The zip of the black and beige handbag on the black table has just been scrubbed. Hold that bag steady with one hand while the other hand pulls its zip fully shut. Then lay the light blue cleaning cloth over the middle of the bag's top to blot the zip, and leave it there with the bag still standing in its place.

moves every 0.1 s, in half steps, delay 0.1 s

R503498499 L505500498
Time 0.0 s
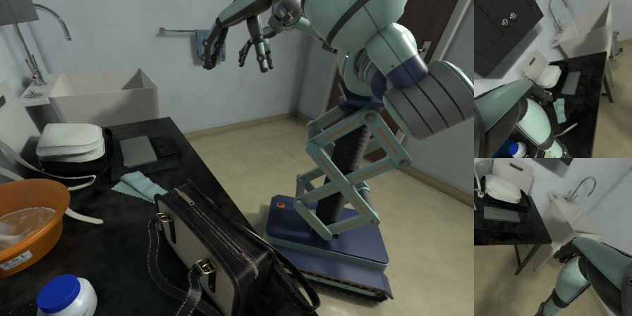C532 R519540480500600500404500528096t515488623i521606624m504606625r487607622e562500552 L501524379500600500596500472096t515512623i521394624m504394625r487393622e576527331

L504506488501500503500
L501520471502500505500
R503500499 L497538453503500508500
L493550438503500513500
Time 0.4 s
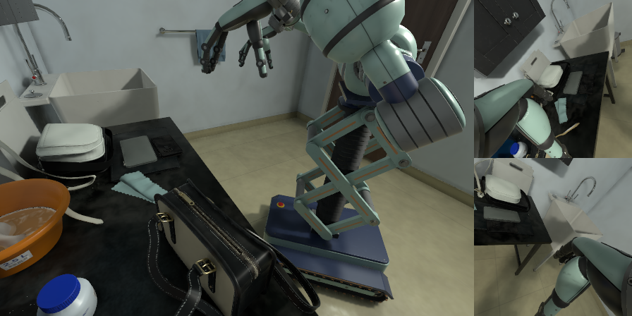C532 R519540480500600500404500528096t515488623i521606624m504606625r487607622e562500552 L500527375498600501596503473096t515512623i521394624m504394625r487393622e575533331

L491556428503498513500
L491556424503492513500
L491550430501482507500e514550512
L490542439500472500500
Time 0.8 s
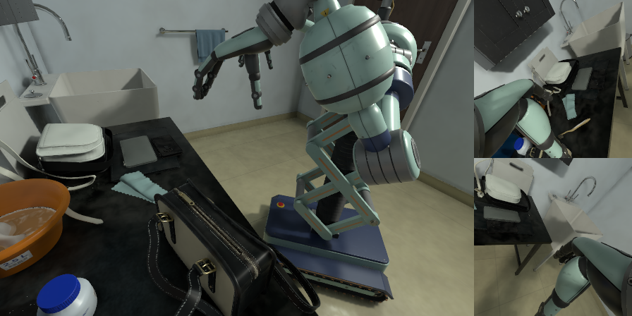C532 R519540480501600500404501528096t515488623i521606624m504606625r487607622e562500552 L497538360488599504597512477096t515512623i521394624m504394625r487393622e574555336

L491534446500466496500
L492532449500462496500
L492532449500462496500
L492532449500462496500
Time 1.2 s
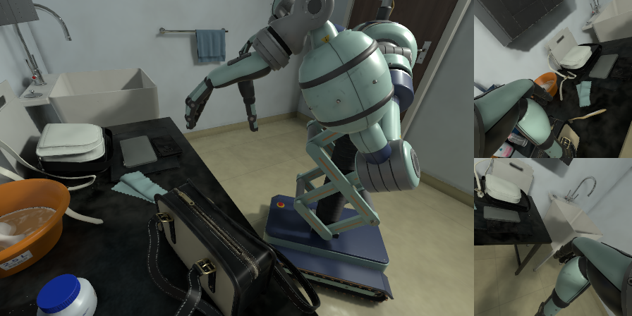C532 R519540480501600500404501528096t515488623i521606624m504606625r487607622e562500552 L495546349490600502600510502096t515512623i521394624m504394625r487393622e577561337

L490532448501462494500
L490532448501462494500
L491530446500462496500
L493532447500462496500
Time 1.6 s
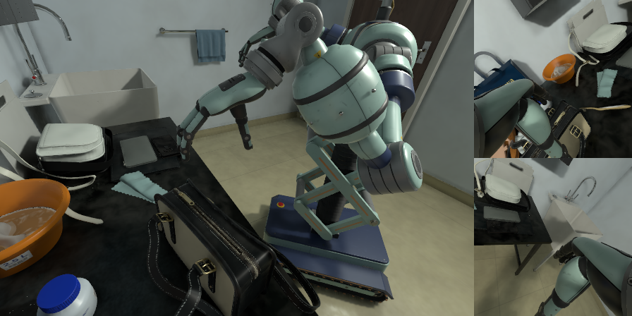C532 R519540480500600500404500528096t515488623i521606624m504606625r487607622e562500552 L492553338494600501595505529096t515512623i521394624m504394625r487393622e579562337

L493532447500462496500
L492530449500464496500
L492528453500466496500
L494524459499470497500
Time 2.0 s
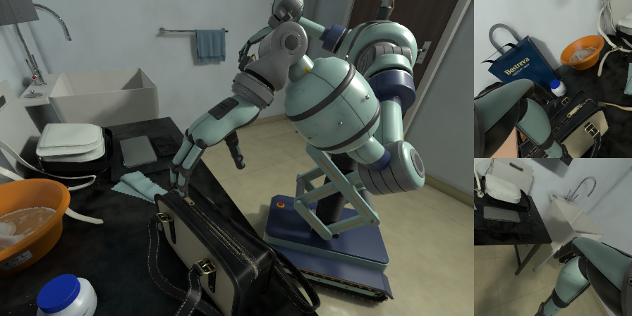C532 R519540480500600500404500528096t515488623i521606624m504606625r487607622e562500552 L490560327498600500584502554096t515512623i521394624m504394625r487393622e579562337

L496520464499474497500
L498516472499480497500
L500510482498488499500
L502502492500496500500
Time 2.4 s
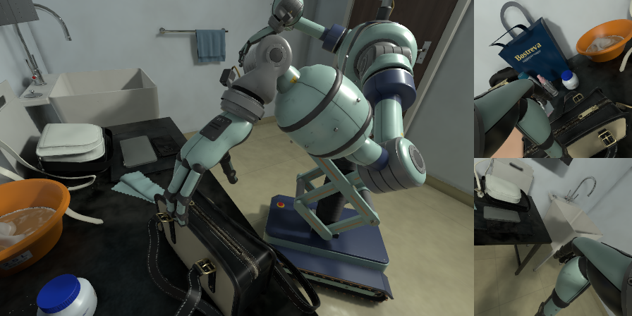C532 R519540480500600500404500528096t515488623i521606624m504606625r487607622e562500552 L488564320500600500573500568096t515512623i521394624m504394625r487393622e578560336

hold
L504498502
hold
hold
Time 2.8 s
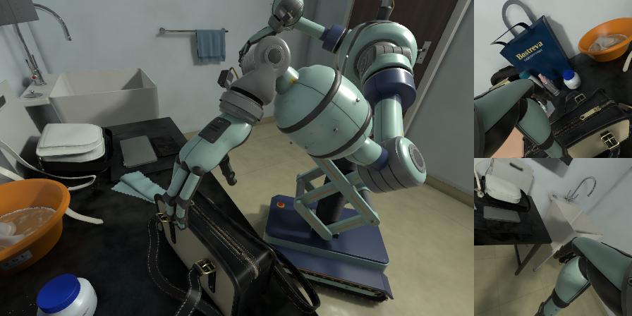C532 R519540480500600500404500528096t515488623i521606624m504606625r487607622e562500552 L488564319500600500573500568096t515512623i521394624m504394625r487393622e578560336

hold
L505500503
hold
hold
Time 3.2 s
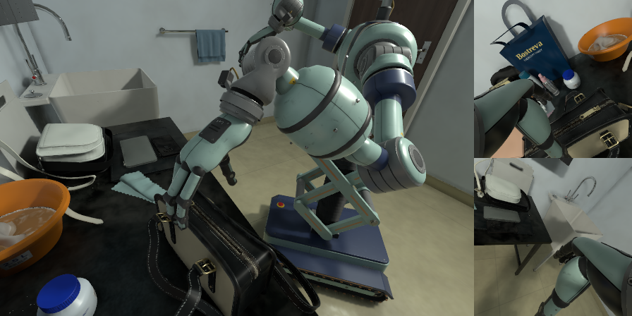C532 R519540480501600500404500528096t515488623i521606624m504606625r487607622e562500552 L488564320500600500573500568096t515512623i521394624m504394625r487393622e578560336

L504502500
L504514502t500497501i500503501m500504500r500504500
L502532501t500493501i500507501m500507500r500507500
L499546502t500490501i500510501m500510500r500510500e501510503
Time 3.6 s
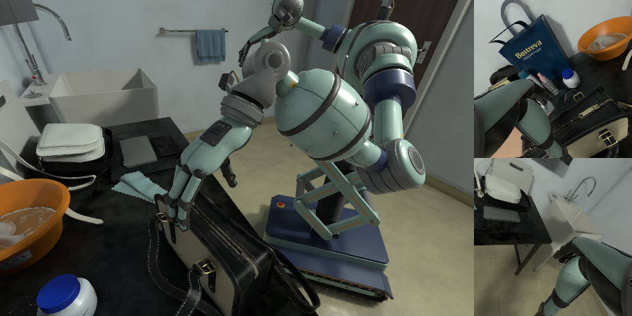C532 R519540480500600500404500528096t515488623i521606624m504606625r487607622e562500552 L489565320500600500573500568096t515512623i521395624m504394625r487394622e578561337

L499556502t500489500i500511500m500511500r500511500
L499556502t500489500i500510500m500511500r500511500
L499550502t500489500i500510500m500511500r500511500
L500544500t500494500i500510500m500511500r500511500
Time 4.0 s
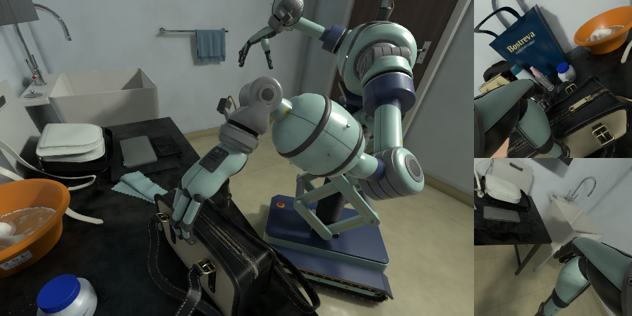C532 R519540480501600500404500528096t515488623i521606624m504606625r487607622e562500552 L487578320500600500573500568073t515497624i521410625m504409625r488409622e581566338

L500538500t500494500i500504500m500505500r500505500
L504532502500500500500t499500500i500498500m500499500r499500500
L505528503t500488500i500504500m500502500r500501500
L504520502t501477498i500512499m500507499r500503500
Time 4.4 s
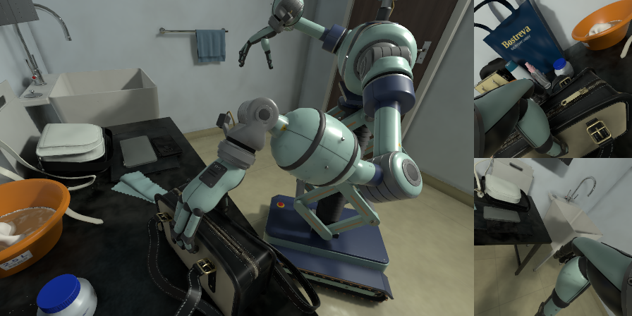C532 R519540480500600500404500528096t515488623i521606624m504606625r487607622e562500552 L487583320499600500573501568066t515494624i521413625m504413625r487414621e582570339

Lt503469496i499519499m500511499r501505500
Li499517499
Lt503469495i500518499m500511499r501505500
R500500496 Lr500505500
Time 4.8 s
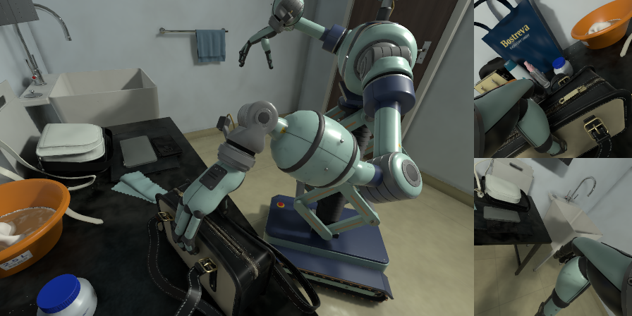C532 R520540481500600500404500528096t515488623i521606624m504606625r487607622e562500552 L487585320500600499573501568060t514490624i521415625m504414625r487414621e583570340

R496506487493498501500 L504496502t503474496i500515499r500505500
R488514476486498502500 L503482504t503478497i499512499m500508499
R477524466479496503500 L501468512501502498500t502485498i499509499m500505499
R472528457473494504500 L503456526500508500500t500490499i500506499m500503499r500502500
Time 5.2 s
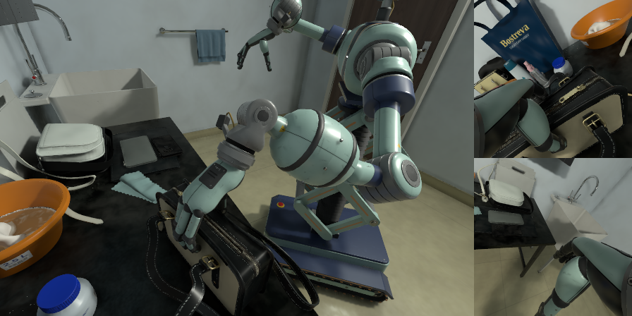C532 R517542477500600493404502527096t515488623i521606624m504606625r487607622e561502552 L487584321500600500573500568054t516486624i521417625m504417625r487417622e582570340

R470534449468492506500 L502464544502516501500t499495500i500504500m501501500
R466538443465492507500 L504478554502524501500t499498500i500502500
R463542441463494506500 L503488560500528500500t499499500i500501500m500499500
R463542441463494506500 L502494562500530500500t499497500i500504500m500503500e492490498
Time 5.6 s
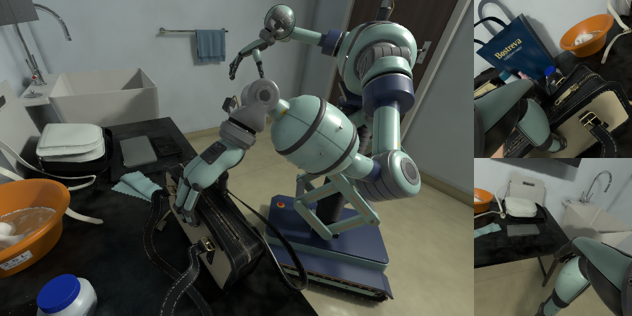C532 R510550465497596471402504521096t515488623i521606624m504606625r487607622e558513552 L487578330500600500581500558054t516486625i521417625m504417625r487419622e581569339

R463542441461492507500 L502498562501530498500i500503500
R461542440461492507500 L502498562502530501500t500499500
R461544440462492508500 L501500565502530501500t501499500i501502500m500501500
R461544440463492506500 L499502569503530499500
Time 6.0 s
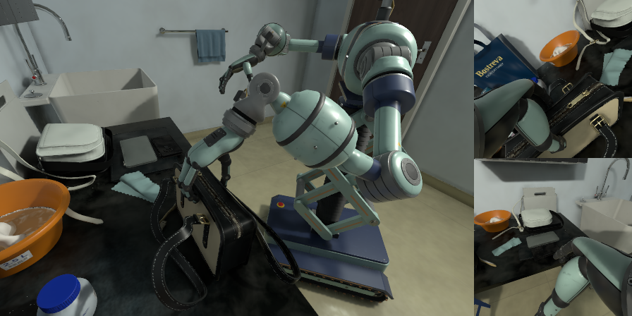C532 R501559452496584446401505515096t515488623i521606624m504606625r487607622e556527550 L487577343500600500592500540054t515487625i520417625m504419625r487419622e582569339

R461544440463492506500 L493504575501530498500t501499500
R461544440461494507500 L491504580500530500500
R462544438461494507500 L488504581502528501500
R464544439463494506500 L489504580503528499500t501498500i500503500
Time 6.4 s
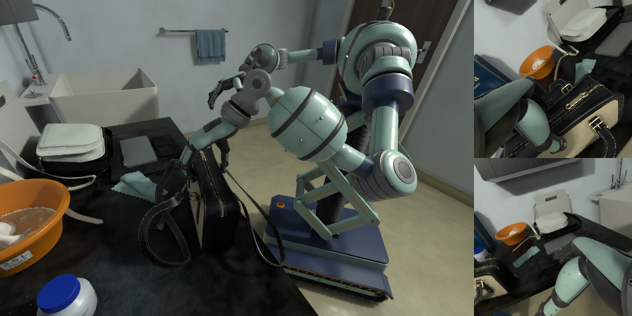C532 R492568438496567426400503508096t515488623i521606624m504606625r487607622e556544545 L485578359500600499598500519055t515487625i521417625m504419625r487419622e580569340

R465540444466494505500 L490504569503526499500t502497500
R471536452470494505500e506544454 L492502561502522501500
R479526462475496505500e499518462 L494502546502516501500
R486520470480498503500 L498502535502512501500
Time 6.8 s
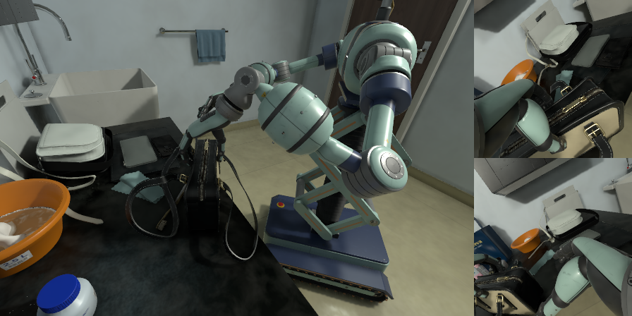C532 R484575427498548413400501503096t515488623i521606624m504606625r487607622e557557536 L482579373501600500600499502055t515488625i521418625m504418625r487419622e575568341

R493510483 L502500519
R501504494497500501500 L504500506
hold
hold
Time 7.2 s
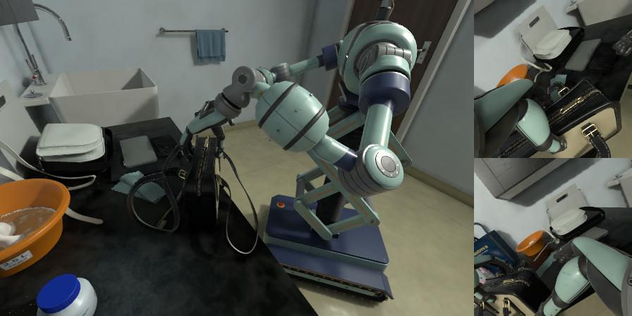C532 R482577424498542409400500502096t515488623i521606624m504606625r487607622e558559532 L481579376501600500600499498055t515488625i521418625m504418625r487419622e573567342

R507498499 Lt502496500
hold
L505496498
hold
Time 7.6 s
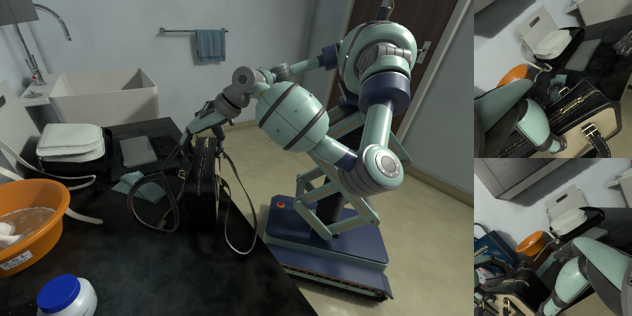C532 R482577424498542409400500502096t515488623i521606624m504606625r487607622e558559532 L481579376501600501600499498055t515487625i521418625m504418625r487419622e573567342

hold
hold
L505496498
hold
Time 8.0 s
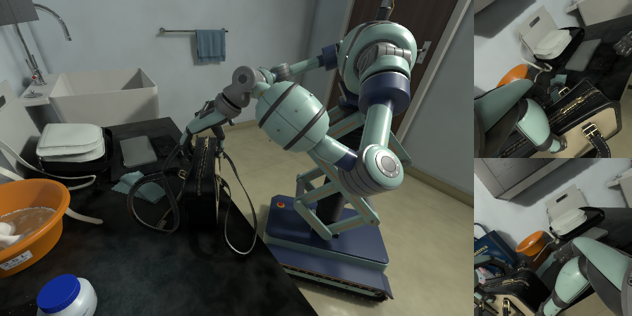C532 R482577424498542409400500502096t515488623i521606624m504606625r487607622e558559532 L481579376501600501600499498055t516487625i521418625m504418625r487419622e573567342

hold
hold
hold
R507502490498500499500 L504500500t501498500i500501500m500501500
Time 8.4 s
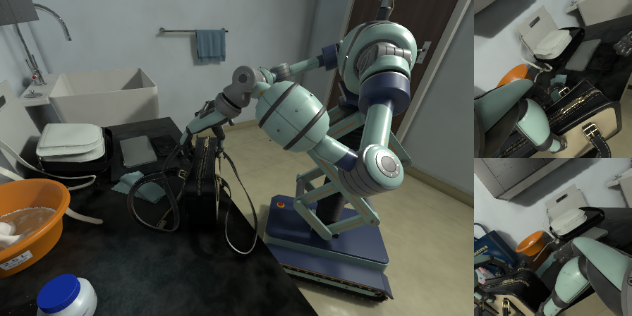C532 R482577424498543410400500502096t515488623i521606624m504606625r487607622e558559532 L481579376501600501600499498054t516487625i521418625m504418625r487419622e573567342

R507506481497500501500 Lt499500500i499500500m500501500
R506510474496498500500 Lt500501500i500499500m500499500r500499500
R506512470496498500500 L505498498t500501500i500499500
R505514469496500500500 L504490497t501501500i500499500m500498500r500498500
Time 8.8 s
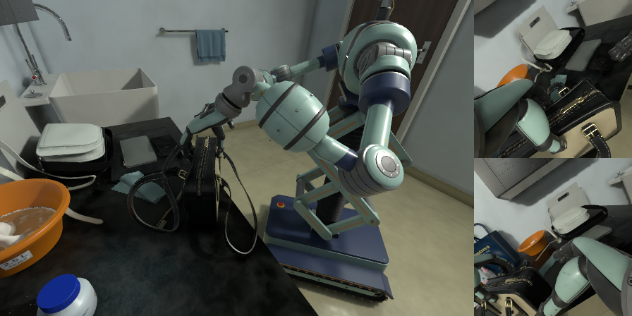C532 R482579420499540408400500502096t515488623i521606624m504606625r487607622e558560529 L481579376500600501600500498056t515488625i521417625m504417626r487418622e573567342

R507514463496500500500 L503480499t501502500i500498500m500498500r500498500
R506514465496500500500 L502462501500502500500t500505500i500495500m500495500r500494500
R507512468496500500500 L503450504t500509500i500492500m500492500r500491500
R508510475496502500500 L503442508t499511500i500490500m500490500r500489500
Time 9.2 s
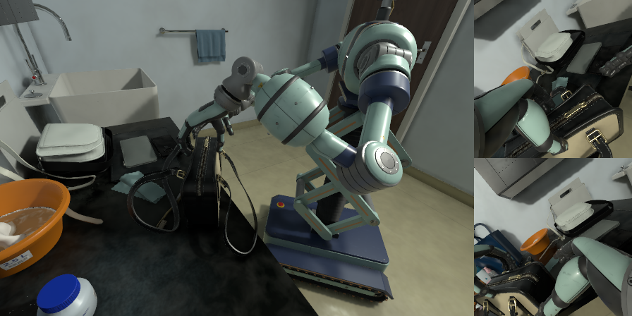C532 R481582413499537407400500501096t515488623i521606624m504606625r487607622e559563522 L481573376501600500600499498063t516491625i521413625m504413626r487414622e572565341

R509508478496502500500 L503442513t499512500i500489500m500489500r500489500
R508508479 L503450513i500493500r500492500
R506506483497500501500 L502462510
L502480505
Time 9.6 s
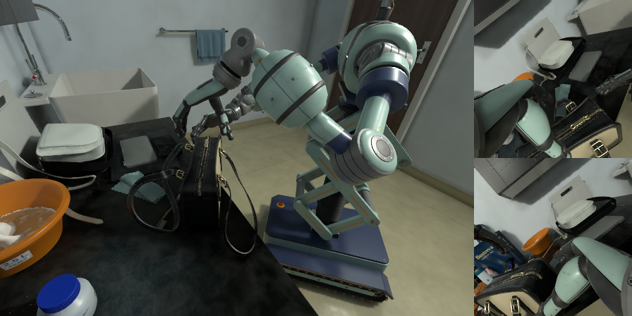C532 R481584409498535406400500502096t515488623i521606624m504606625r487607622e560566516 L480562379501600500600499497088t515505625i521401625m504402626r487402622e566558341

hold
hold
L505500498
hold
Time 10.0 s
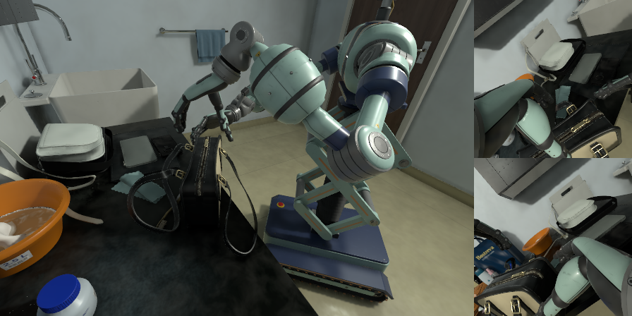C532 R481584408498534406400500502096t515488623i521606624m504606625r487607622e561566515 L480561380501600500600499497089t515505625i521401625m504401626r487401622e565557341

L505500498499500502500
R510498498
hold
hold
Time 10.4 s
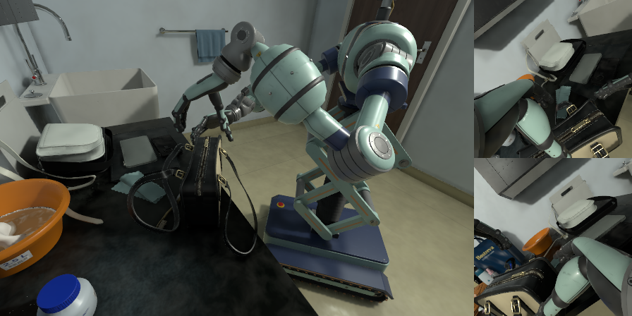C532 R481584408498534406400500502096t515488623i521606624m504606625r487607622e561567515 L480560380500600499600500497089t515505625i521401625m504401626r487401622e565557341

hold
Lm500501500
Lt501502500i499498500m500516497r500508500
Lt501504499i497495499m501541483r501535492
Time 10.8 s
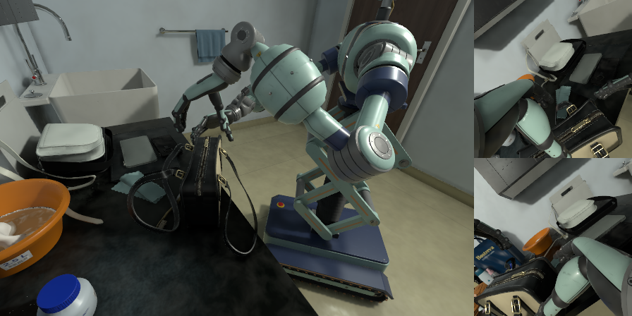C532 R481584408498534406400500503096t515488623i521606624m504606625r487607622e561567515 L480561380500600499600500497089t515505625i521401625m504401626r487401622e565557341

Lt500506498i495494498m501548464r502554470
Lt500505498m502537454r503548453
Lt500504499r502525454
Li499499500
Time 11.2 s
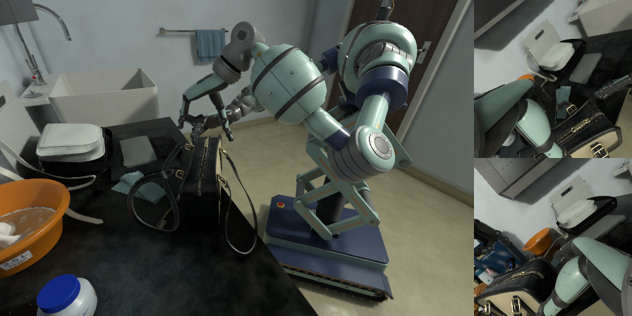C532 R481584408498534406400500503096t515488623i521606624m504606625r487607622e561567515 L480561380500600499600500497071t515511623i516395624m505454584r489458585e565557341

Lm500501495
Lr500500496
hold
R510502489500498500500t500503501i500497501m500497500r500497500 Lt500497501i500503501
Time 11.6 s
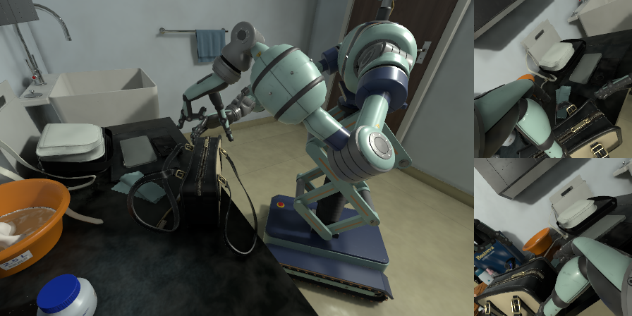C532 R481584408498534406400500503096t515488623i521606624m504606625r487607622e561567515 L480561380500600499600500497072t515513623i516394624m506456575r490460567e565557341

R510508476500494500500t500507501i500493501m500493500r500493500 L505502498t500493502i500506502
R509512464500492500500t500510501i500490501m500490500r500490500 Lt500490501i500509501
R508514462500494500500t500511500i500490500m500489500r500489500 L506504496502498501500t500489501i500511501
R510512467500496500500t500510500i500501500m500489500r500489500 Lt500490499i500511498
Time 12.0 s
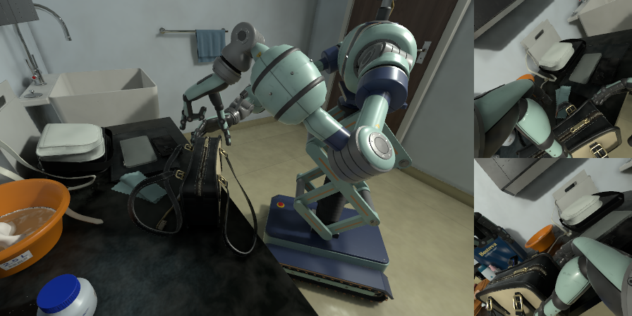C532 R481586403501534406400500499087t515496624i521599625m504598625r488598622e559563511 L480561380500600499600500498060t515504625i516403626m506456575r490460566e565557341

R513506475i500503500m500499500r500489500 L505502498t500491495i500510492
R512502486t500503501i500497501m500501500r500497500 L505500498500498500500t500490488i500510487
R514500489t500512501i500489501m500499500 L505502498t500489484i500509484
Rt500520501i500485501m500496500r500498500 Lt500491486i500509489
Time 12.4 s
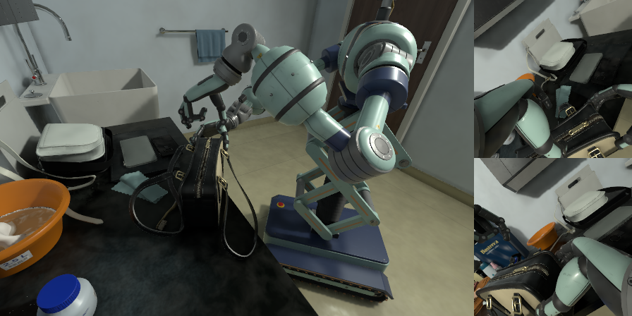C532 R480587399502534406400500498081t515501624i521599625m504594625r487590621e559559505 L480561380500600500600500499042t516493620i516416618m506456575r490460566e565558341

Rt500520500m500495500 L504504497t501491492i501509495
Rt501520499i500489500m500494500r500496500 L505502498502498501500t501490497i501510499
Ri499489500 L505502498t501490499i500505500
Rt501519499i499488500m500494500r500496500 L506502496t501491500i501505500
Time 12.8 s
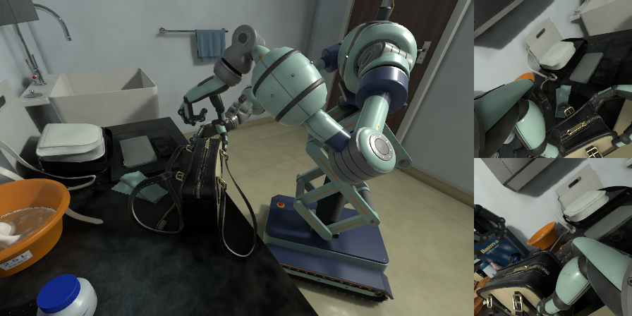C532 R480588398502534406400500497072t515505625i521591626m504592625r488591621e559558504 L481562380500600500600500500021t517479607i517429608m506456575r490460566e565558341

Rr500495500 Lt499502500i500501499m500500499
L505502498501498498500t500502499i501505498m500500498r500499498
Rt501520499i500487500m500493500r500495500 Lt499505500i500503500m501500500r500499500
Lt501498500
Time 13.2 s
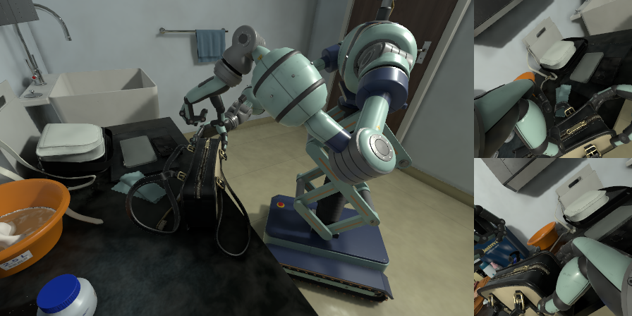C532 R480588398502534406400500497068t515507625i521589626m504590625r488589621e559558504 L481562380500600500600500501017t516477606i517433607m506456573r490460565e566558341

Lt501496500m500500501r500500501
L506502496
Rt501519498m500495499r500496500 Lt500498499i500502499
Lt500496499i501506498m500500497r500500498
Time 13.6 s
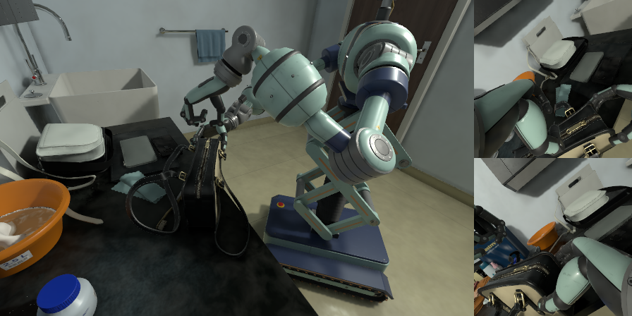C532 R480588398502534406400500497064t515509625i521587626m504588626r488587621e559558504 L481562380500600500600500501014t517474606i517434608m506456574r490459566e566558341

Lt500499500i500499500m500501500r500501500
Rt500513499i500491500m500497500r500496500 Li500498501m500500501
Rt500509500i500494500m500498500 Lm500500502r500500501
Rt499505500i500496500m500499500r500498500
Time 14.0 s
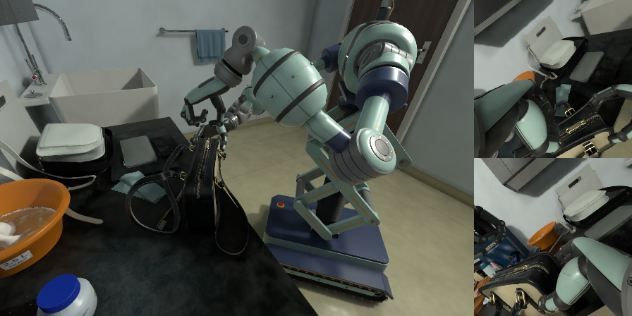C532 R481588398502534406400500497061t516511625i521586626m504587625r488586622e559558504 L481562380500600501600500501012t517472606i518434608m506457574r490460566e566558341

Rt499502500i500498500m500501500r500499500
Rt500501500i500499500r500498500
L504500496
Rt500506500i500496500m500497500
Rt500508500i500495500
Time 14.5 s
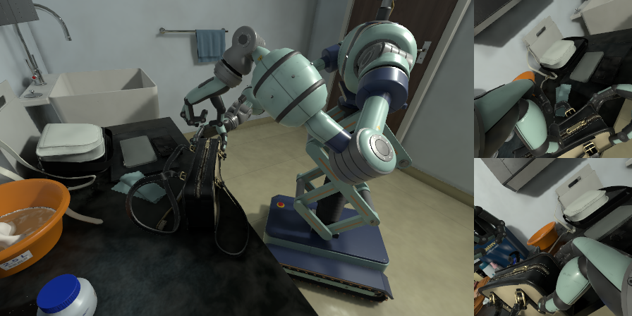C532 R480588398502534406400500498063t516509625i521586626m504588625r488585622e559558504 L481562380500600501600500501012t517472606i518434608m506457574r490460566e566558341

Rt500510500i500494500
Rt500509500i499495500
Rt500507500i499496500
L505506498
Rt500506500e490490502 L505514498e486518511
Re488500505 L504524497e484528510
Rt500505500i500497500m500499500e489508508 L504532497e484534510
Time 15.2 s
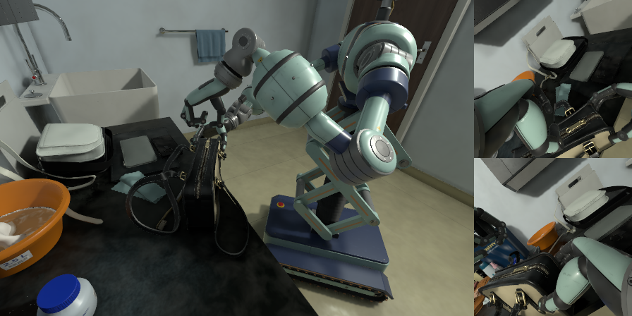C532 R480588398502534406400500498061t515510625i521586626m504586625r488585622e558558504 L481564379500600501600500501012t517472606i518434608m506457574r490460566e566559341

Re490508506 L504532497e485534508
Re491508504 L505530498e485534508
R512500499e492504503 L505524498e485530508
R512500499e494498499 L505516498e485520508
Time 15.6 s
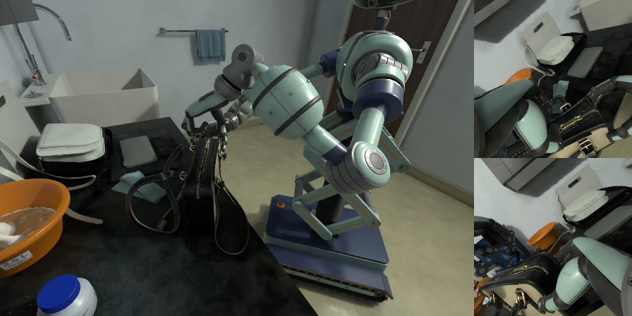C532 R481588398502534406400500498062t516510625i521586626m504586625r488585622e557563506 L481571379501600501600499501012t517472606i518434608m506457574r490460566e566566341

Re495490497
Rt499508499i500495500m500498500r500498500 L504502497
Rt500509499
hold
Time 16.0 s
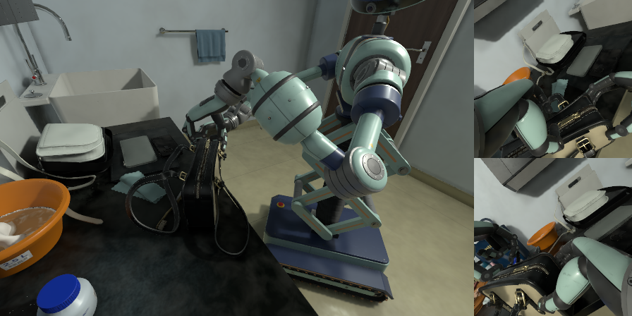C532 R480587398502534406400500498062t515509625i521586626m504586625r488585622e557565507 L481573379500600501600500501012t517472606i518434608m506457574r490460566e566568341

Rt500508500i500496500
Rt500505500i500498500m500499500r500499500 Lt500499501i500502500
Rt500501500i500499500 L507502504t500495501i500505500
Rt500499500i500501500m500501500r500501500 L510504507499500502500t500495500i500505500
R513500493496500498500 L509506509i500505500
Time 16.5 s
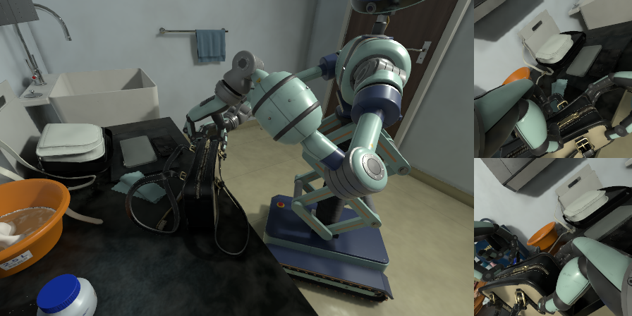C532 R480588398502534406400500498062t516509625i521586626m504586625r488585622e557565506 L481573380500600500600500501008t517470607i518437608m506457574r490460566e566569341

R513500487491502500500i500501500m500502500r500502500 L510506507i501505500
R514500482488502501500t500499500i500502500m500502500r500502500 L508504506t500499500i501505500
R514502482489504499500t500498500i500504500m500504500r500503500 L507502504t500498500i501506500
R513500488494502499500t500496500i500504500m500504500r500504500 L505502503500502500500t500497500i500506500
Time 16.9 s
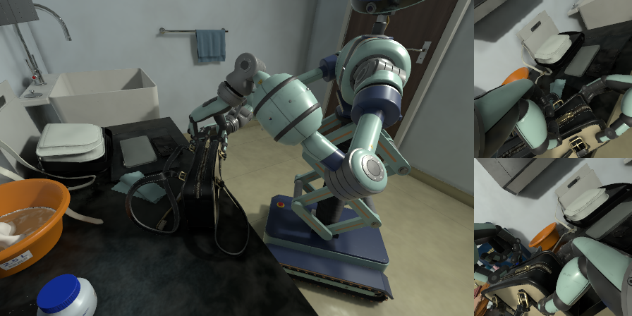C532 R480588396501528404400500499066t515507625i521588626m504588625r488587622e558568504 L482574382500600500600500501002t517467606i519442608m506457574r490460566e566570341

Ri500502500m500503500 Lt500497500i500505499
Lt500497500i500504499
Rr500502500 Lt500497500
R513498500t500501500m500498500r500498500 Lt500497500i500502500
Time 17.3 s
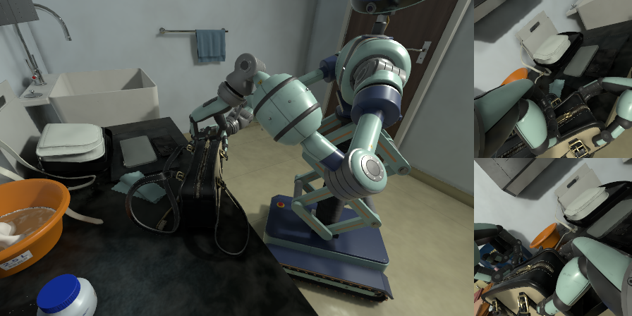C532 R480588395500526404400500500073t515503625i521590626m504591625r488591622e560569502 L482574382500600500600500500000t517464607i519448608m506457574r490460566e566570342

Rt500504500i500497500m500495500r500495500 Lt500496500
R513496500499502502500t500501500i500501500m500499500r500495500 Lt500496500
Rt500509500i500497500m500498500r500499500 Lt500495500
Rt501518500i500494500m500497499r500499500 Lt501498498i501503498m500500499r500500499
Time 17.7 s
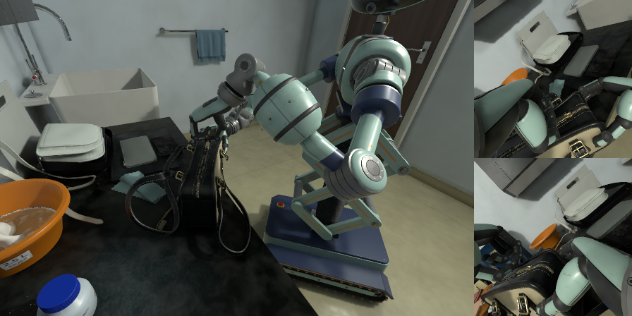C532 R480588395499526403400500501073t515502624i521590626m504590626r487589622e560571502 L482574382500600500600500500000t517460607i519448608m506457574r490460566e566570342

Rt501523499i499490500m500495499r500498500 Lt501498498m500500497r500500497
R512498499
Rt500521499i500488500m500492500r501496500 Lm500500497r500500497
Ri500487500m501491500 Lm500500497r500499498
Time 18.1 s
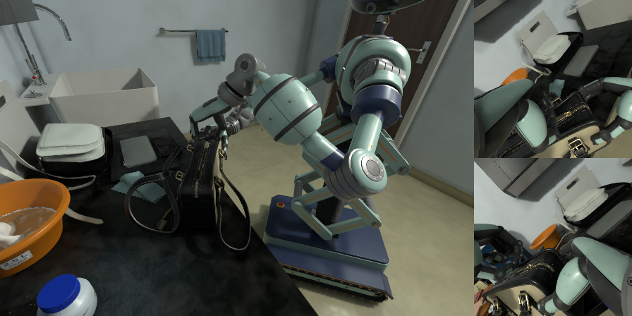C532 R480588395499526403400500501068t516507625i521590626m504590625r487590622e560572502 L482574382500600500600500500000t518460606i520449608m506457572r490460563e566570342

Rr501496500 Lr500499498
Rr501496500 Lm500500498
hold
hold
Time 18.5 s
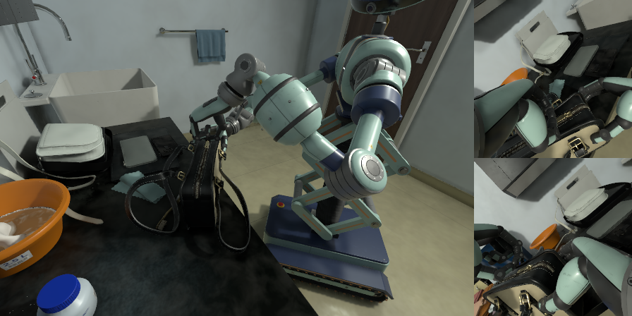C532 R480588395499526403400500501063t515509625i521587626m504588625r487588622e560571502 L482574382500600500600500500000t518460606i520449608m506457569r490459561e566570342

Rm500495499r500496500 Lt500498499
Li500502499
Rt501514499i500493500
Rt501512499i500494500m500497500
Rt501509499i500496500m500498500 Lt500499499
Rt501507500i500497500
Rt501504500i500499500m500499500
Rt501502500i500500499r500498500
Rt501501500m501500500
Rt501505500i500496500m500496500r500499500
L504500497
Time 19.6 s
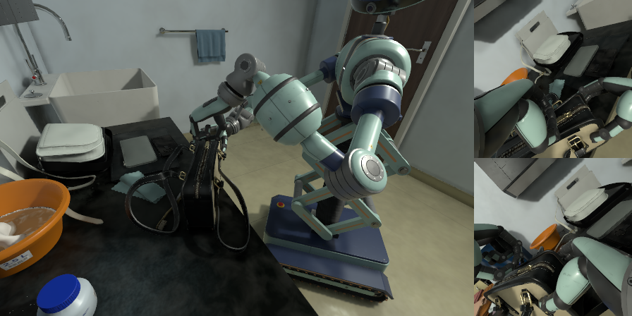C532 R480588395499526403400500501061t515510625i521586625m504586625r487585622e560571502 L482574382500600500600500500000t517461606i519449608m506457568r490459561e566570342

Rm500497500 L503504495
Rt501505500i500498500 L503508495
L504510497
L505510498
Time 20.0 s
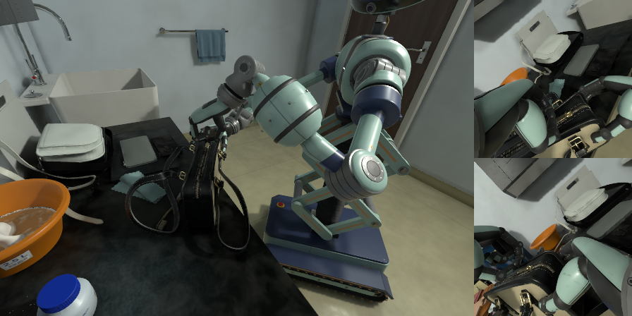C532 R480588395499526403400499501061t515509625i521584626m504585626r487585622e560571502 L482575382500600500600500500000t517461606i519449608m506457568r490459561e566570342

L505510498
Rt502506500 L505510498
L504510497
L504510497
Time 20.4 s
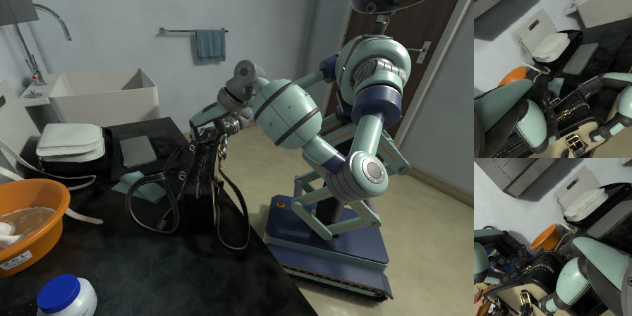C532 R480588395499526403400499501061t515509625i521585625m504585626r487585622e560572502 L482577382500600500600500500000t517461606i519449607m506457568r490459561e567571342

L505498498
Li500501500
hold
hold
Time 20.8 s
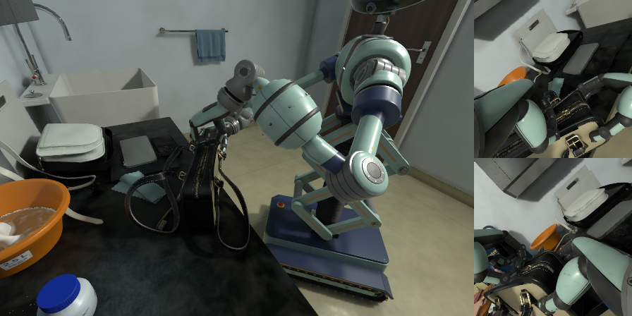C532 R480588395499526403400499501061t515509625i521585625m504585626r487585622e560572502 L482577382500600500600500500000t517461606i519449608m506457568r490459561e567571342

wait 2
Ri500497500 Lt500499499i500500499
Lt500504500i499494500m500500502r500501502
Lt500509501i498487501m500501504r500501504
Lt500511502i498486501r500501505
Lm500500503
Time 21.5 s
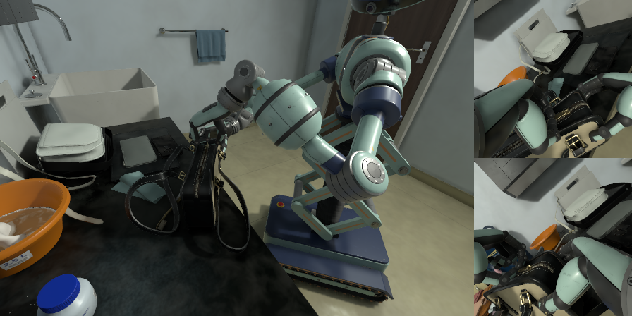C532 R480588395499526403400499501061t515509625i521585625m504585626r487585622e560572502 L482577382500600500600500500000t517464606i519444607m506457570r490459563e567571342

Lt500503500
Li500499500m500499502
hold
Lt500500499
Li500501499
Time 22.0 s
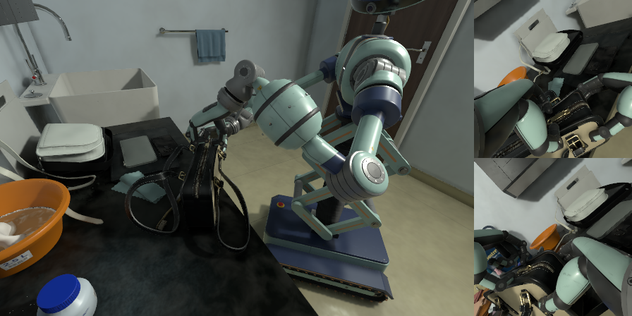C532 R480588395499526403400499501061t515509625i521585625m504585626r487585622e560572502 L482577382500600500600500500011t517471606i517434608m506457574r490460566e567571342

hold
L505502498
L505504498i500501500
hold
L504502497
hold
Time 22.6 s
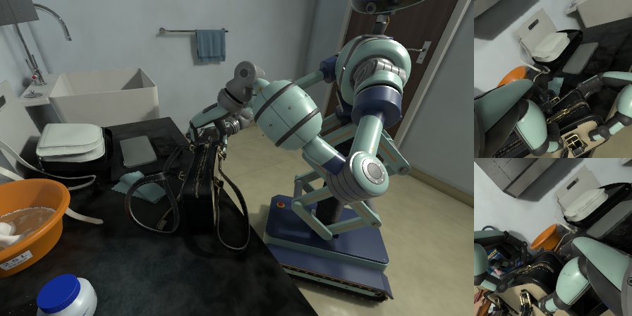C532 R480588395499526403400499501061t515509625i521585625m504585626r487585622e560572502 L482578382500600500600500500010t517471606i517435608m506457574r490460566e568572342

hold
Lt500499500
hold
Lt500497500i500503500
L505500498502502501500t500495500i500505500
hold
Li500505500
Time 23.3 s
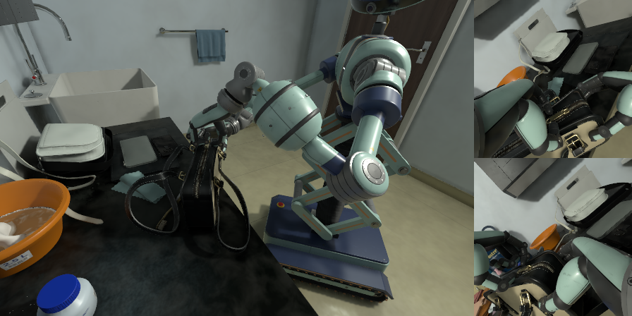C532 R480588395499526403400499501061t515509625i521585625m504585626r487585622e560572502 L482578382500600500600500499007t517469606i518437608m506457574r490460566e568572342

Li500505500
Lt500499500i500505500
Lt500498500i500500499
Lt500497500i500499499
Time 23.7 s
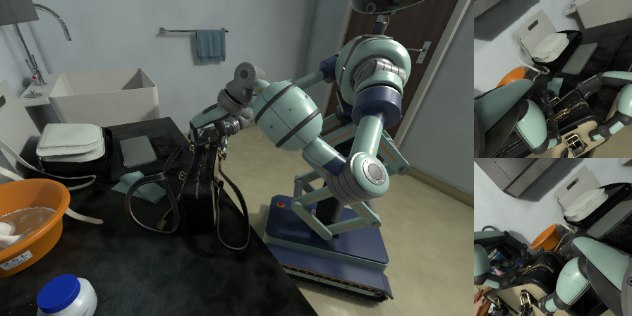C532 R480588395499526403400499501061t515509625i521584625m504585626r487585622e560572502 L482578382500600500600500499001t517465606i518442608m506457574r490460566e568572342

Lt500497500
Lt500497500
Lt500497500
hold
Lt500497500
Lt500500499i500501500
Lt501498498i501504499m500500498r500500498
Rt500507499 Lm500500497r500500497
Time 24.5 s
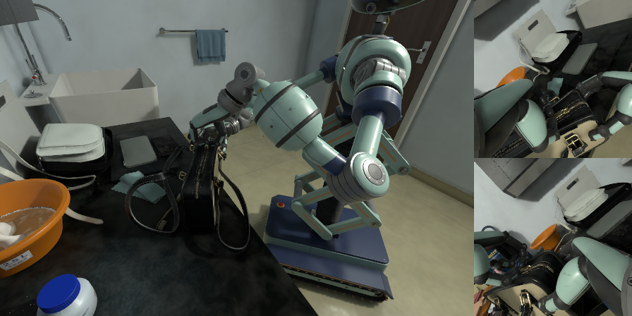C532 R480588395499526403400499501061t515509625i521585625m504585626r487585622e560571502 L482578382500600500600500499000t517461606i518441608m506457574r490460566e568572342

Lt501497498i501504498m500500497
Lt500496498i500504498m500500497r500500497
Rt501506500i500498500 Lt500495498i500505498m500500497r500500497
Rt501504500i500499500m500499499 Lt501494497i501505497m500500497
Li501506497m500500497r500500497
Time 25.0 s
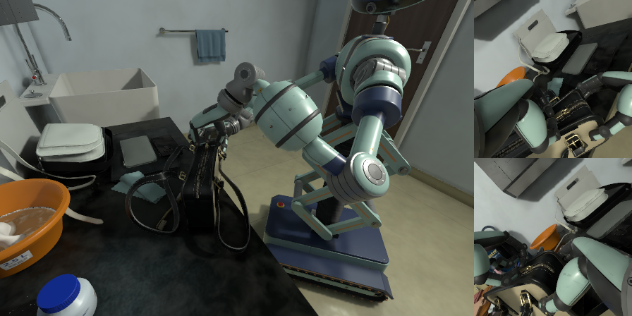C532 R480588395499526403400499501061t515509624i521585625m504585626r487585622e560572502 L482578382500600501600500499000t518461606i518442608m507456570r490460562e568572342

Rt501503500 Lt501493496m500500497
Ri500499500m500499500 Li501507497m500500497r500499497
Rt501508500i500497500m500497500 L504500496
Rt502515499i500493500m500495500r500498500 L505500487m500500497r500499498
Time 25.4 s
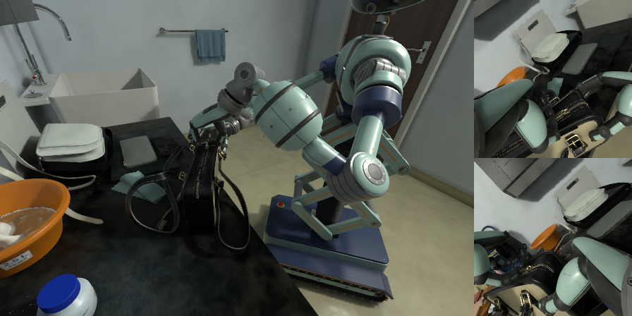C532 R480588395499526403400499501062t515508624i521585625m504586625r487585622e560572502 L482578382500600500600500499000t517461606i518442608m507456566r490459559e568572342

Rt502522497i500489499m500493499r500497500 L505500473
L505500464
Rt502522497i499488499m500493499 L506498454m500499499r500499499
Rm500493499r500497499 L506496445
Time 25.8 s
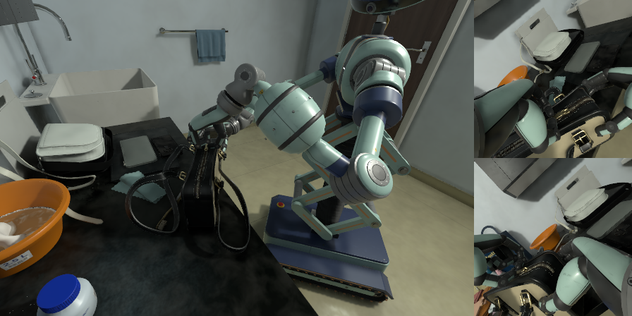C532 R480588395499526403400499501059t515510624i521584625m504585625r487585622e560572502 L482578379500600501600500499000t518461606i518442608m507456563r490459557e570572341

Rr500496499 L506496436
Rt502519498i500490499 L505496428
Rt502518498i500492499 L505496424
Rt502515499i500493500m500496500 L506496427
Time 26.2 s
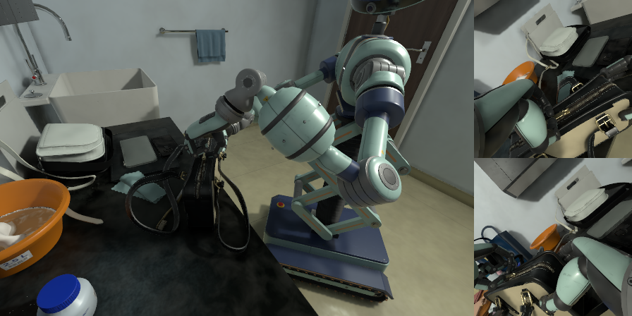C532 R480588394499526403400499501056t515512624i521582625m504583625r487583621e560572502 L482578367500600501600500499000t518461606i518442608m507455563r490458556e574573339

Rt502513499i500494500 L505498433
Rt502511499i500495500 L506498440
Rt502510500 L505498446
Rt502509500i500496500m500497500 L504498453
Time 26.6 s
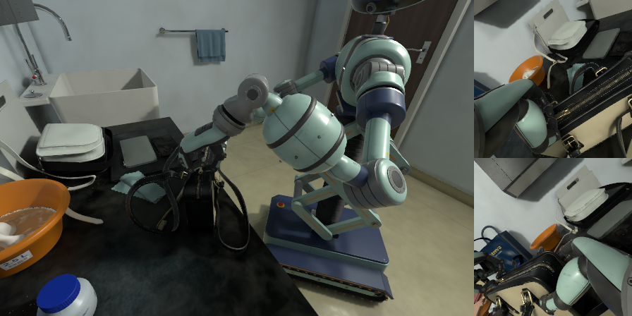C532 R480588395499526403400499501055t515513624i521582625m504583625r487583621e560571502 L482577351500600501600500499000t518461606i518442608m507455563r490458556e576573338

L505498460
L506498467
Rt502510499m500497499 L505498473
Rt502512499i499495500 L504498479
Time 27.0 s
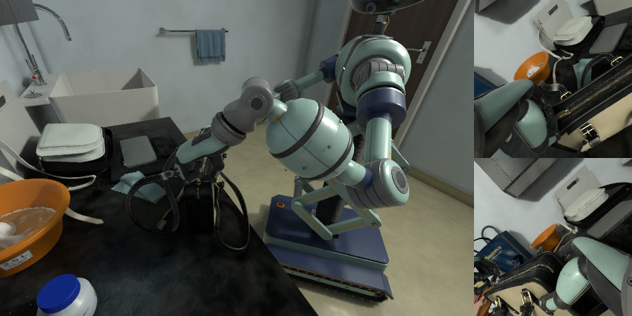C532 R480588395499526403400499501056t515512625i521582626m504583626r487583621e560571502 L482577342500600501600500499000t518461606i518442608m507455563r490458556e577573338

L505498487
Rt501514498i499492499m500495499
Rt502515498m500494499
hold
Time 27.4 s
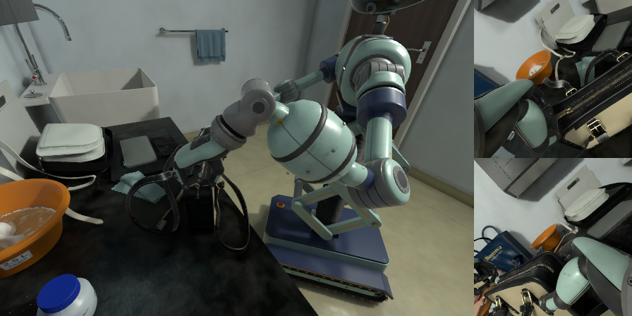C532 R481588394499526403400499501055t515512625i521582626m504583625r487583621e560571502 L482577339500600501600500499000t518461606i518442608m507455563r490458556e577572338

Rt502514498m500495499
Rt502513499i500494500 Lt500494497i502507495r500499500
Rt502511499i500495500
Rt501506500i500497500m500498500r500499500 Lt500497498i501504497
Rt500501500i500499500m500499500r500500501 Lt500499500i499500500r500501500
Rt500499500i500501500m500501500r500501500 Lt500501500i499499501
Rm500501500r500501500 Li499499500
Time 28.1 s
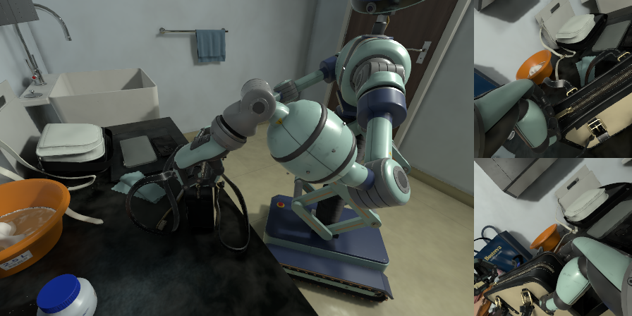C532 R481588395499526403400499501056t515512624i521582626m504583625r487583621e560571502 L482577339500600500600500499000t518462606i519442608m507455563r490457556e577572338

Rt501500500i500501500m500501500r500502499 Lt500502500i500498500
Rt501500500i500501500m500501500 Lt500505500i500496500m500501504r500501504
Rt500497500i500505500m500505500r500505500 Lt499508500i499493500m500502507r500501505
Rt500492500i500509500m500509500r500507500 Lt499511501i499491500m500502508r500501505
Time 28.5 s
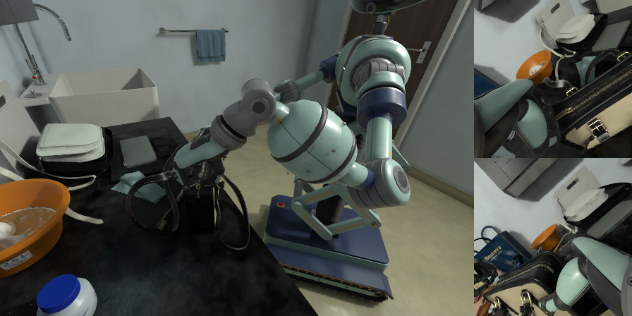C532 R480588395499526403400499501059t515510624i521583626m504584625r487584621e560571502 L482577339500600500600500499000t518463606i518441608m507455563r490458556e577572338

Rt500487500i500511500m500511500r500510501 Lt499509499i499490500m500500506r500501506
Rt500488500i500510500m500511500r500510500 Lt499511500i499489499m500499505r500501505
Rt500489500i500508500m500510500r500509500 Lt498510501i498490499
Rt500495500i500506500m500506500r500507500 Lt499509501i499494500r500500502
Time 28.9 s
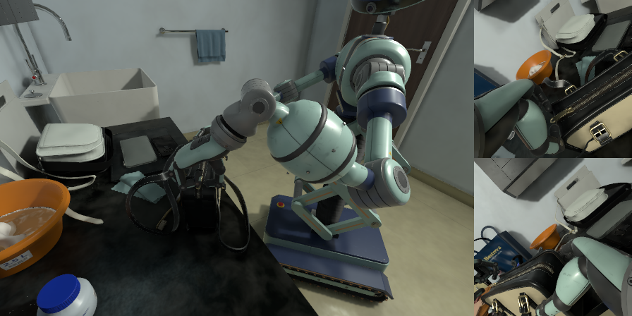C532 R480588395499526403400500501083t515498625i521595626m504596626r487595622e560572502 L482577339500600500600500499018t517475606i517429608m507457572r490460564e577572338

Lt498505500
Lt500502500
L504494502
Rt500503501r501497500 L503482504
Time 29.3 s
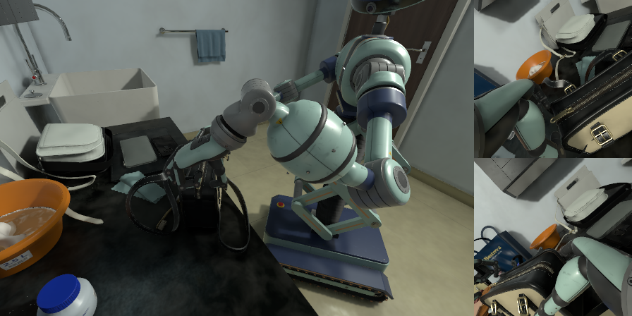C532 R480588395499526403400500501094t515492624i521601626m504601626r487602622e560572502 L482577339500600500600500499029t516484607i516422608m507456574r490460566e577572338

R512498506t500507502i500497501m500498500r501495500 L504468511
R512494520t500510502i500495501m500497500 L503456520500500500500
R511490537t500510502i500494501 L504454536
R510484555 L505460556
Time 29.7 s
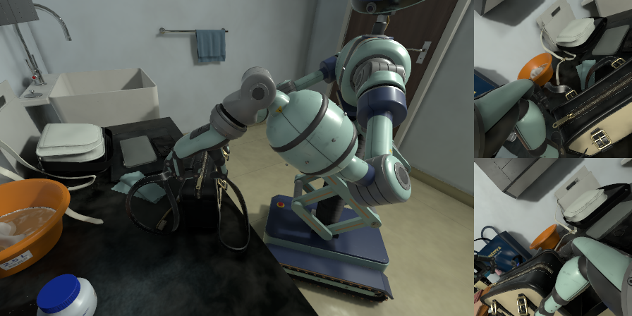C532 R481587396499526403400499501088t515497625i521600626m504600626r488598622e560572504 L482572341500600500600500499029t516484607i516422608m507456574r490460566e575569337

R511480566500500500500t500492498i500504499m500502500r500505500 L505472574
R514470579t500489498 L505484583
R518462579t500490498 L506494581500500500500
R520458575t500497499e489468588 L506496572
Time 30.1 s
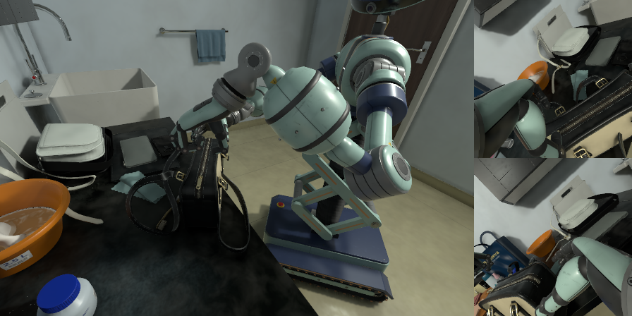C532 R481583410498526403400499502089t515496625i521599626m504600626r488601622e559575519 L482566355500600500600500500029t516484607i516422608m507456574r490460566e573564336

R521462560e491466572 L506498559
R519470546e494468555 L507500544
R517478529e495474536 L508500529
R512490513e495480515 L507500513
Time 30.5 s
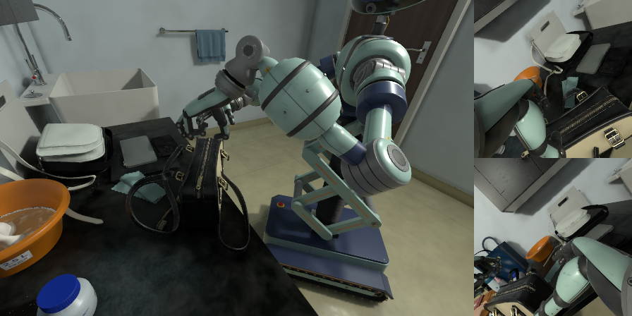C532 R484575424498526403400499502093t515493624i521601626m504601626r488602622e559572535 L482565368500600499600500500029t516484607i516422608m507456574r490460566e571561336

Re494484504
L505500498
hold
hold
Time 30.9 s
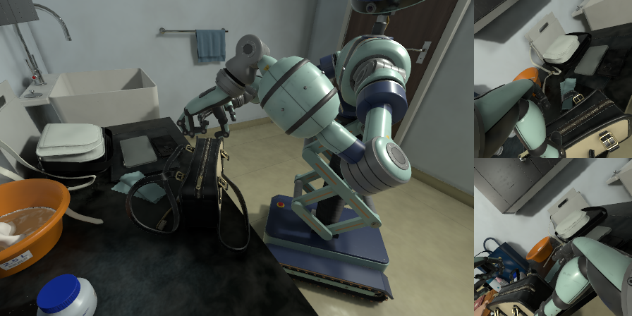C532 R484574426498526403400499501093t515493624i521601626m504601626r488602622e559571537 L482565370500600500600500500029t516484607i516422608m507456574r490460566e570560336

hold
hold
R506500496 L505500498
hold
R508500497
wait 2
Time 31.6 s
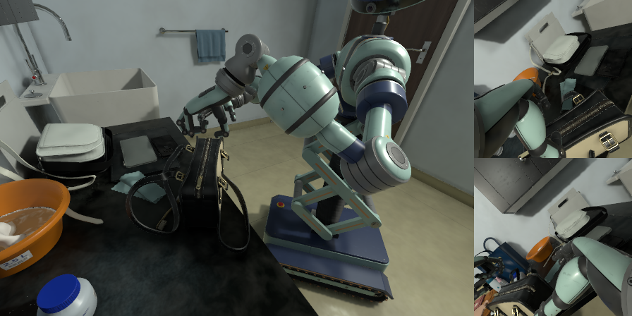C532 R485574426499526403400499501093t515493624i521601626m504601626r488602622e559571537 L482565370500600500600500500029t516484607i516422608m507456574r490460566e570560336

hold
Lt501502503i500497505m499500504
Lt501508511i500489513m499499518r500502511
Lt502517516i502479516m498480541r499491538
Lt499524513i504478511m498450546r498462554
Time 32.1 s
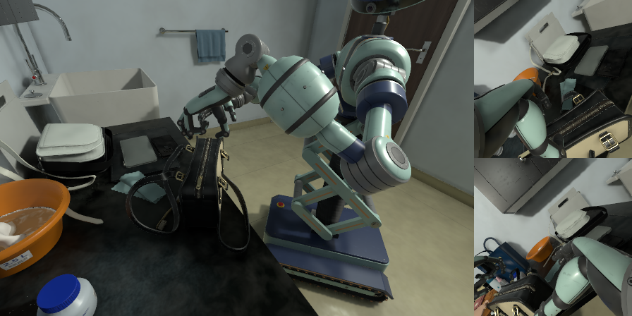C532 R485574426499526403400499501093t515493624i521601626m504601626r488602622e559571537 L482565370500600500600500500038t517488614i516415618m506457585r490462572e570560336

Lt499520505i505487504m499440532r498435543
Lt499511500m500455511r499442519
Lt499505499i502497499
Lm500494499r500488498
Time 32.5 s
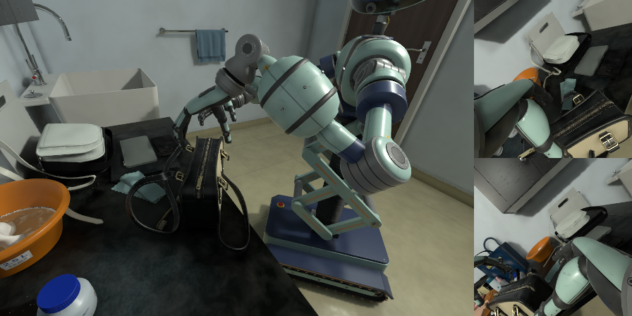C532 R485574426498526403400499501093t515493624i521601626m504601626r488602622e559571537 L482565370500600500600500500096t516511623i521397625m504397626r488400623e570560336

Lt499501500m500498500
hold
L507502499t500499500i500505501m500501500r500501500
L507518499t500496501i500509501m500505500r500504500
L507538499t500493501i500512501m500509500r500508500
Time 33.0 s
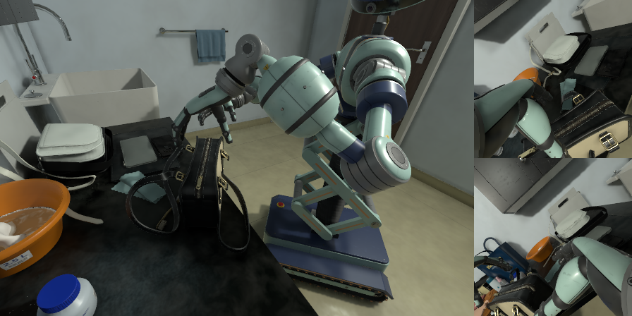C532 R485574426498526403400499501093t515493624i521601626m504601626r488602622e559571537 L482565370500600500600500500096t515512623i521395624m504394625r488394622e570560336

L507556499t500490501i500511500m500511500r500510500
L506562501t500489500i500511500m500511500r500511500
L506562501t499489500i500511500m500511500r500511500e508524506
L506552501t499489500i500511500m500511500r500511500
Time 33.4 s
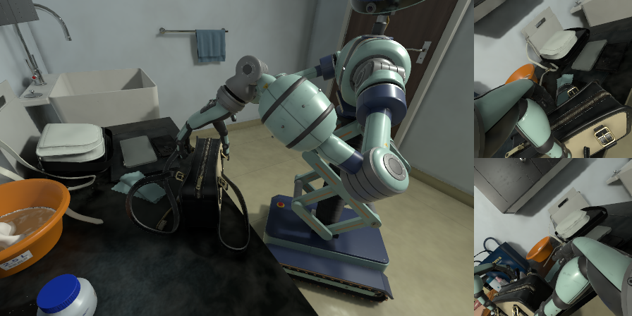C532 R485574426499526403400499501093t515493624i521601626m504601626r488602622e559571537 L483575370500600500600500500079t516502624i521410625m504406625r488405622e573568337

L509542500t500489500i500501500m500511500r500511500
L509536500t500488500m500511500r500511500
R506498496 L509524500t501493500i500507500m500501500r500505500
Lt501482499i500515499m500505499r500502500
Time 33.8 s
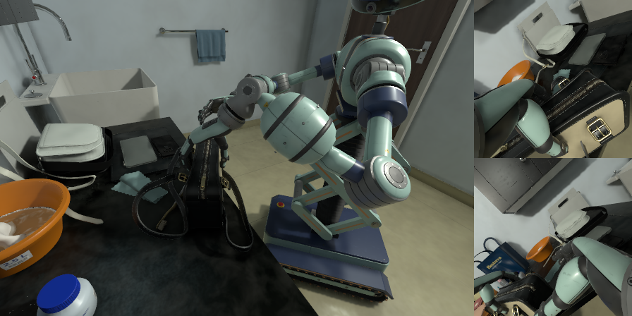C532 R485574426498526403400499501093t515493624i521601626m504601626r488602622e559571537 L483583371499600500600501500064t515493624i521413625m504414625r488416622e576572338

L507516499500500496500t502472497i500520499m500508499r500503500
Lt502471496i499520498m500509498r500504500
Lt502470496i499521498m500511499
Lr500505499
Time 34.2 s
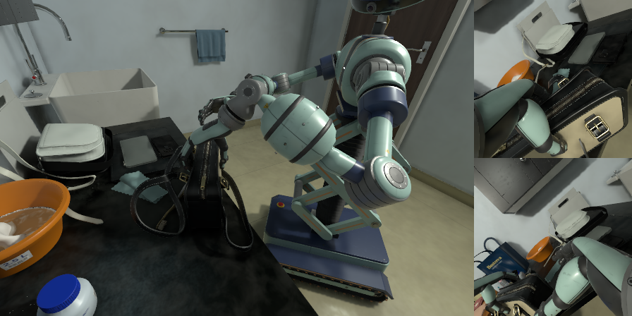C532 R485574426498526403400499501093t515493624i521601626m504601626r488602622e559571537 L483584371499600499600501500060t515490624i521415625m504415625r488417622e576572338

Lt502473496
L506506496r500505499
L506494492502500496500
L511488479502494496500
L515484461501488498500t502472494i500521497m500511499r500504500
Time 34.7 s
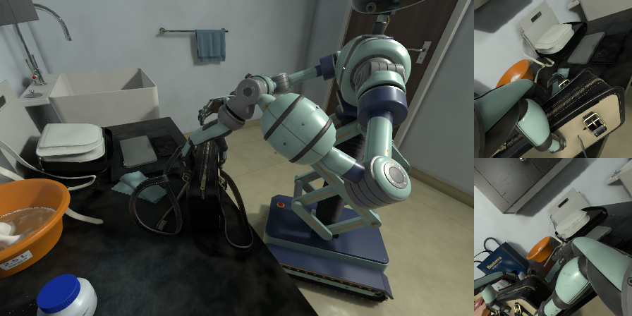C532 R485574426498526403400499501093t515493624i521601626m504601626r488602622e559571537 L483584371500600500600500499053t515486624i521418625m504418625r488420621e576572338

L517486448501482498500
L517490439500476500500
L518496433500472500500t502476495i499516497m500508498r500504500
L520498429500472500500t502480497i499513498m500505499
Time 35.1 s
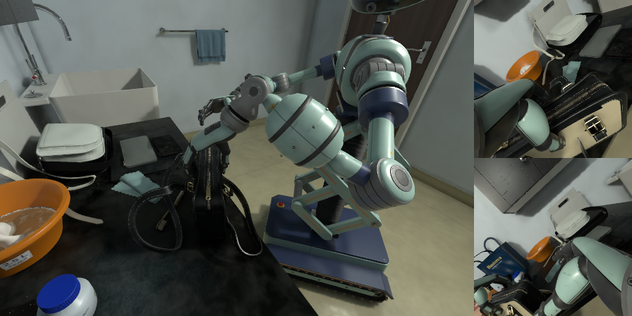C532 R485574426499526403400499501093t515493624i521601626m504601626r488602622e559571537 L485582362502600501600498509047t514484624i521423625m504422625r487422621e579573337

L518498429500472500500t502486498i499509499m500503499r500503500
L515500431498472499500t502490499i500506499m500502500r500501500
L510502436498470499500t502494499i500504499m500501500
R505500498 L507504438498470499500t502496500i500503500m501500500
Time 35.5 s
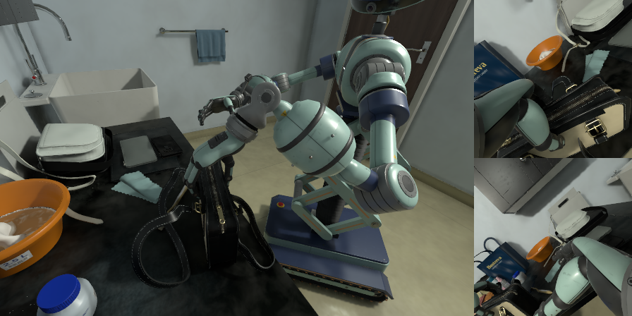C532 R485574426499526403400499501093t515493624i521601626m504601626r488602622e559571537 L488581345501600501595499532045t514484624i521424625m504423625r487422622e582576337

L506506440500470500500t502497500i499502500
L503506441500472500500t502495500
L501508445498472499500t500491499m499501500
L500508446498474499500t499486498i500504499m499502499
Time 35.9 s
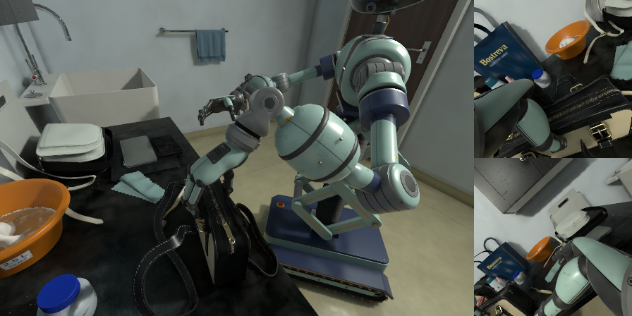C532 R485574426498526403400499501093t515493624i521601626m504601626r488602622e559571537 L489582333501600501586499551049t516487625i521425625m505422625r488421622e582575337

L502508452500478500500t499483497i500506499m499503499
L503510459500480500500
L503510468498484499500t499483498m500504500
L503510477499488497500t499484498r500503500
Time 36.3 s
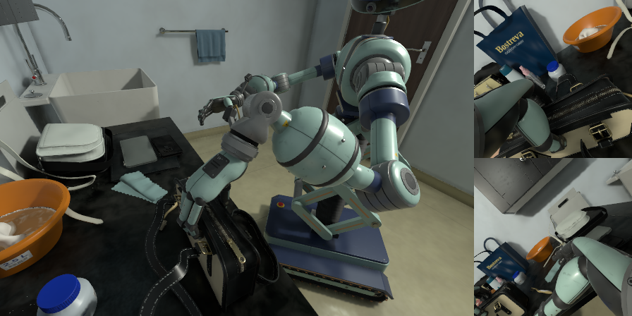C532 R485574426498526403400499501093t515493624i521601626m504601626r488602622e559571537 L488582324500600501577499564048t516486624i521425625m504422625r488421622e581573337

L504510484501492498500t499485498
Lm500503499
Lt499486498i500505499
Lt499487499i500504500
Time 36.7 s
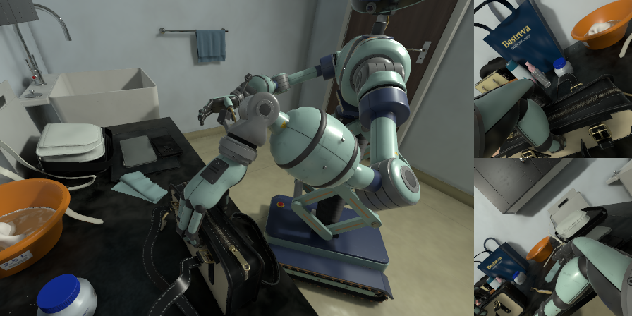C532 R485574426498526403400499501093t515493624i521601626m504601626r488602622e559571537 L488582321501600500573499568047t515486624i521425625m504422625r488421622e581572336

Lm500502500
L504504497500496500500
L504496496500492500500e488476494
L505492491500488500500t499488498
L505492491500484500500i499504499
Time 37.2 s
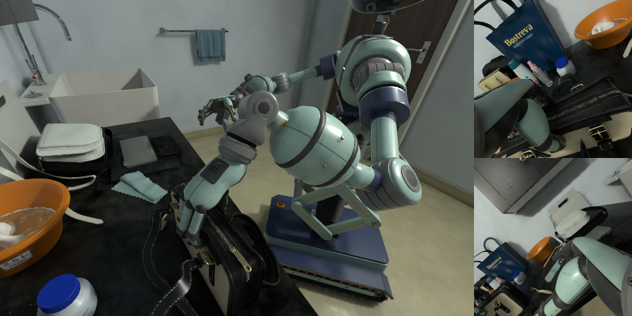C532 R485574426499526403400499501093t515493624i521601626m504601626r488602622e559571537 L488582320501600500570499571047t514485624i521425626m504422625r488420622e580572336

L505492494500484500500t500490499i499503499
L504496496500486500500t501491499r500503499
L504498497500490500500t501490499
Lt501488499i500504499
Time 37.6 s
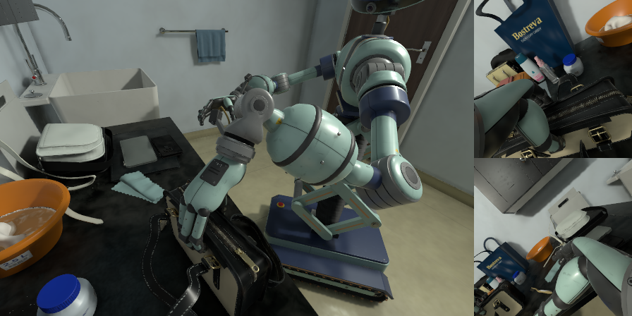C532 R485574426498526403400499501093t515493624i521601626m504601626r488602622e559571537 L488582318501600501562498578048t514486624i520425625m504421625r488420622e580570335

Li500505499
Lt502487498m500504499
hold
Le480502508
Le469522520
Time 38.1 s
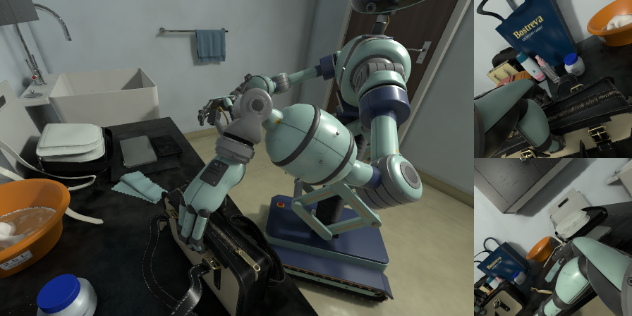C532 R485574426499526403400499501093t515493624i521601626m504601626r488602622e559571537 L488582318502600501561498579048t514486624i521425625m504421625r488419621e579569335

Le462532530
L504498500e457536536
Le455534540
L504498502e453532544
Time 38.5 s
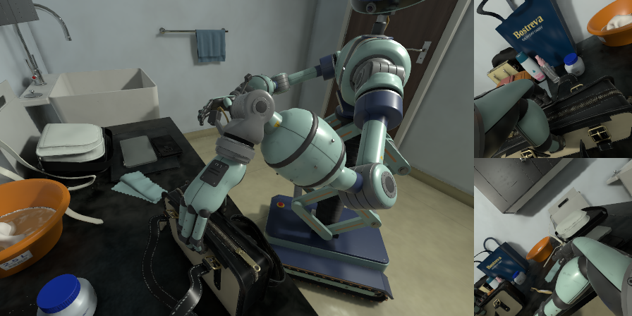C532 R485574426498526403400499501093t515493624i521601626m504601626r488602622e559571537 L488582318501600501562499579047t514485624i521425625m504421625r488419621e574577341

L504498502e451530547
Le451528549
L504500502e450524551
Le449520553
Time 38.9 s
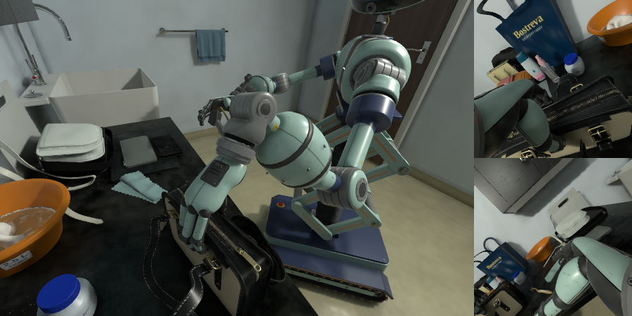C532 R485574426498526403400499501093t515493624i521601626m504601626r488602622e559571537 L488581318501600501561499579047t514485624i521425625m504421625r488420621e567585350

Le451516553
L504500502e450512555
Le450508555
L504500502501500498500e451504556
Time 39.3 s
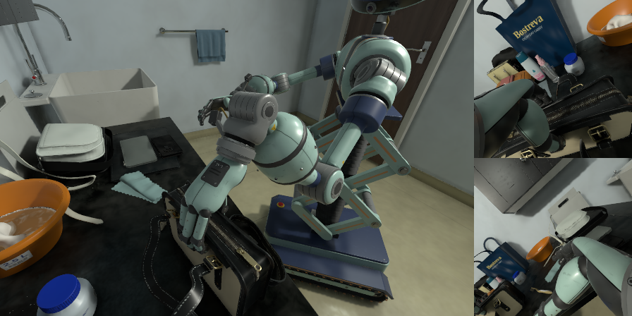C532 R485574426498526403400499501093t515493624i521601626m504601626r488602622e559571537 L488581318501600500561499579047t514485624i521425625m504421625r488420621e558589360

L501500503i500506499r500503500e451500558
Le450494560
L502502501500500500500e451492561
L502502501t502487499e454488560
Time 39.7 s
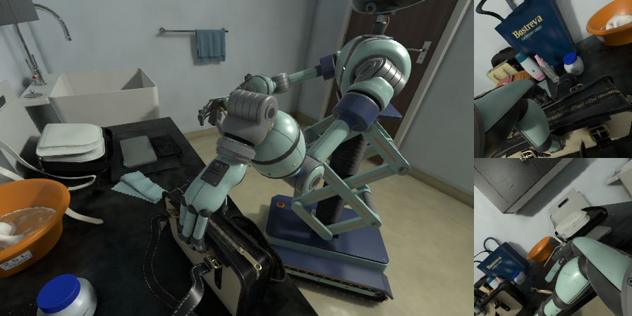C532 R485574426498526403400499501093t515493624i521601626m504601626r488602622e559571537 L488581318501600501561499579047t514485624i521425625m504422625r488420621e549590371

Le455484558
L501502503e455480558
Lt501489499i500505500e458476557
L501504503t500495500i500502500m500501500r500501500
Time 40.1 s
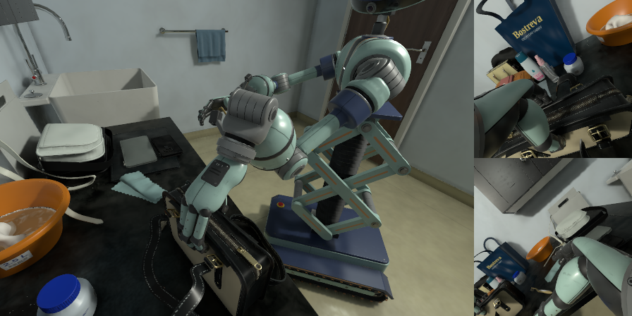C532 R485574426498526403400499501093t515493624i521601626m504601626r488602622e559571537 L488581318501600501561499579047t514485624i521425625m504422625r488420622e541587382

Lt500501500i500500499m500499500r500499500e486492522
L503506499i500499500
Lt500501500m500499500r500499500
Li500499500m500499500r500499500
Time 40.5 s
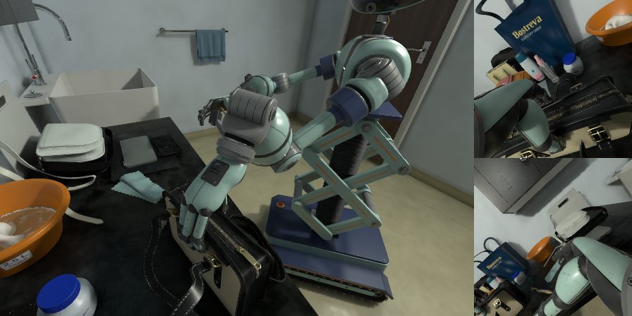C532 R485574426498526403400499501093t515493624i521601626m504601626r488602622e559571537 L488581318501600500561499579051t514487624i521423625m504420625r488419621e537585387

Lt501502500i500498500m500498500r500498500
Lt501505500i500492500m500494500r500494500
Lt501510500i500487500m500489500r500490500
L503488499t501511500i500487500m500489500r500489500
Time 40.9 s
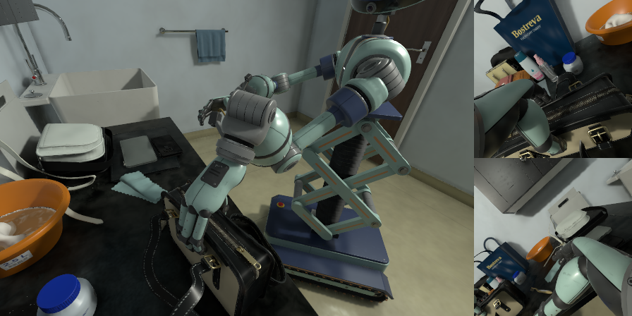C532 R485574426499526403400499501093t515493624i521601626m504601626r488602622e559571537 L488582318501600501561499579059t515491624i521418625m504416625r488414622e537585387

L503472499t500511500i500489500m500489500r500489500
L501452503t500510500i500490500m500490500r500490500
L497440505i500492500r500493500
L482432522496500503500r500497500
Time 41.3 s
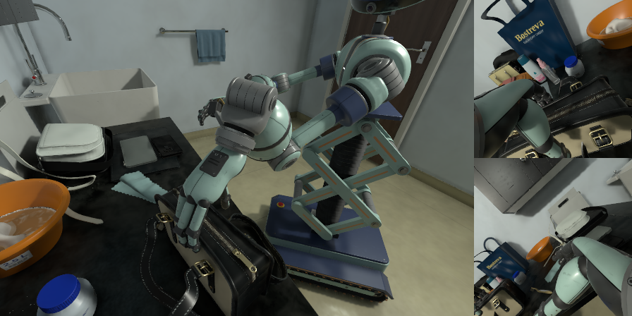C532 R485574426498526403400499501093t515493624i521601626m504601626r488602622e559571537 L488575319501600501561499579087t515505624i521403625m504402625r488401622e536582386

L464436545494498504500
L449452566490496506500
L438470578488496510500
L432482585485496512500
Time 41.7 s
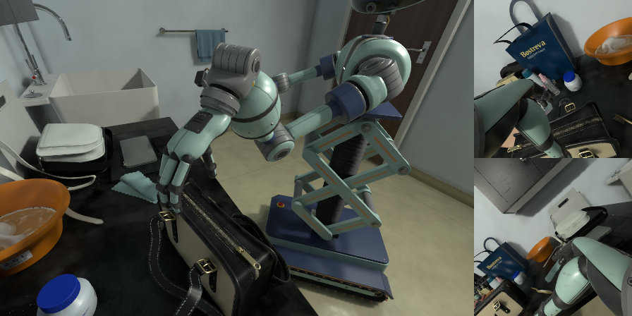C532 R485574426498526403400499501093t515493624i521601626m504601626r488602622e559571537 L481565327499600496560504580092t515506624i521399625m504400625r487399622e531576389

L433488583486494511500
L432500580489494508500
L429510578495496506500
L429528574501496503500e493494537
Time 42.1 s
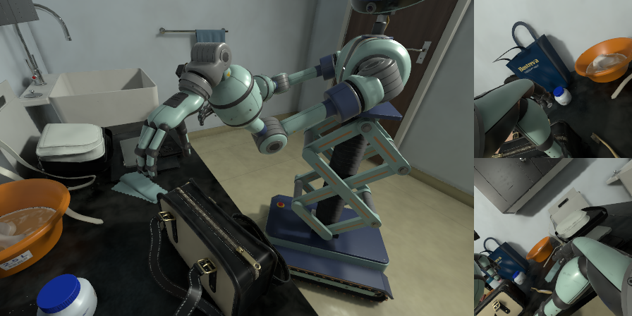C532 R485574426498526403400499501093t515493624i521601626m504601626r488602622e559571537 L464562346491599486556516581092t515506624i521399625m504400625r487399622e530578402

L432542569505496498500e491488527
L433552565509496496500
L434552563510498494500
L434552563510498494500
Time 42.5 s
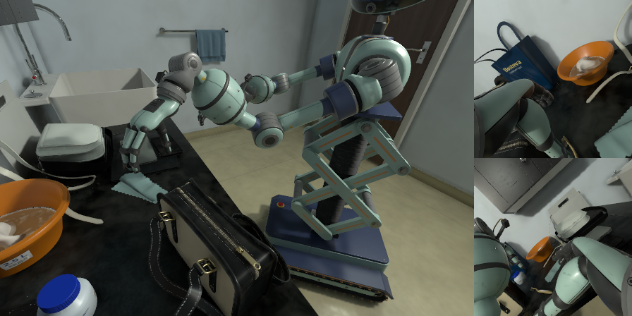C532 R485574426498526403400499501093t515493624i521601626m504601626r488602622e559571537 L449572360494599490553512584092t515506624i521399625m504400625r487399622e528576409

L435550561511496496500
L442548558509496496500
L450542551508498497500
L463532542505498498500
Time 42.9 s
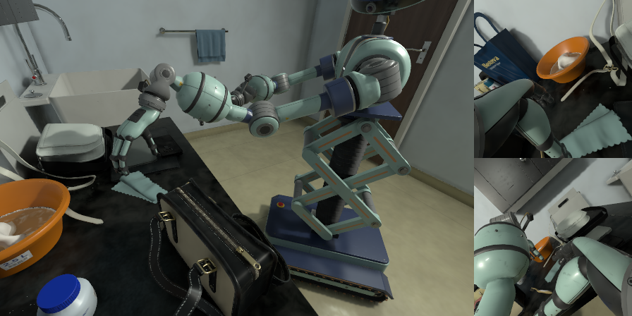C532 R485574426498526403400499501093t515493624i521601626m504601626r488602622e559571537 L437581372498600496552504585092t515506624i521399625m504400625r487399622e525569413

L475526532505498498500
L487514516
hold
L506498501
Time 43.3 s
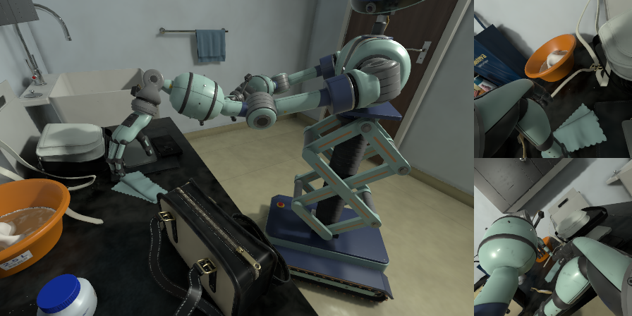C532 R485574426498526403400499501093t515493624i521601626m504601626r488602622e559571537 L429587379500600500551500586092t515506624i521399625m504400625r487399622e523562413

hold
hold
hold
R513498518 L505510498t500497500i500504500m500503500r500502500
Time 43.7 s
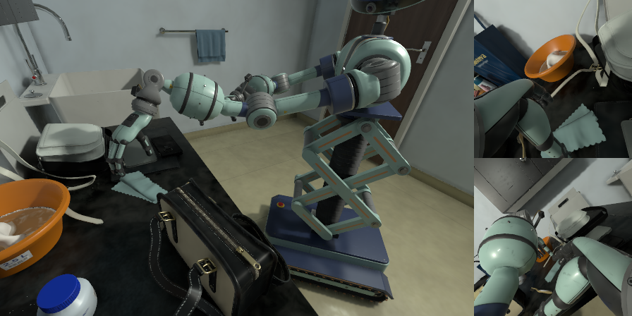C532 R485574426498526403400499501093t515493624i521601626m504601626r488602622e559571537 L429587379500600500551500586092t515506624i521399625m504400625r487399622e523562414

R524496541 L505524498500502500500t500494500i500508500m500506500r500506500
R529494562 L507536499t500491500i500510500m500509500r500509500
R534490571 L507542499500502500500t500490500i500506500m500510500r500511500
R538490580 L505546498t500496500i500506500m500505500r500505500
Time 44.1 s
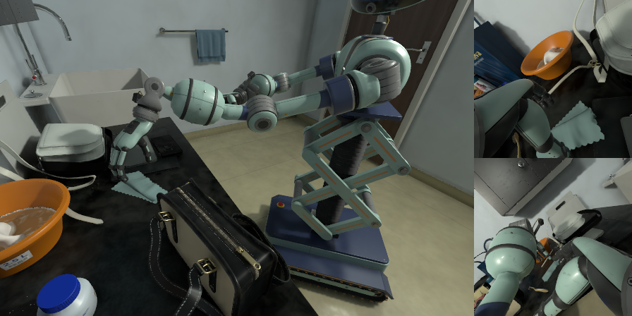C532 R488573436498526403400499502093t515493624i521601626m504601626r488602622e562572545 L429593379500600500552500586076t515499625i521408625m504407625r488406622e523564413

R542492584 L505544498500502500500t500496500m500504500r500504500
R539492578 L506536501t500495500i500505500m500501500
R535492572 L509532500500502500500t500500499i500501500r500501500
R530492556 L507524499t500499500i500501500m500501500r500501500
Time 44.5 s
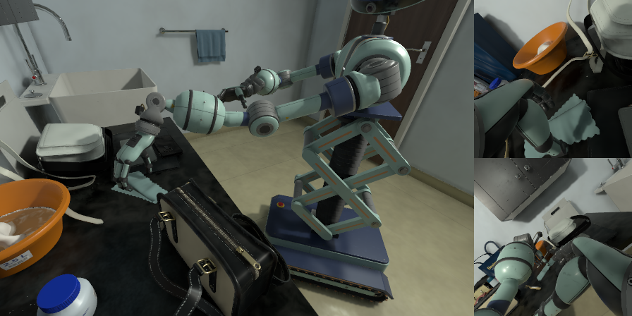C532 R496571453498526403400499502093t515493624i521601626m504601626r488602622e569572562 L429602379500600500553500585065t515493625i521414625m504412625r488411622e525568412

R524494541 L507516499t500501500i500499500
R514496521e504472522 L507508499
R508500506e496478507
Re491480500
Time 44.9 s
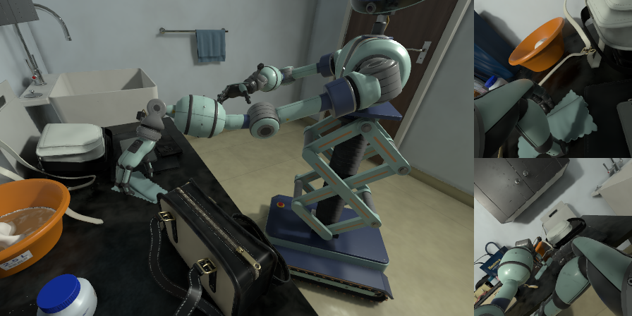C532 R499570461498526403400499501093t515493624i521601626m504601626r488602622e574569571 L429606379500600500553500585066t515494624i521413625m504413625r488412622e525569412

hold
hold
hold
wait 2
L506494501
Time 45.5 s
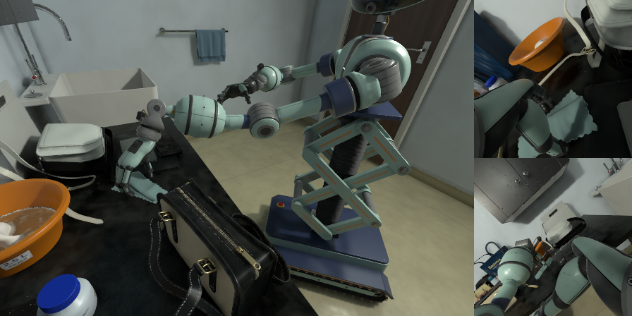C532 R499570461498526403400499501093t515493624i521601626m504601626r488602622e574568572 L429606379500600500553500585066t515494624i521413625m504413625r488412622e525569412

hold
hold
hold
L509498500
L509502500
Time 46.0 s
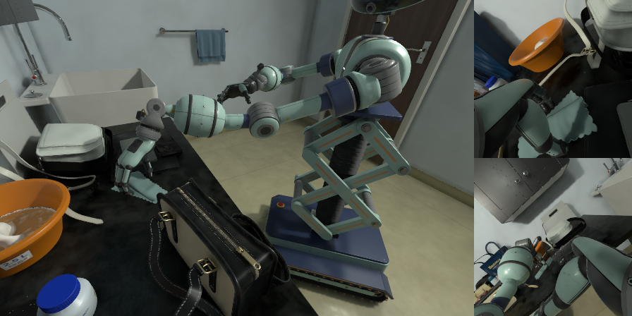C532 R499570461498526403400499501093t515493624i521601626m504601626r488602622e574568572 L428605379500600500553500585066t515494624i521413625m504413625r488412622e525569412

L511506501502500501500
L511510501
L509510500
L508508502
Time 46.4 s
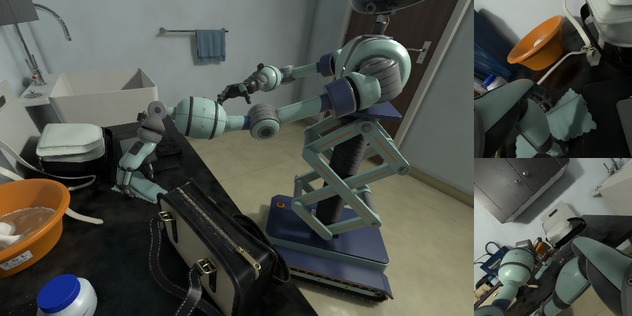C532 R499570461498526403400499501093t515493624i521601626m504601626r488602622e574568572 L429607379500600501553499585066t515494624i521413625m504413625r488412622e526570412

R503498499 L509496500
hold
hold
hold
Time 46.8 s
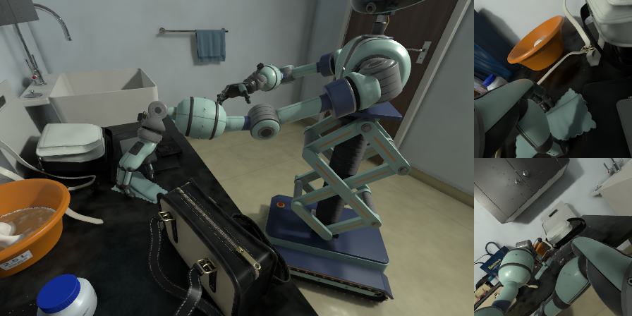C532 R499570461499526403400499501093t515493624i521601626m504601626r488602622e574567572 L429607379500600500553500585066t515494624i521413625m504413625r488412622e526571412

hold
hold
L506498501t500497500i500503500m500503500r500503500
L506500501t500495500i500506500m500505500r500505500
L507502499m500505500
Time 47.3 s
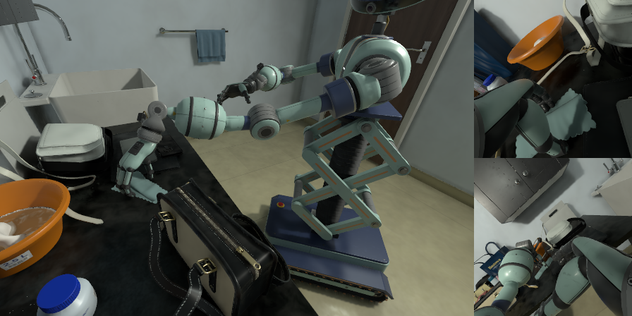C532 R499570461498526403400499501093t515493624i521601626m504601626r488602622e574567572 L429607379500600501553499585064t515493624i521414625m504414625r488413622e526570412

L509502500t500495500i500506500m500505500r500505500
L508504502t500496500i500505500m500505500r500505500
L508504502t500496500i500505500m500505500r500505500
Lt500496500m500505500r500505500
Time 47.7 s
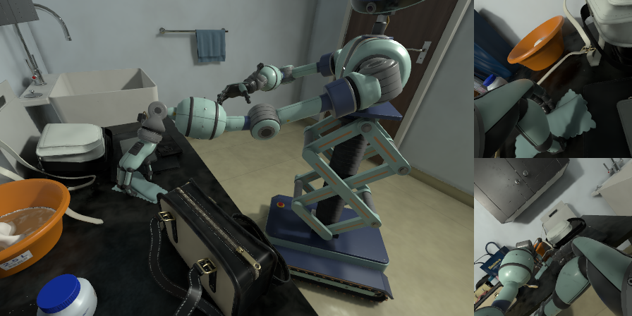C532 R499570461498526403400499501093t515493624i521601626m504601626r488602622e574567572 L429607379500600500553500585053t515487624i521418625m504420625r488420622e526571412

Lt500496500i500505500m500505500r500505500
L508506502t500496500i500505500m500505500r500505500
Lt500496500m500505500r500505500
Lt500496500i500505500m500505500r500505500
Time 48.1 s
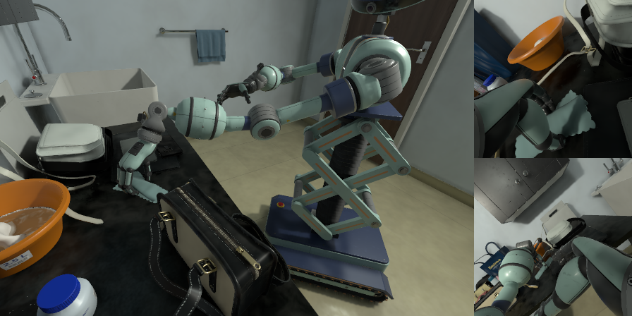C532 R499570461498526403400499501093t515493624i521601626m504601626r488602622e574567572 L429607378499600500553500585044t515483624i521421625m504426625r488426622e526571412

Lt500496500m500505500r500505500
L508504502t500496500i500505500m500505500r500505500
Lt500496500m500505500r500505500
Lt500496500i501504500m500506500r500505500
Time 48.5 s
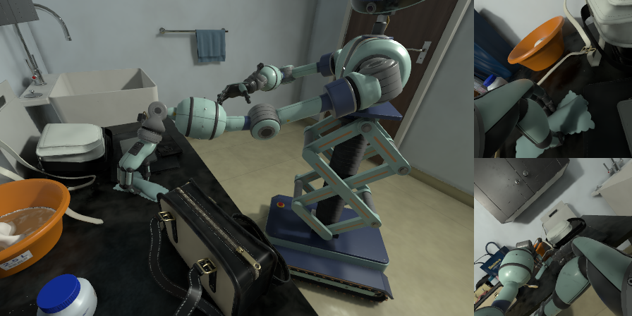C532 R499570461498526403400499501093t515493624i521601626m504601626r488602622e574567572 L429607378499600500553500585036t515478624i520424625m504432626r488432622e526571412

L510506503t500495500i501504500m500506500r500505500
Lt500495500m500506500r500505500
Lt500495500i500504501m500506500r500505500
Lt500495499i500504500m500506499r500505500
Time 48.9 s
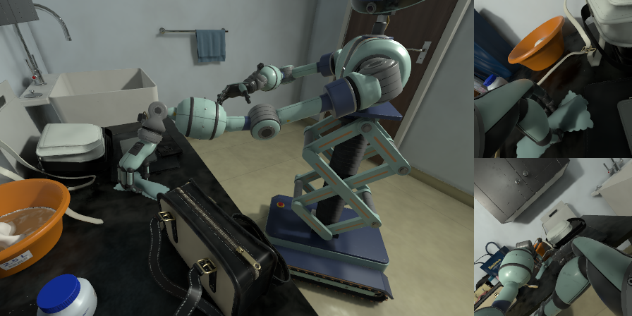C532 R499570461498526403400499501093t515493624i521601626m504601626r488602622e574567572 L429607378499600500553500585026t515473625i521426625m504438626r488438622e526571412

Lt499495500i500505500m500506499r500505500
L508506502i500507500m500506500r500505500
Lt500497500i500505500m500505500r500506500
Lt500495500i500506500m500505500r500506500
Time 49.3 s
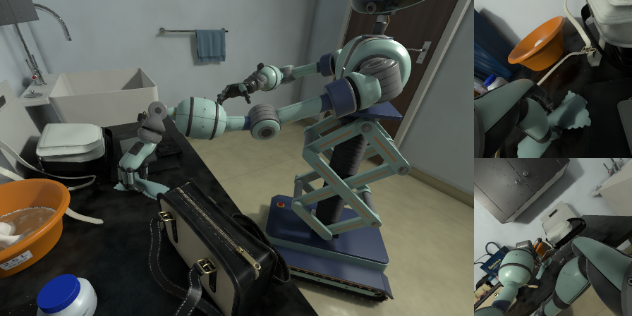C532 R499570461498526403400499501093t515493624i521601626m504601626r488602622e574567572 L429607378499600500553500585016t515468625i521430626m504444626r488444622e526571412

Lt500495500i500507500m500506500r500506500
Lt500495500m500506500r500506500
Lt500493500i500507500m500507499
L509506505t500492499i500507499m500503498
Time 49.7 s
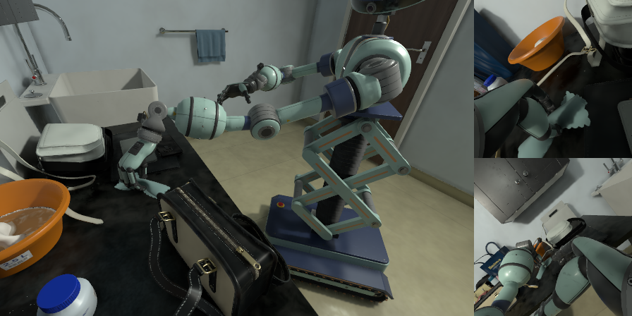C532 R499570461498526403400499501093t515493624i521601626m504601626r488602622e574567572 L429607378499600500553500585010t515467625i521436626m504448627r488451622e526571412

Lt500496498i500507499
L508506502t500497498i500506499
L508504502i500505500
Li500505500m500502499
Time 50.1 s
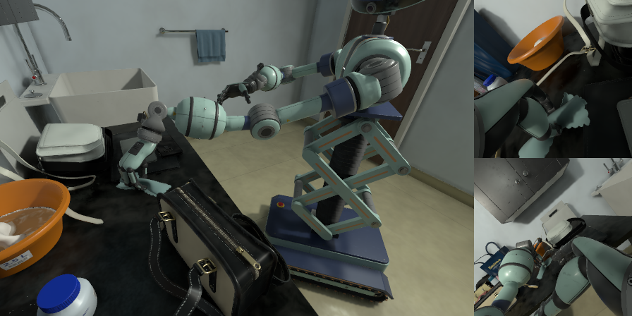C532 R499570461498526403400499501093t515493624i521601626m504601626r488602622e574567572 L429607378500600500553500585006t515467625i521443625m504448626r488453622e526570412

Li500505500
Li500506499
L508506502i500506499
Lt501489497i499506498m501504498
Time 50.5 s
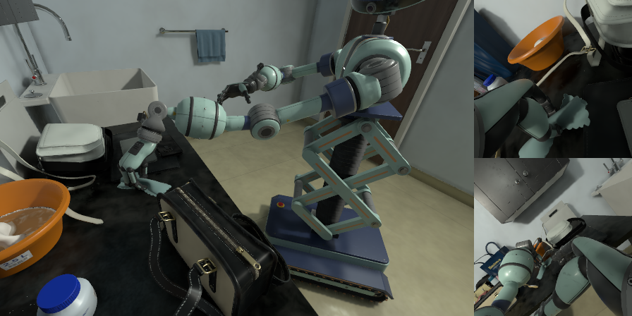C532 R499570461498526403400499501093t515493624i521601626m504601626r488602622e574567572 L429607379500600500553500585005t515468625i522447626m503448626r488453622e526570412

Lt502478493i498511496m501507497
Lt503468487i498516492m501510495
Lt503468486
Lt504468486i499517492m501510495
L509504500
hold
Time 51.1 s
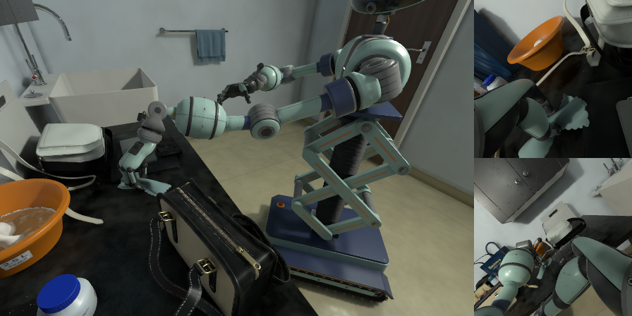C532 R499570461498526403400499501093t515493624i521601626m504601626r488602622e574567572 L429607379500600501553500585002t514465625i520448626m503449626r488453622e526570412

hold
hold
L508488502
L508470502
L508444497
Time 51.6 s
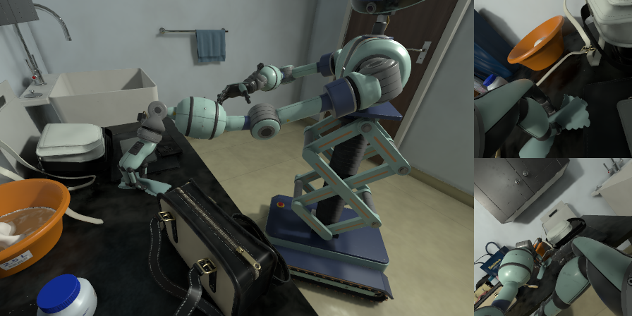C532 R499570461498526403400499501093t515493624i521601626m504601626r488602622e574567572 L429607379500600501553499585002t515465625i522448626m503449626r488453622e526570412

L510424494499502502500
L514404489499506502500
L518396487500510500500
L521390481501512498500
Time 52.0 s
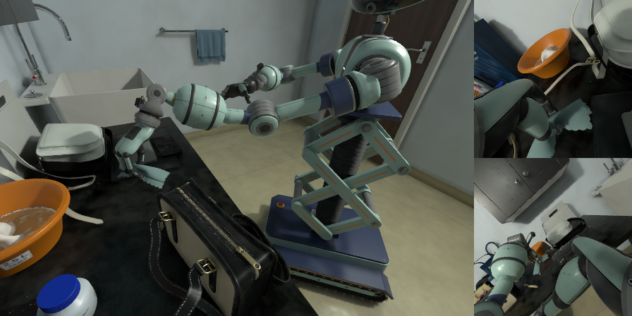C532 R499570461499526403400499501093t515493624i521601626m504601626r488602622e574567572 L430592378499600500555500584002t515465625i522448626m503449626r488453622e524567413

L522388478500514500500
L530390472500514500500
L538398465500514500500
L549412451500514500500
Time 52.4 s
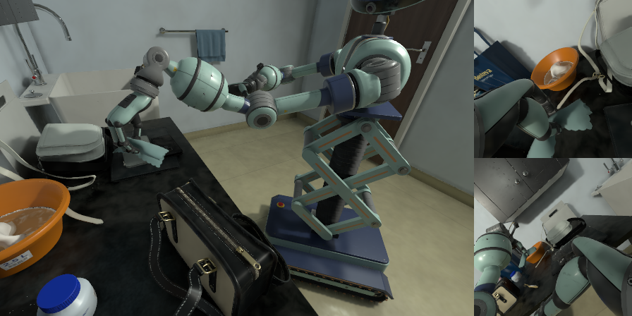C532 R499570461499526403400499501093t515493624i521601626m504601626r488602622e574567572 L434570374499600500563500578002t516465625i522448626m503449626r488453622e522560411

L561432437501514498500
L572458424501514498500
L579480419500514500500
L580496417500514500500
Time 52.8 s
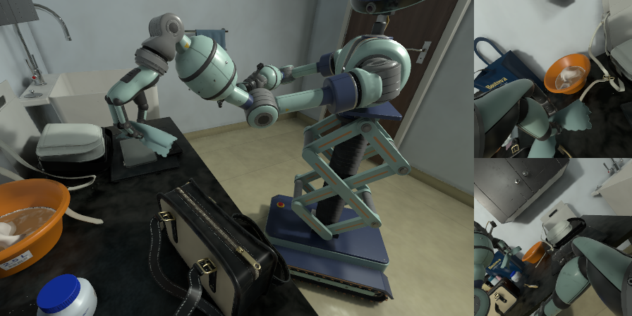C532 R499570461499526403400499501093t515493624i521601626m504601626r488602622e574567572 L446555361500600500570500571002t516465625i522447626m503450626r488453622e522558405

L581500415500514500500
L583502416501514498500
L583504416501514498500
L582506418501514498500
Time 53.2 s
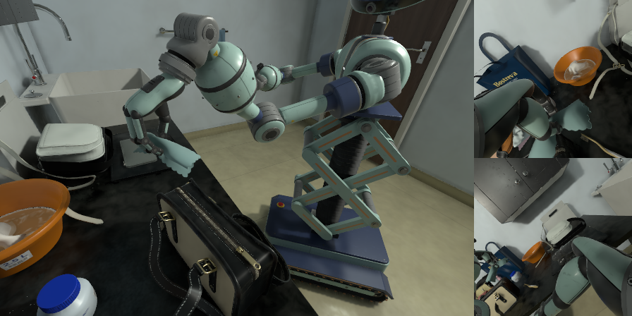C532 R499570461499526403400499501093t515493624i521601626m504601626r488602622e574567572 L462555344499600500577501563001t516465625i522447626m503450625r488453622e525565394

L579508419500514500500e516510454
L573512427500514500500
L564512436500512500500
L553512448501508498500
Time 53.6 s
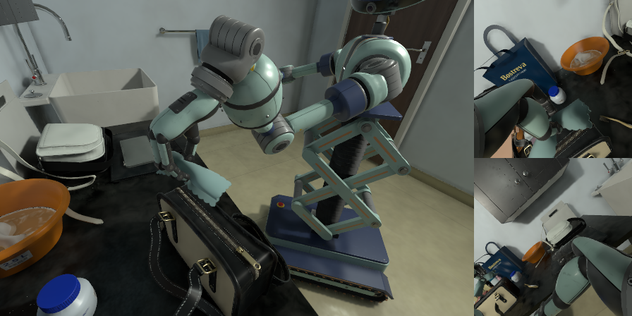C532 R499570461499526403400499501093t515493624i521601626m504601626r488602622e574567572 L476557329499600500583501556001t517465625i522447626m503450625r488453622e529568384

L540510462501506498500
L522508480500504500500
hold
hold
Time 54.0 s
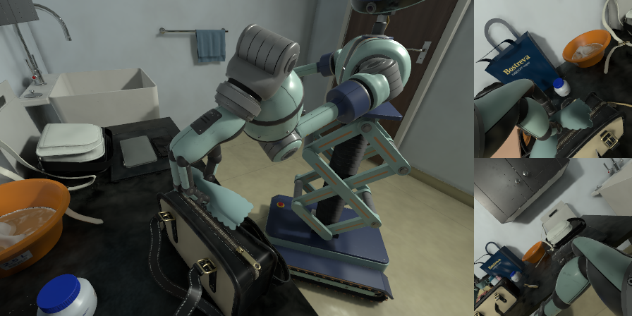C532 R499570461498526404400499501093t515493624i521601626m504601626r488602622e574567572 L486560319500600500586500551001t517465625i522447626m503450625r488453622e533569378

hold
hold
L503514499500504500500
L501530498500508500500
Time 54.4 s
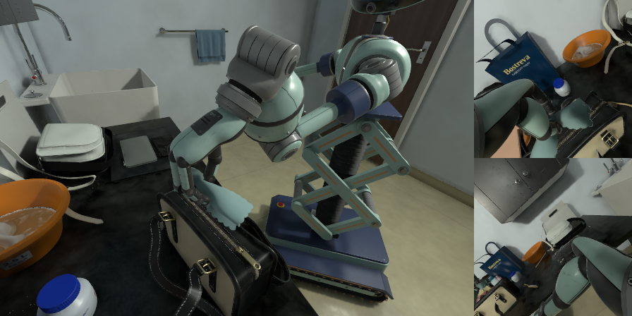C532 R499570461498526403400499501093t515493624i521601626m504601626r488602622e574567572 L486560319500600500586500551001t517465625i522447626m503450625r488453622e533569378

L500540496502508501500
L500540496502508501500
L501534498500508500500
L502526501
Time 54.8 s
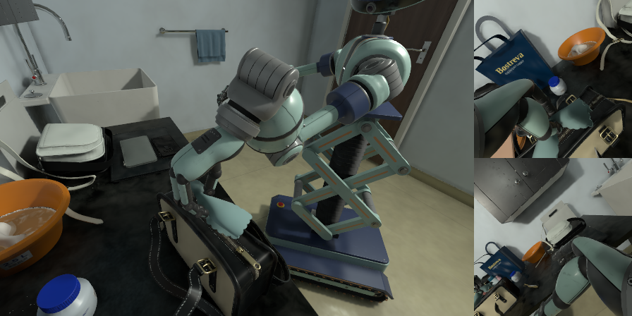C532 R499570461499526403400499501093t515493624i521601626m504601626r488602622e574567572 L486567318500600500589500546001t517465625i522447626m503450625r488453622e534573379

L503512499500502500500
hold
hold
hold
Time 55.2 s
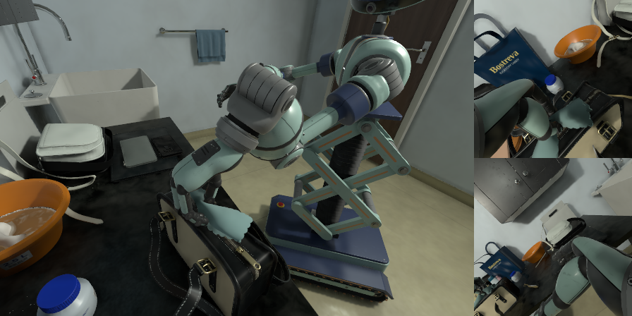C532 R499570461498526403400499501093t515493624i521601626m504601626r488602622e574567572 L485571318500600500590500544001t517465625i522447626m503450625r488453622e535575379

Lt501470487
Lt500481492i498507496m501499498r499492501
Lt498504499i499488500m500482501r499481501
L503500499t498520500i499476500m500471500r499471500
Lt498525500i500479499m501474500r500478500
Li500481499r501489499
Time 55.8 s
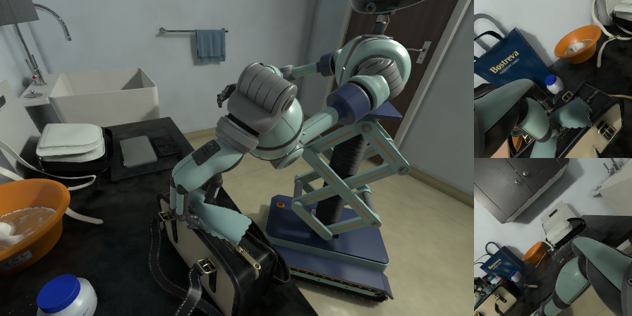C532 R499570461498526403400499501093t515493624i521601626m504601626r488602622e574567572 L485571318500600500590500544008t516464624i521441626m503441625r487441623e535575379

Lt500509500i500492500r501492499
Lt500502500i500496500
hold
Lt500499500
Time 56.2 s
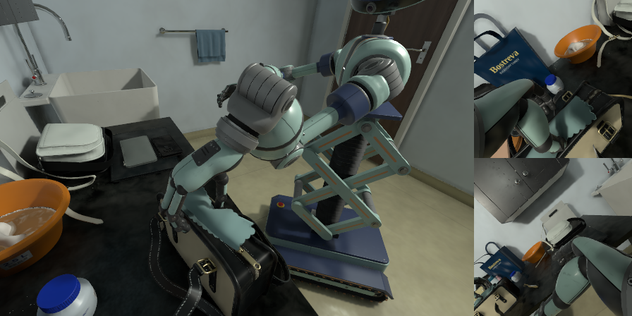C532 R499570461498526403400499501093t515493624i521601626m504601626r488602622e574567572 L485571318500600500590500544053t515488624i521419626m504420625r487421622e535576379

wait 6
L503496499
L503486499
L503474499
L504458502
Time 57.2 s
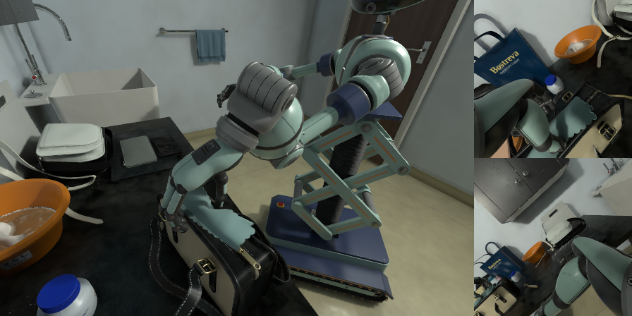C532 R499570461498526403400499501093t515493624i521601626m504601626r488602622e574567572 L485570318500600500590500544053t515487624i521419625m504420625r487419622e535575379

L509446505
L520436514
L534432526e473458522
L545442539500502500500e450440573
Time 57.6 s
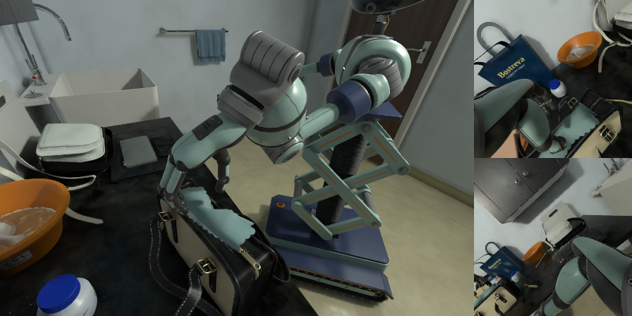C532 R499570461498526403400499501093t515493624i521601626m504601626r488602622e574567572 L487560320500600500590500544052t515487624i521419625m504419625r487419622e533569377

L552458549e442430605
L554468552e453432606
L558470549e467440591
L553476542e478448579
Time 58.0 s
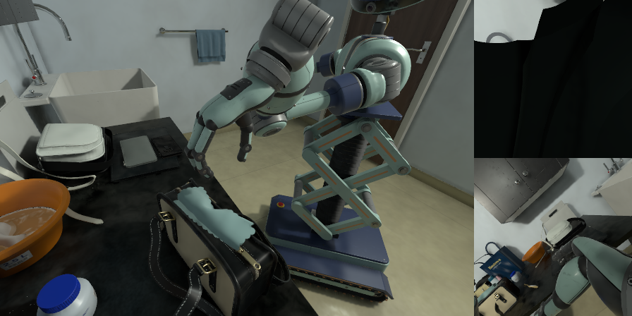C532 R499570461499526403400499501093t515493624i521601626m504601626r488602622e574567572 L497550329499600500590501543053t515487624i521419625m504419625r488419622e523556393

L544480533e486460563
L529486522e493472541
L515494510
hold
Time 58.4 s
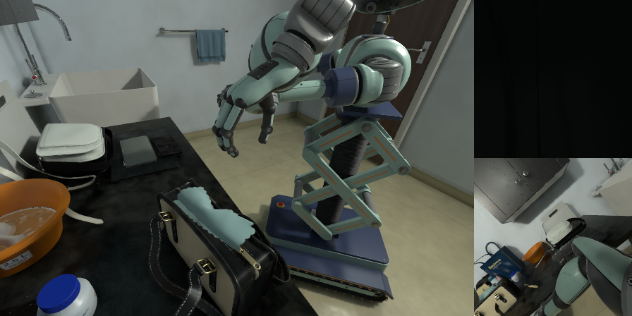C532 R499570461499526403400499501093t515493624i521601626m504601626r488602622e574567572 L506546336499600500590501544053t515487624i521419625m504419625r488419622e520546403

hold
hold
hold
hold
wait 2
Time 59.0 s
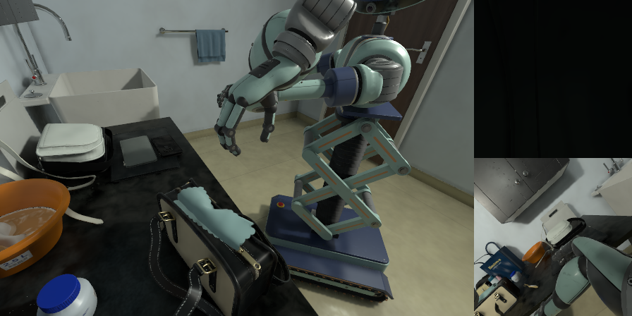C532 R499570461498526403400499501093t515493624i521601626m504601626r488602622e574567572 L506546337500600500590500543053t515487624i521419625m504419625r488419622e520545404

L514510498500496500500t500504500i500497500m500497500r500497500e499504524
L525524495500490500500t500507500i500493500m500493500r500493500e498500535
L534536495500484500500t500510500i500490500m500490500r500490500e498498548
L540544496500480500500t500511500i500489500m500489500r500489500e500512545
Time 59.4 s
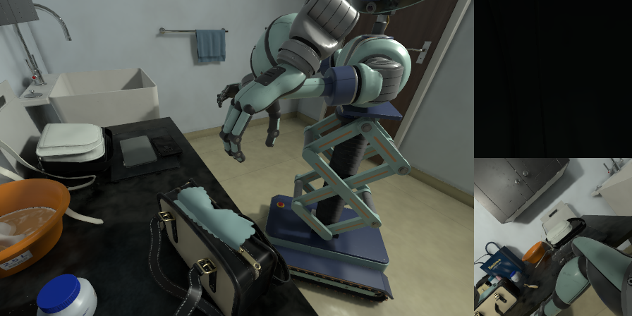C532 R499570461498526403400499501093t515493624i521601626m504601626r488602622e574567572 L509550336500600500588500548061t515491624i521415625m504415625r487414622e520545406

L548552493498478499500t500512500i500489500m500489500r500489500e502534539
L555564490499474497500t500512500i500493501m500489500r500489500
L556568490501472498500t500511499i500489499m500489500r500489500
L555572490500470500500t500508499i500492499m500491500r500491500
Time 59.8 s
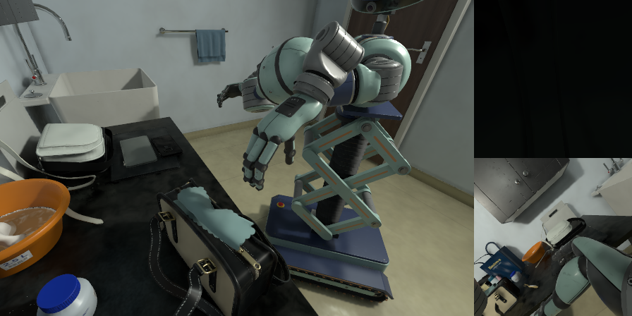C532 R499570461498526403400499501093t515493624i521601626m504601626r488602622e574567572 L519562335500600500578500562090t515506624i521402626m504401625r487400622e520549411

L547576490500472500500
L539580490500476500500
L528582489500486500500i500499500
L516578490
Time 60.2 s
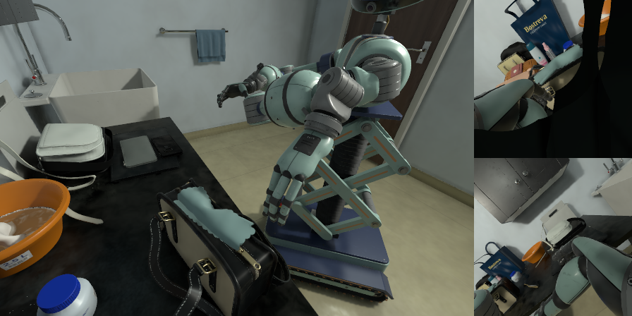C532 R499570461498526403400499501093t515493624i521601626m504601626r488602622e574567572 L527576333500600500566500575096t515512623i521395624m504394625r487393622e523561414

L505568491
L499560493e520550523
L498546495e519544521
L498534495
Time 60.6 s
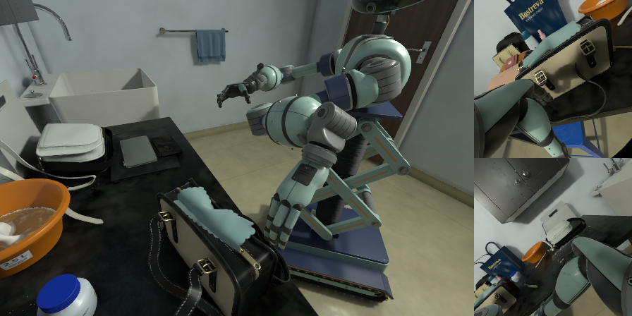C532 R499570461498526403400499501093t515493624i521601626m504601626r488602622e574567572 L528591331500600500565500576096t515512623i521395625m504394625r487393622e526570417

L499516497
hold
hold
hold
L501512498
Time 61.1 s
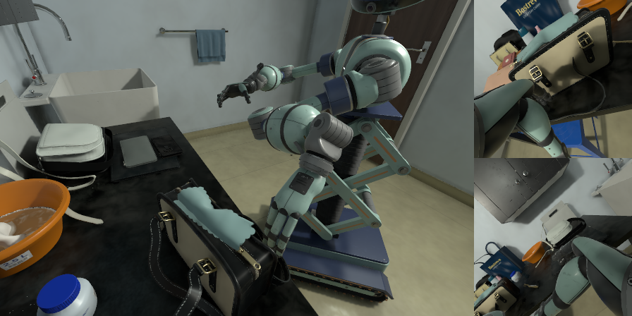C532 R499570461498526403400499501093t515493624i521601626m504601626r488602622e574567572 L528596331500600500565500576096t515512623i521395625m504394625r487393622e527574417

L499528497
L499540497
L500542496500498500500
L509536487
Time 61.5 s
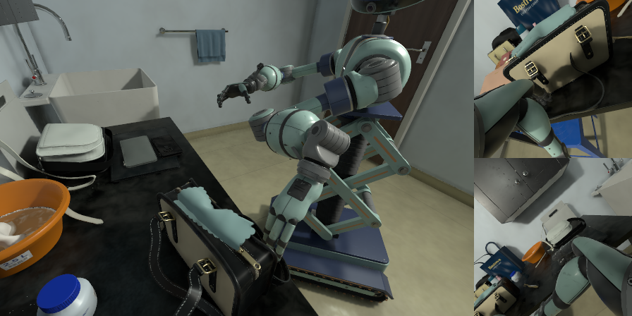C532 R499570461498526403400499501093t515493624i521601626m504601626r488602622e574567572 L527601330500600500565500576096t515512623i521395625m504394625r487393622e529577419

L518526478
L527514469
L530504463
L531498462
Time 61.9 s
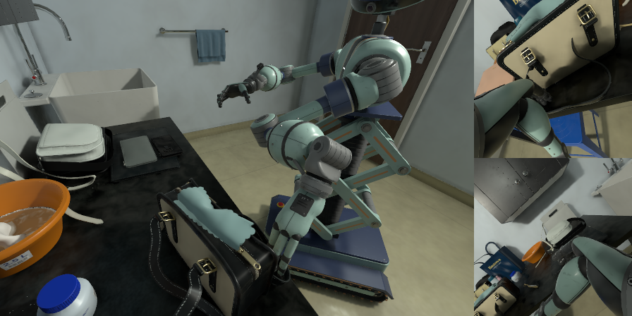C532 R499570461498526403400499501093t515493624i521601626m504601626r488602622e574567572 L529606327500600500564500577096t515512623i521395625m504394625r487393622e530580415

L530498463
L529498465r499501500
L530500468
L525500472r498503500
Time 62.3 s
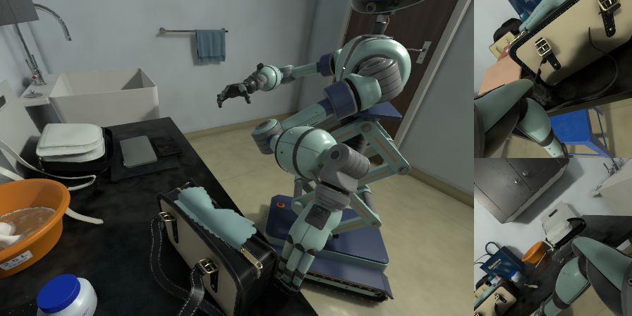C532 R499570461499526403400499501093t515493624i521601626m504601626r488602622e574567572 L535606319500600500565500576096t515512623i521395625m504394625r489391621e531581406

L520500479
hold
Lr497502501
L504500500
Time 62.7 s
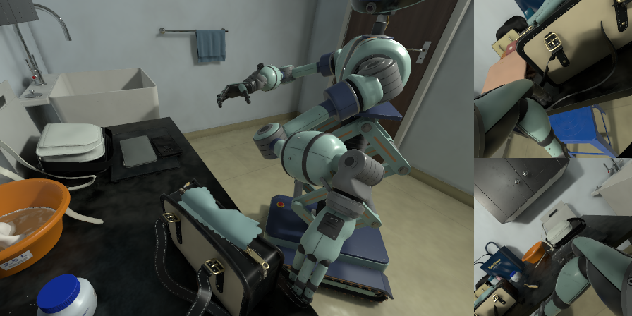C532 R499570461498526403400499501093t515493624i521601626m504601626r488602622e574567572 L538606315500600500565500576096t515512623i521395625m504394625r488393621e532581401

Lr498502501
hold
Lr499502501
hold
L503492499
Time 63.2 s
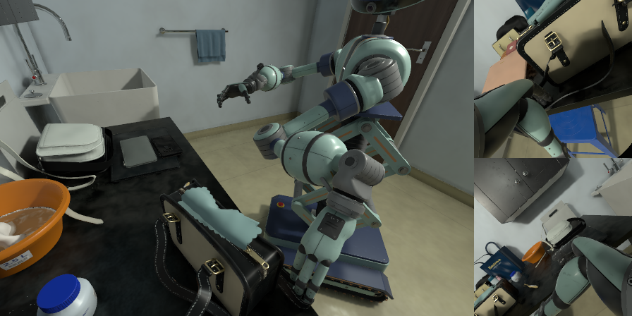C532 R499570461498526403400499501093t515493624i521601626m504601626r488602622e574567572 L539606315500600500565500576096t515512623i521395625m504394625r487393622e532582401

L502478501
L503458504
L503438508e484470505
L507422517r501499500
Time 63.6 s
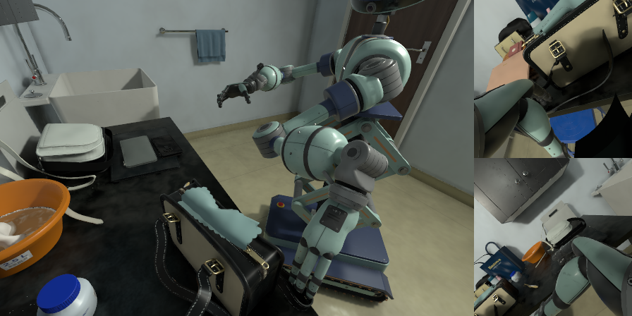C532 R499570461499526403400499501093t515493624i521601626m504601626r488602622e574567572 L539601315500600500564500577096t515512623i521395625m504394625r486395622e531580400

L515410528e474450511
L523406543r501499499e462420526
L532408557e459396542
L536416561e465388552
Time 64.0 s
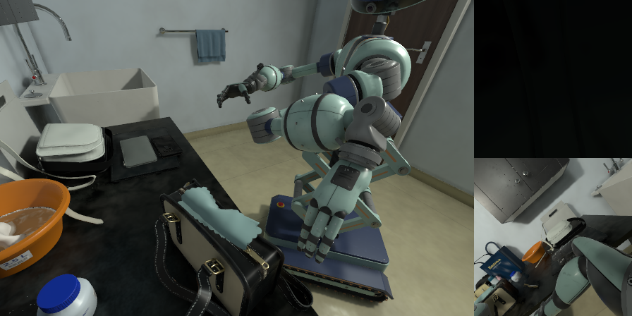C532 R499570461499526403400499501093t515493624i521601626m504601626r488602622e574567572 L542582323500600499564501577096t515512623i521395625m504394625r487394622e526568399

L535424556e475390554
L532436548e485404553
L525448539e493432548
L518466527501500498500e497470541
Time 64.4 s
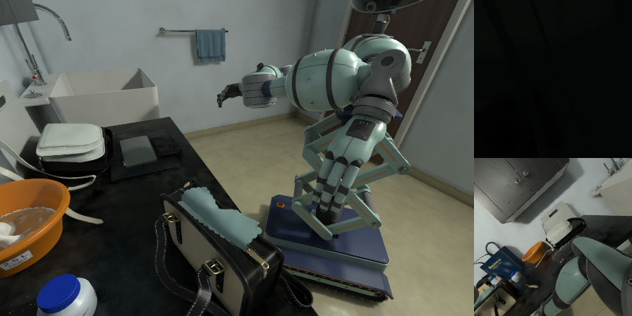C532 R499570461499526403400499501093t515493624i521601626m504601626r488602622e574567572 L548568334499600500564501577096t515512623i521395625m504394625r487394621e520544405

L510482512
hold
hold
hold
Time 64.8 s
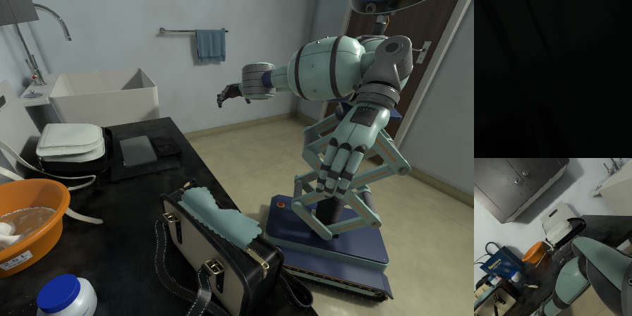C532 R499570461499526403400499501093t515493624i521601626m504601626r488602622e574567572 L550565337500600500564500577096t515512623i521395625m504394625r487394621e520538407

hold
hold
hold
hold
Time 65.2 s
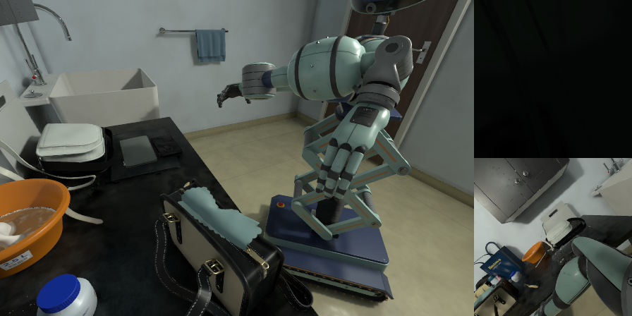C532 R499570461499526403400499501093t515493624i521601626m504601626r488602622e574567572 L550565337500600500564500577096t515512623i521395625m504394625r487394621e520538407

hold
hold
hold
hold
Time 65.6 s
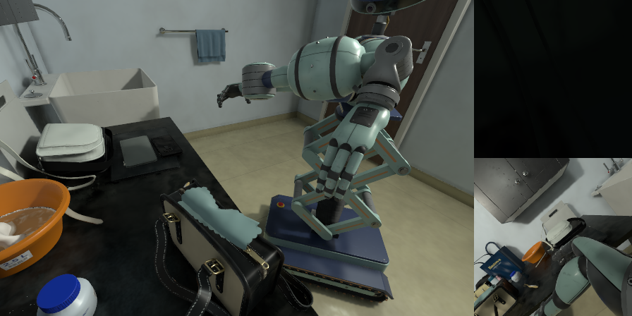C532 R499570461498526403400499501093t515493624i521601626m504601626r488602622e574567572 L550565337500600500564500577096t515512623i521395625m504394625r487394621e520538407

done
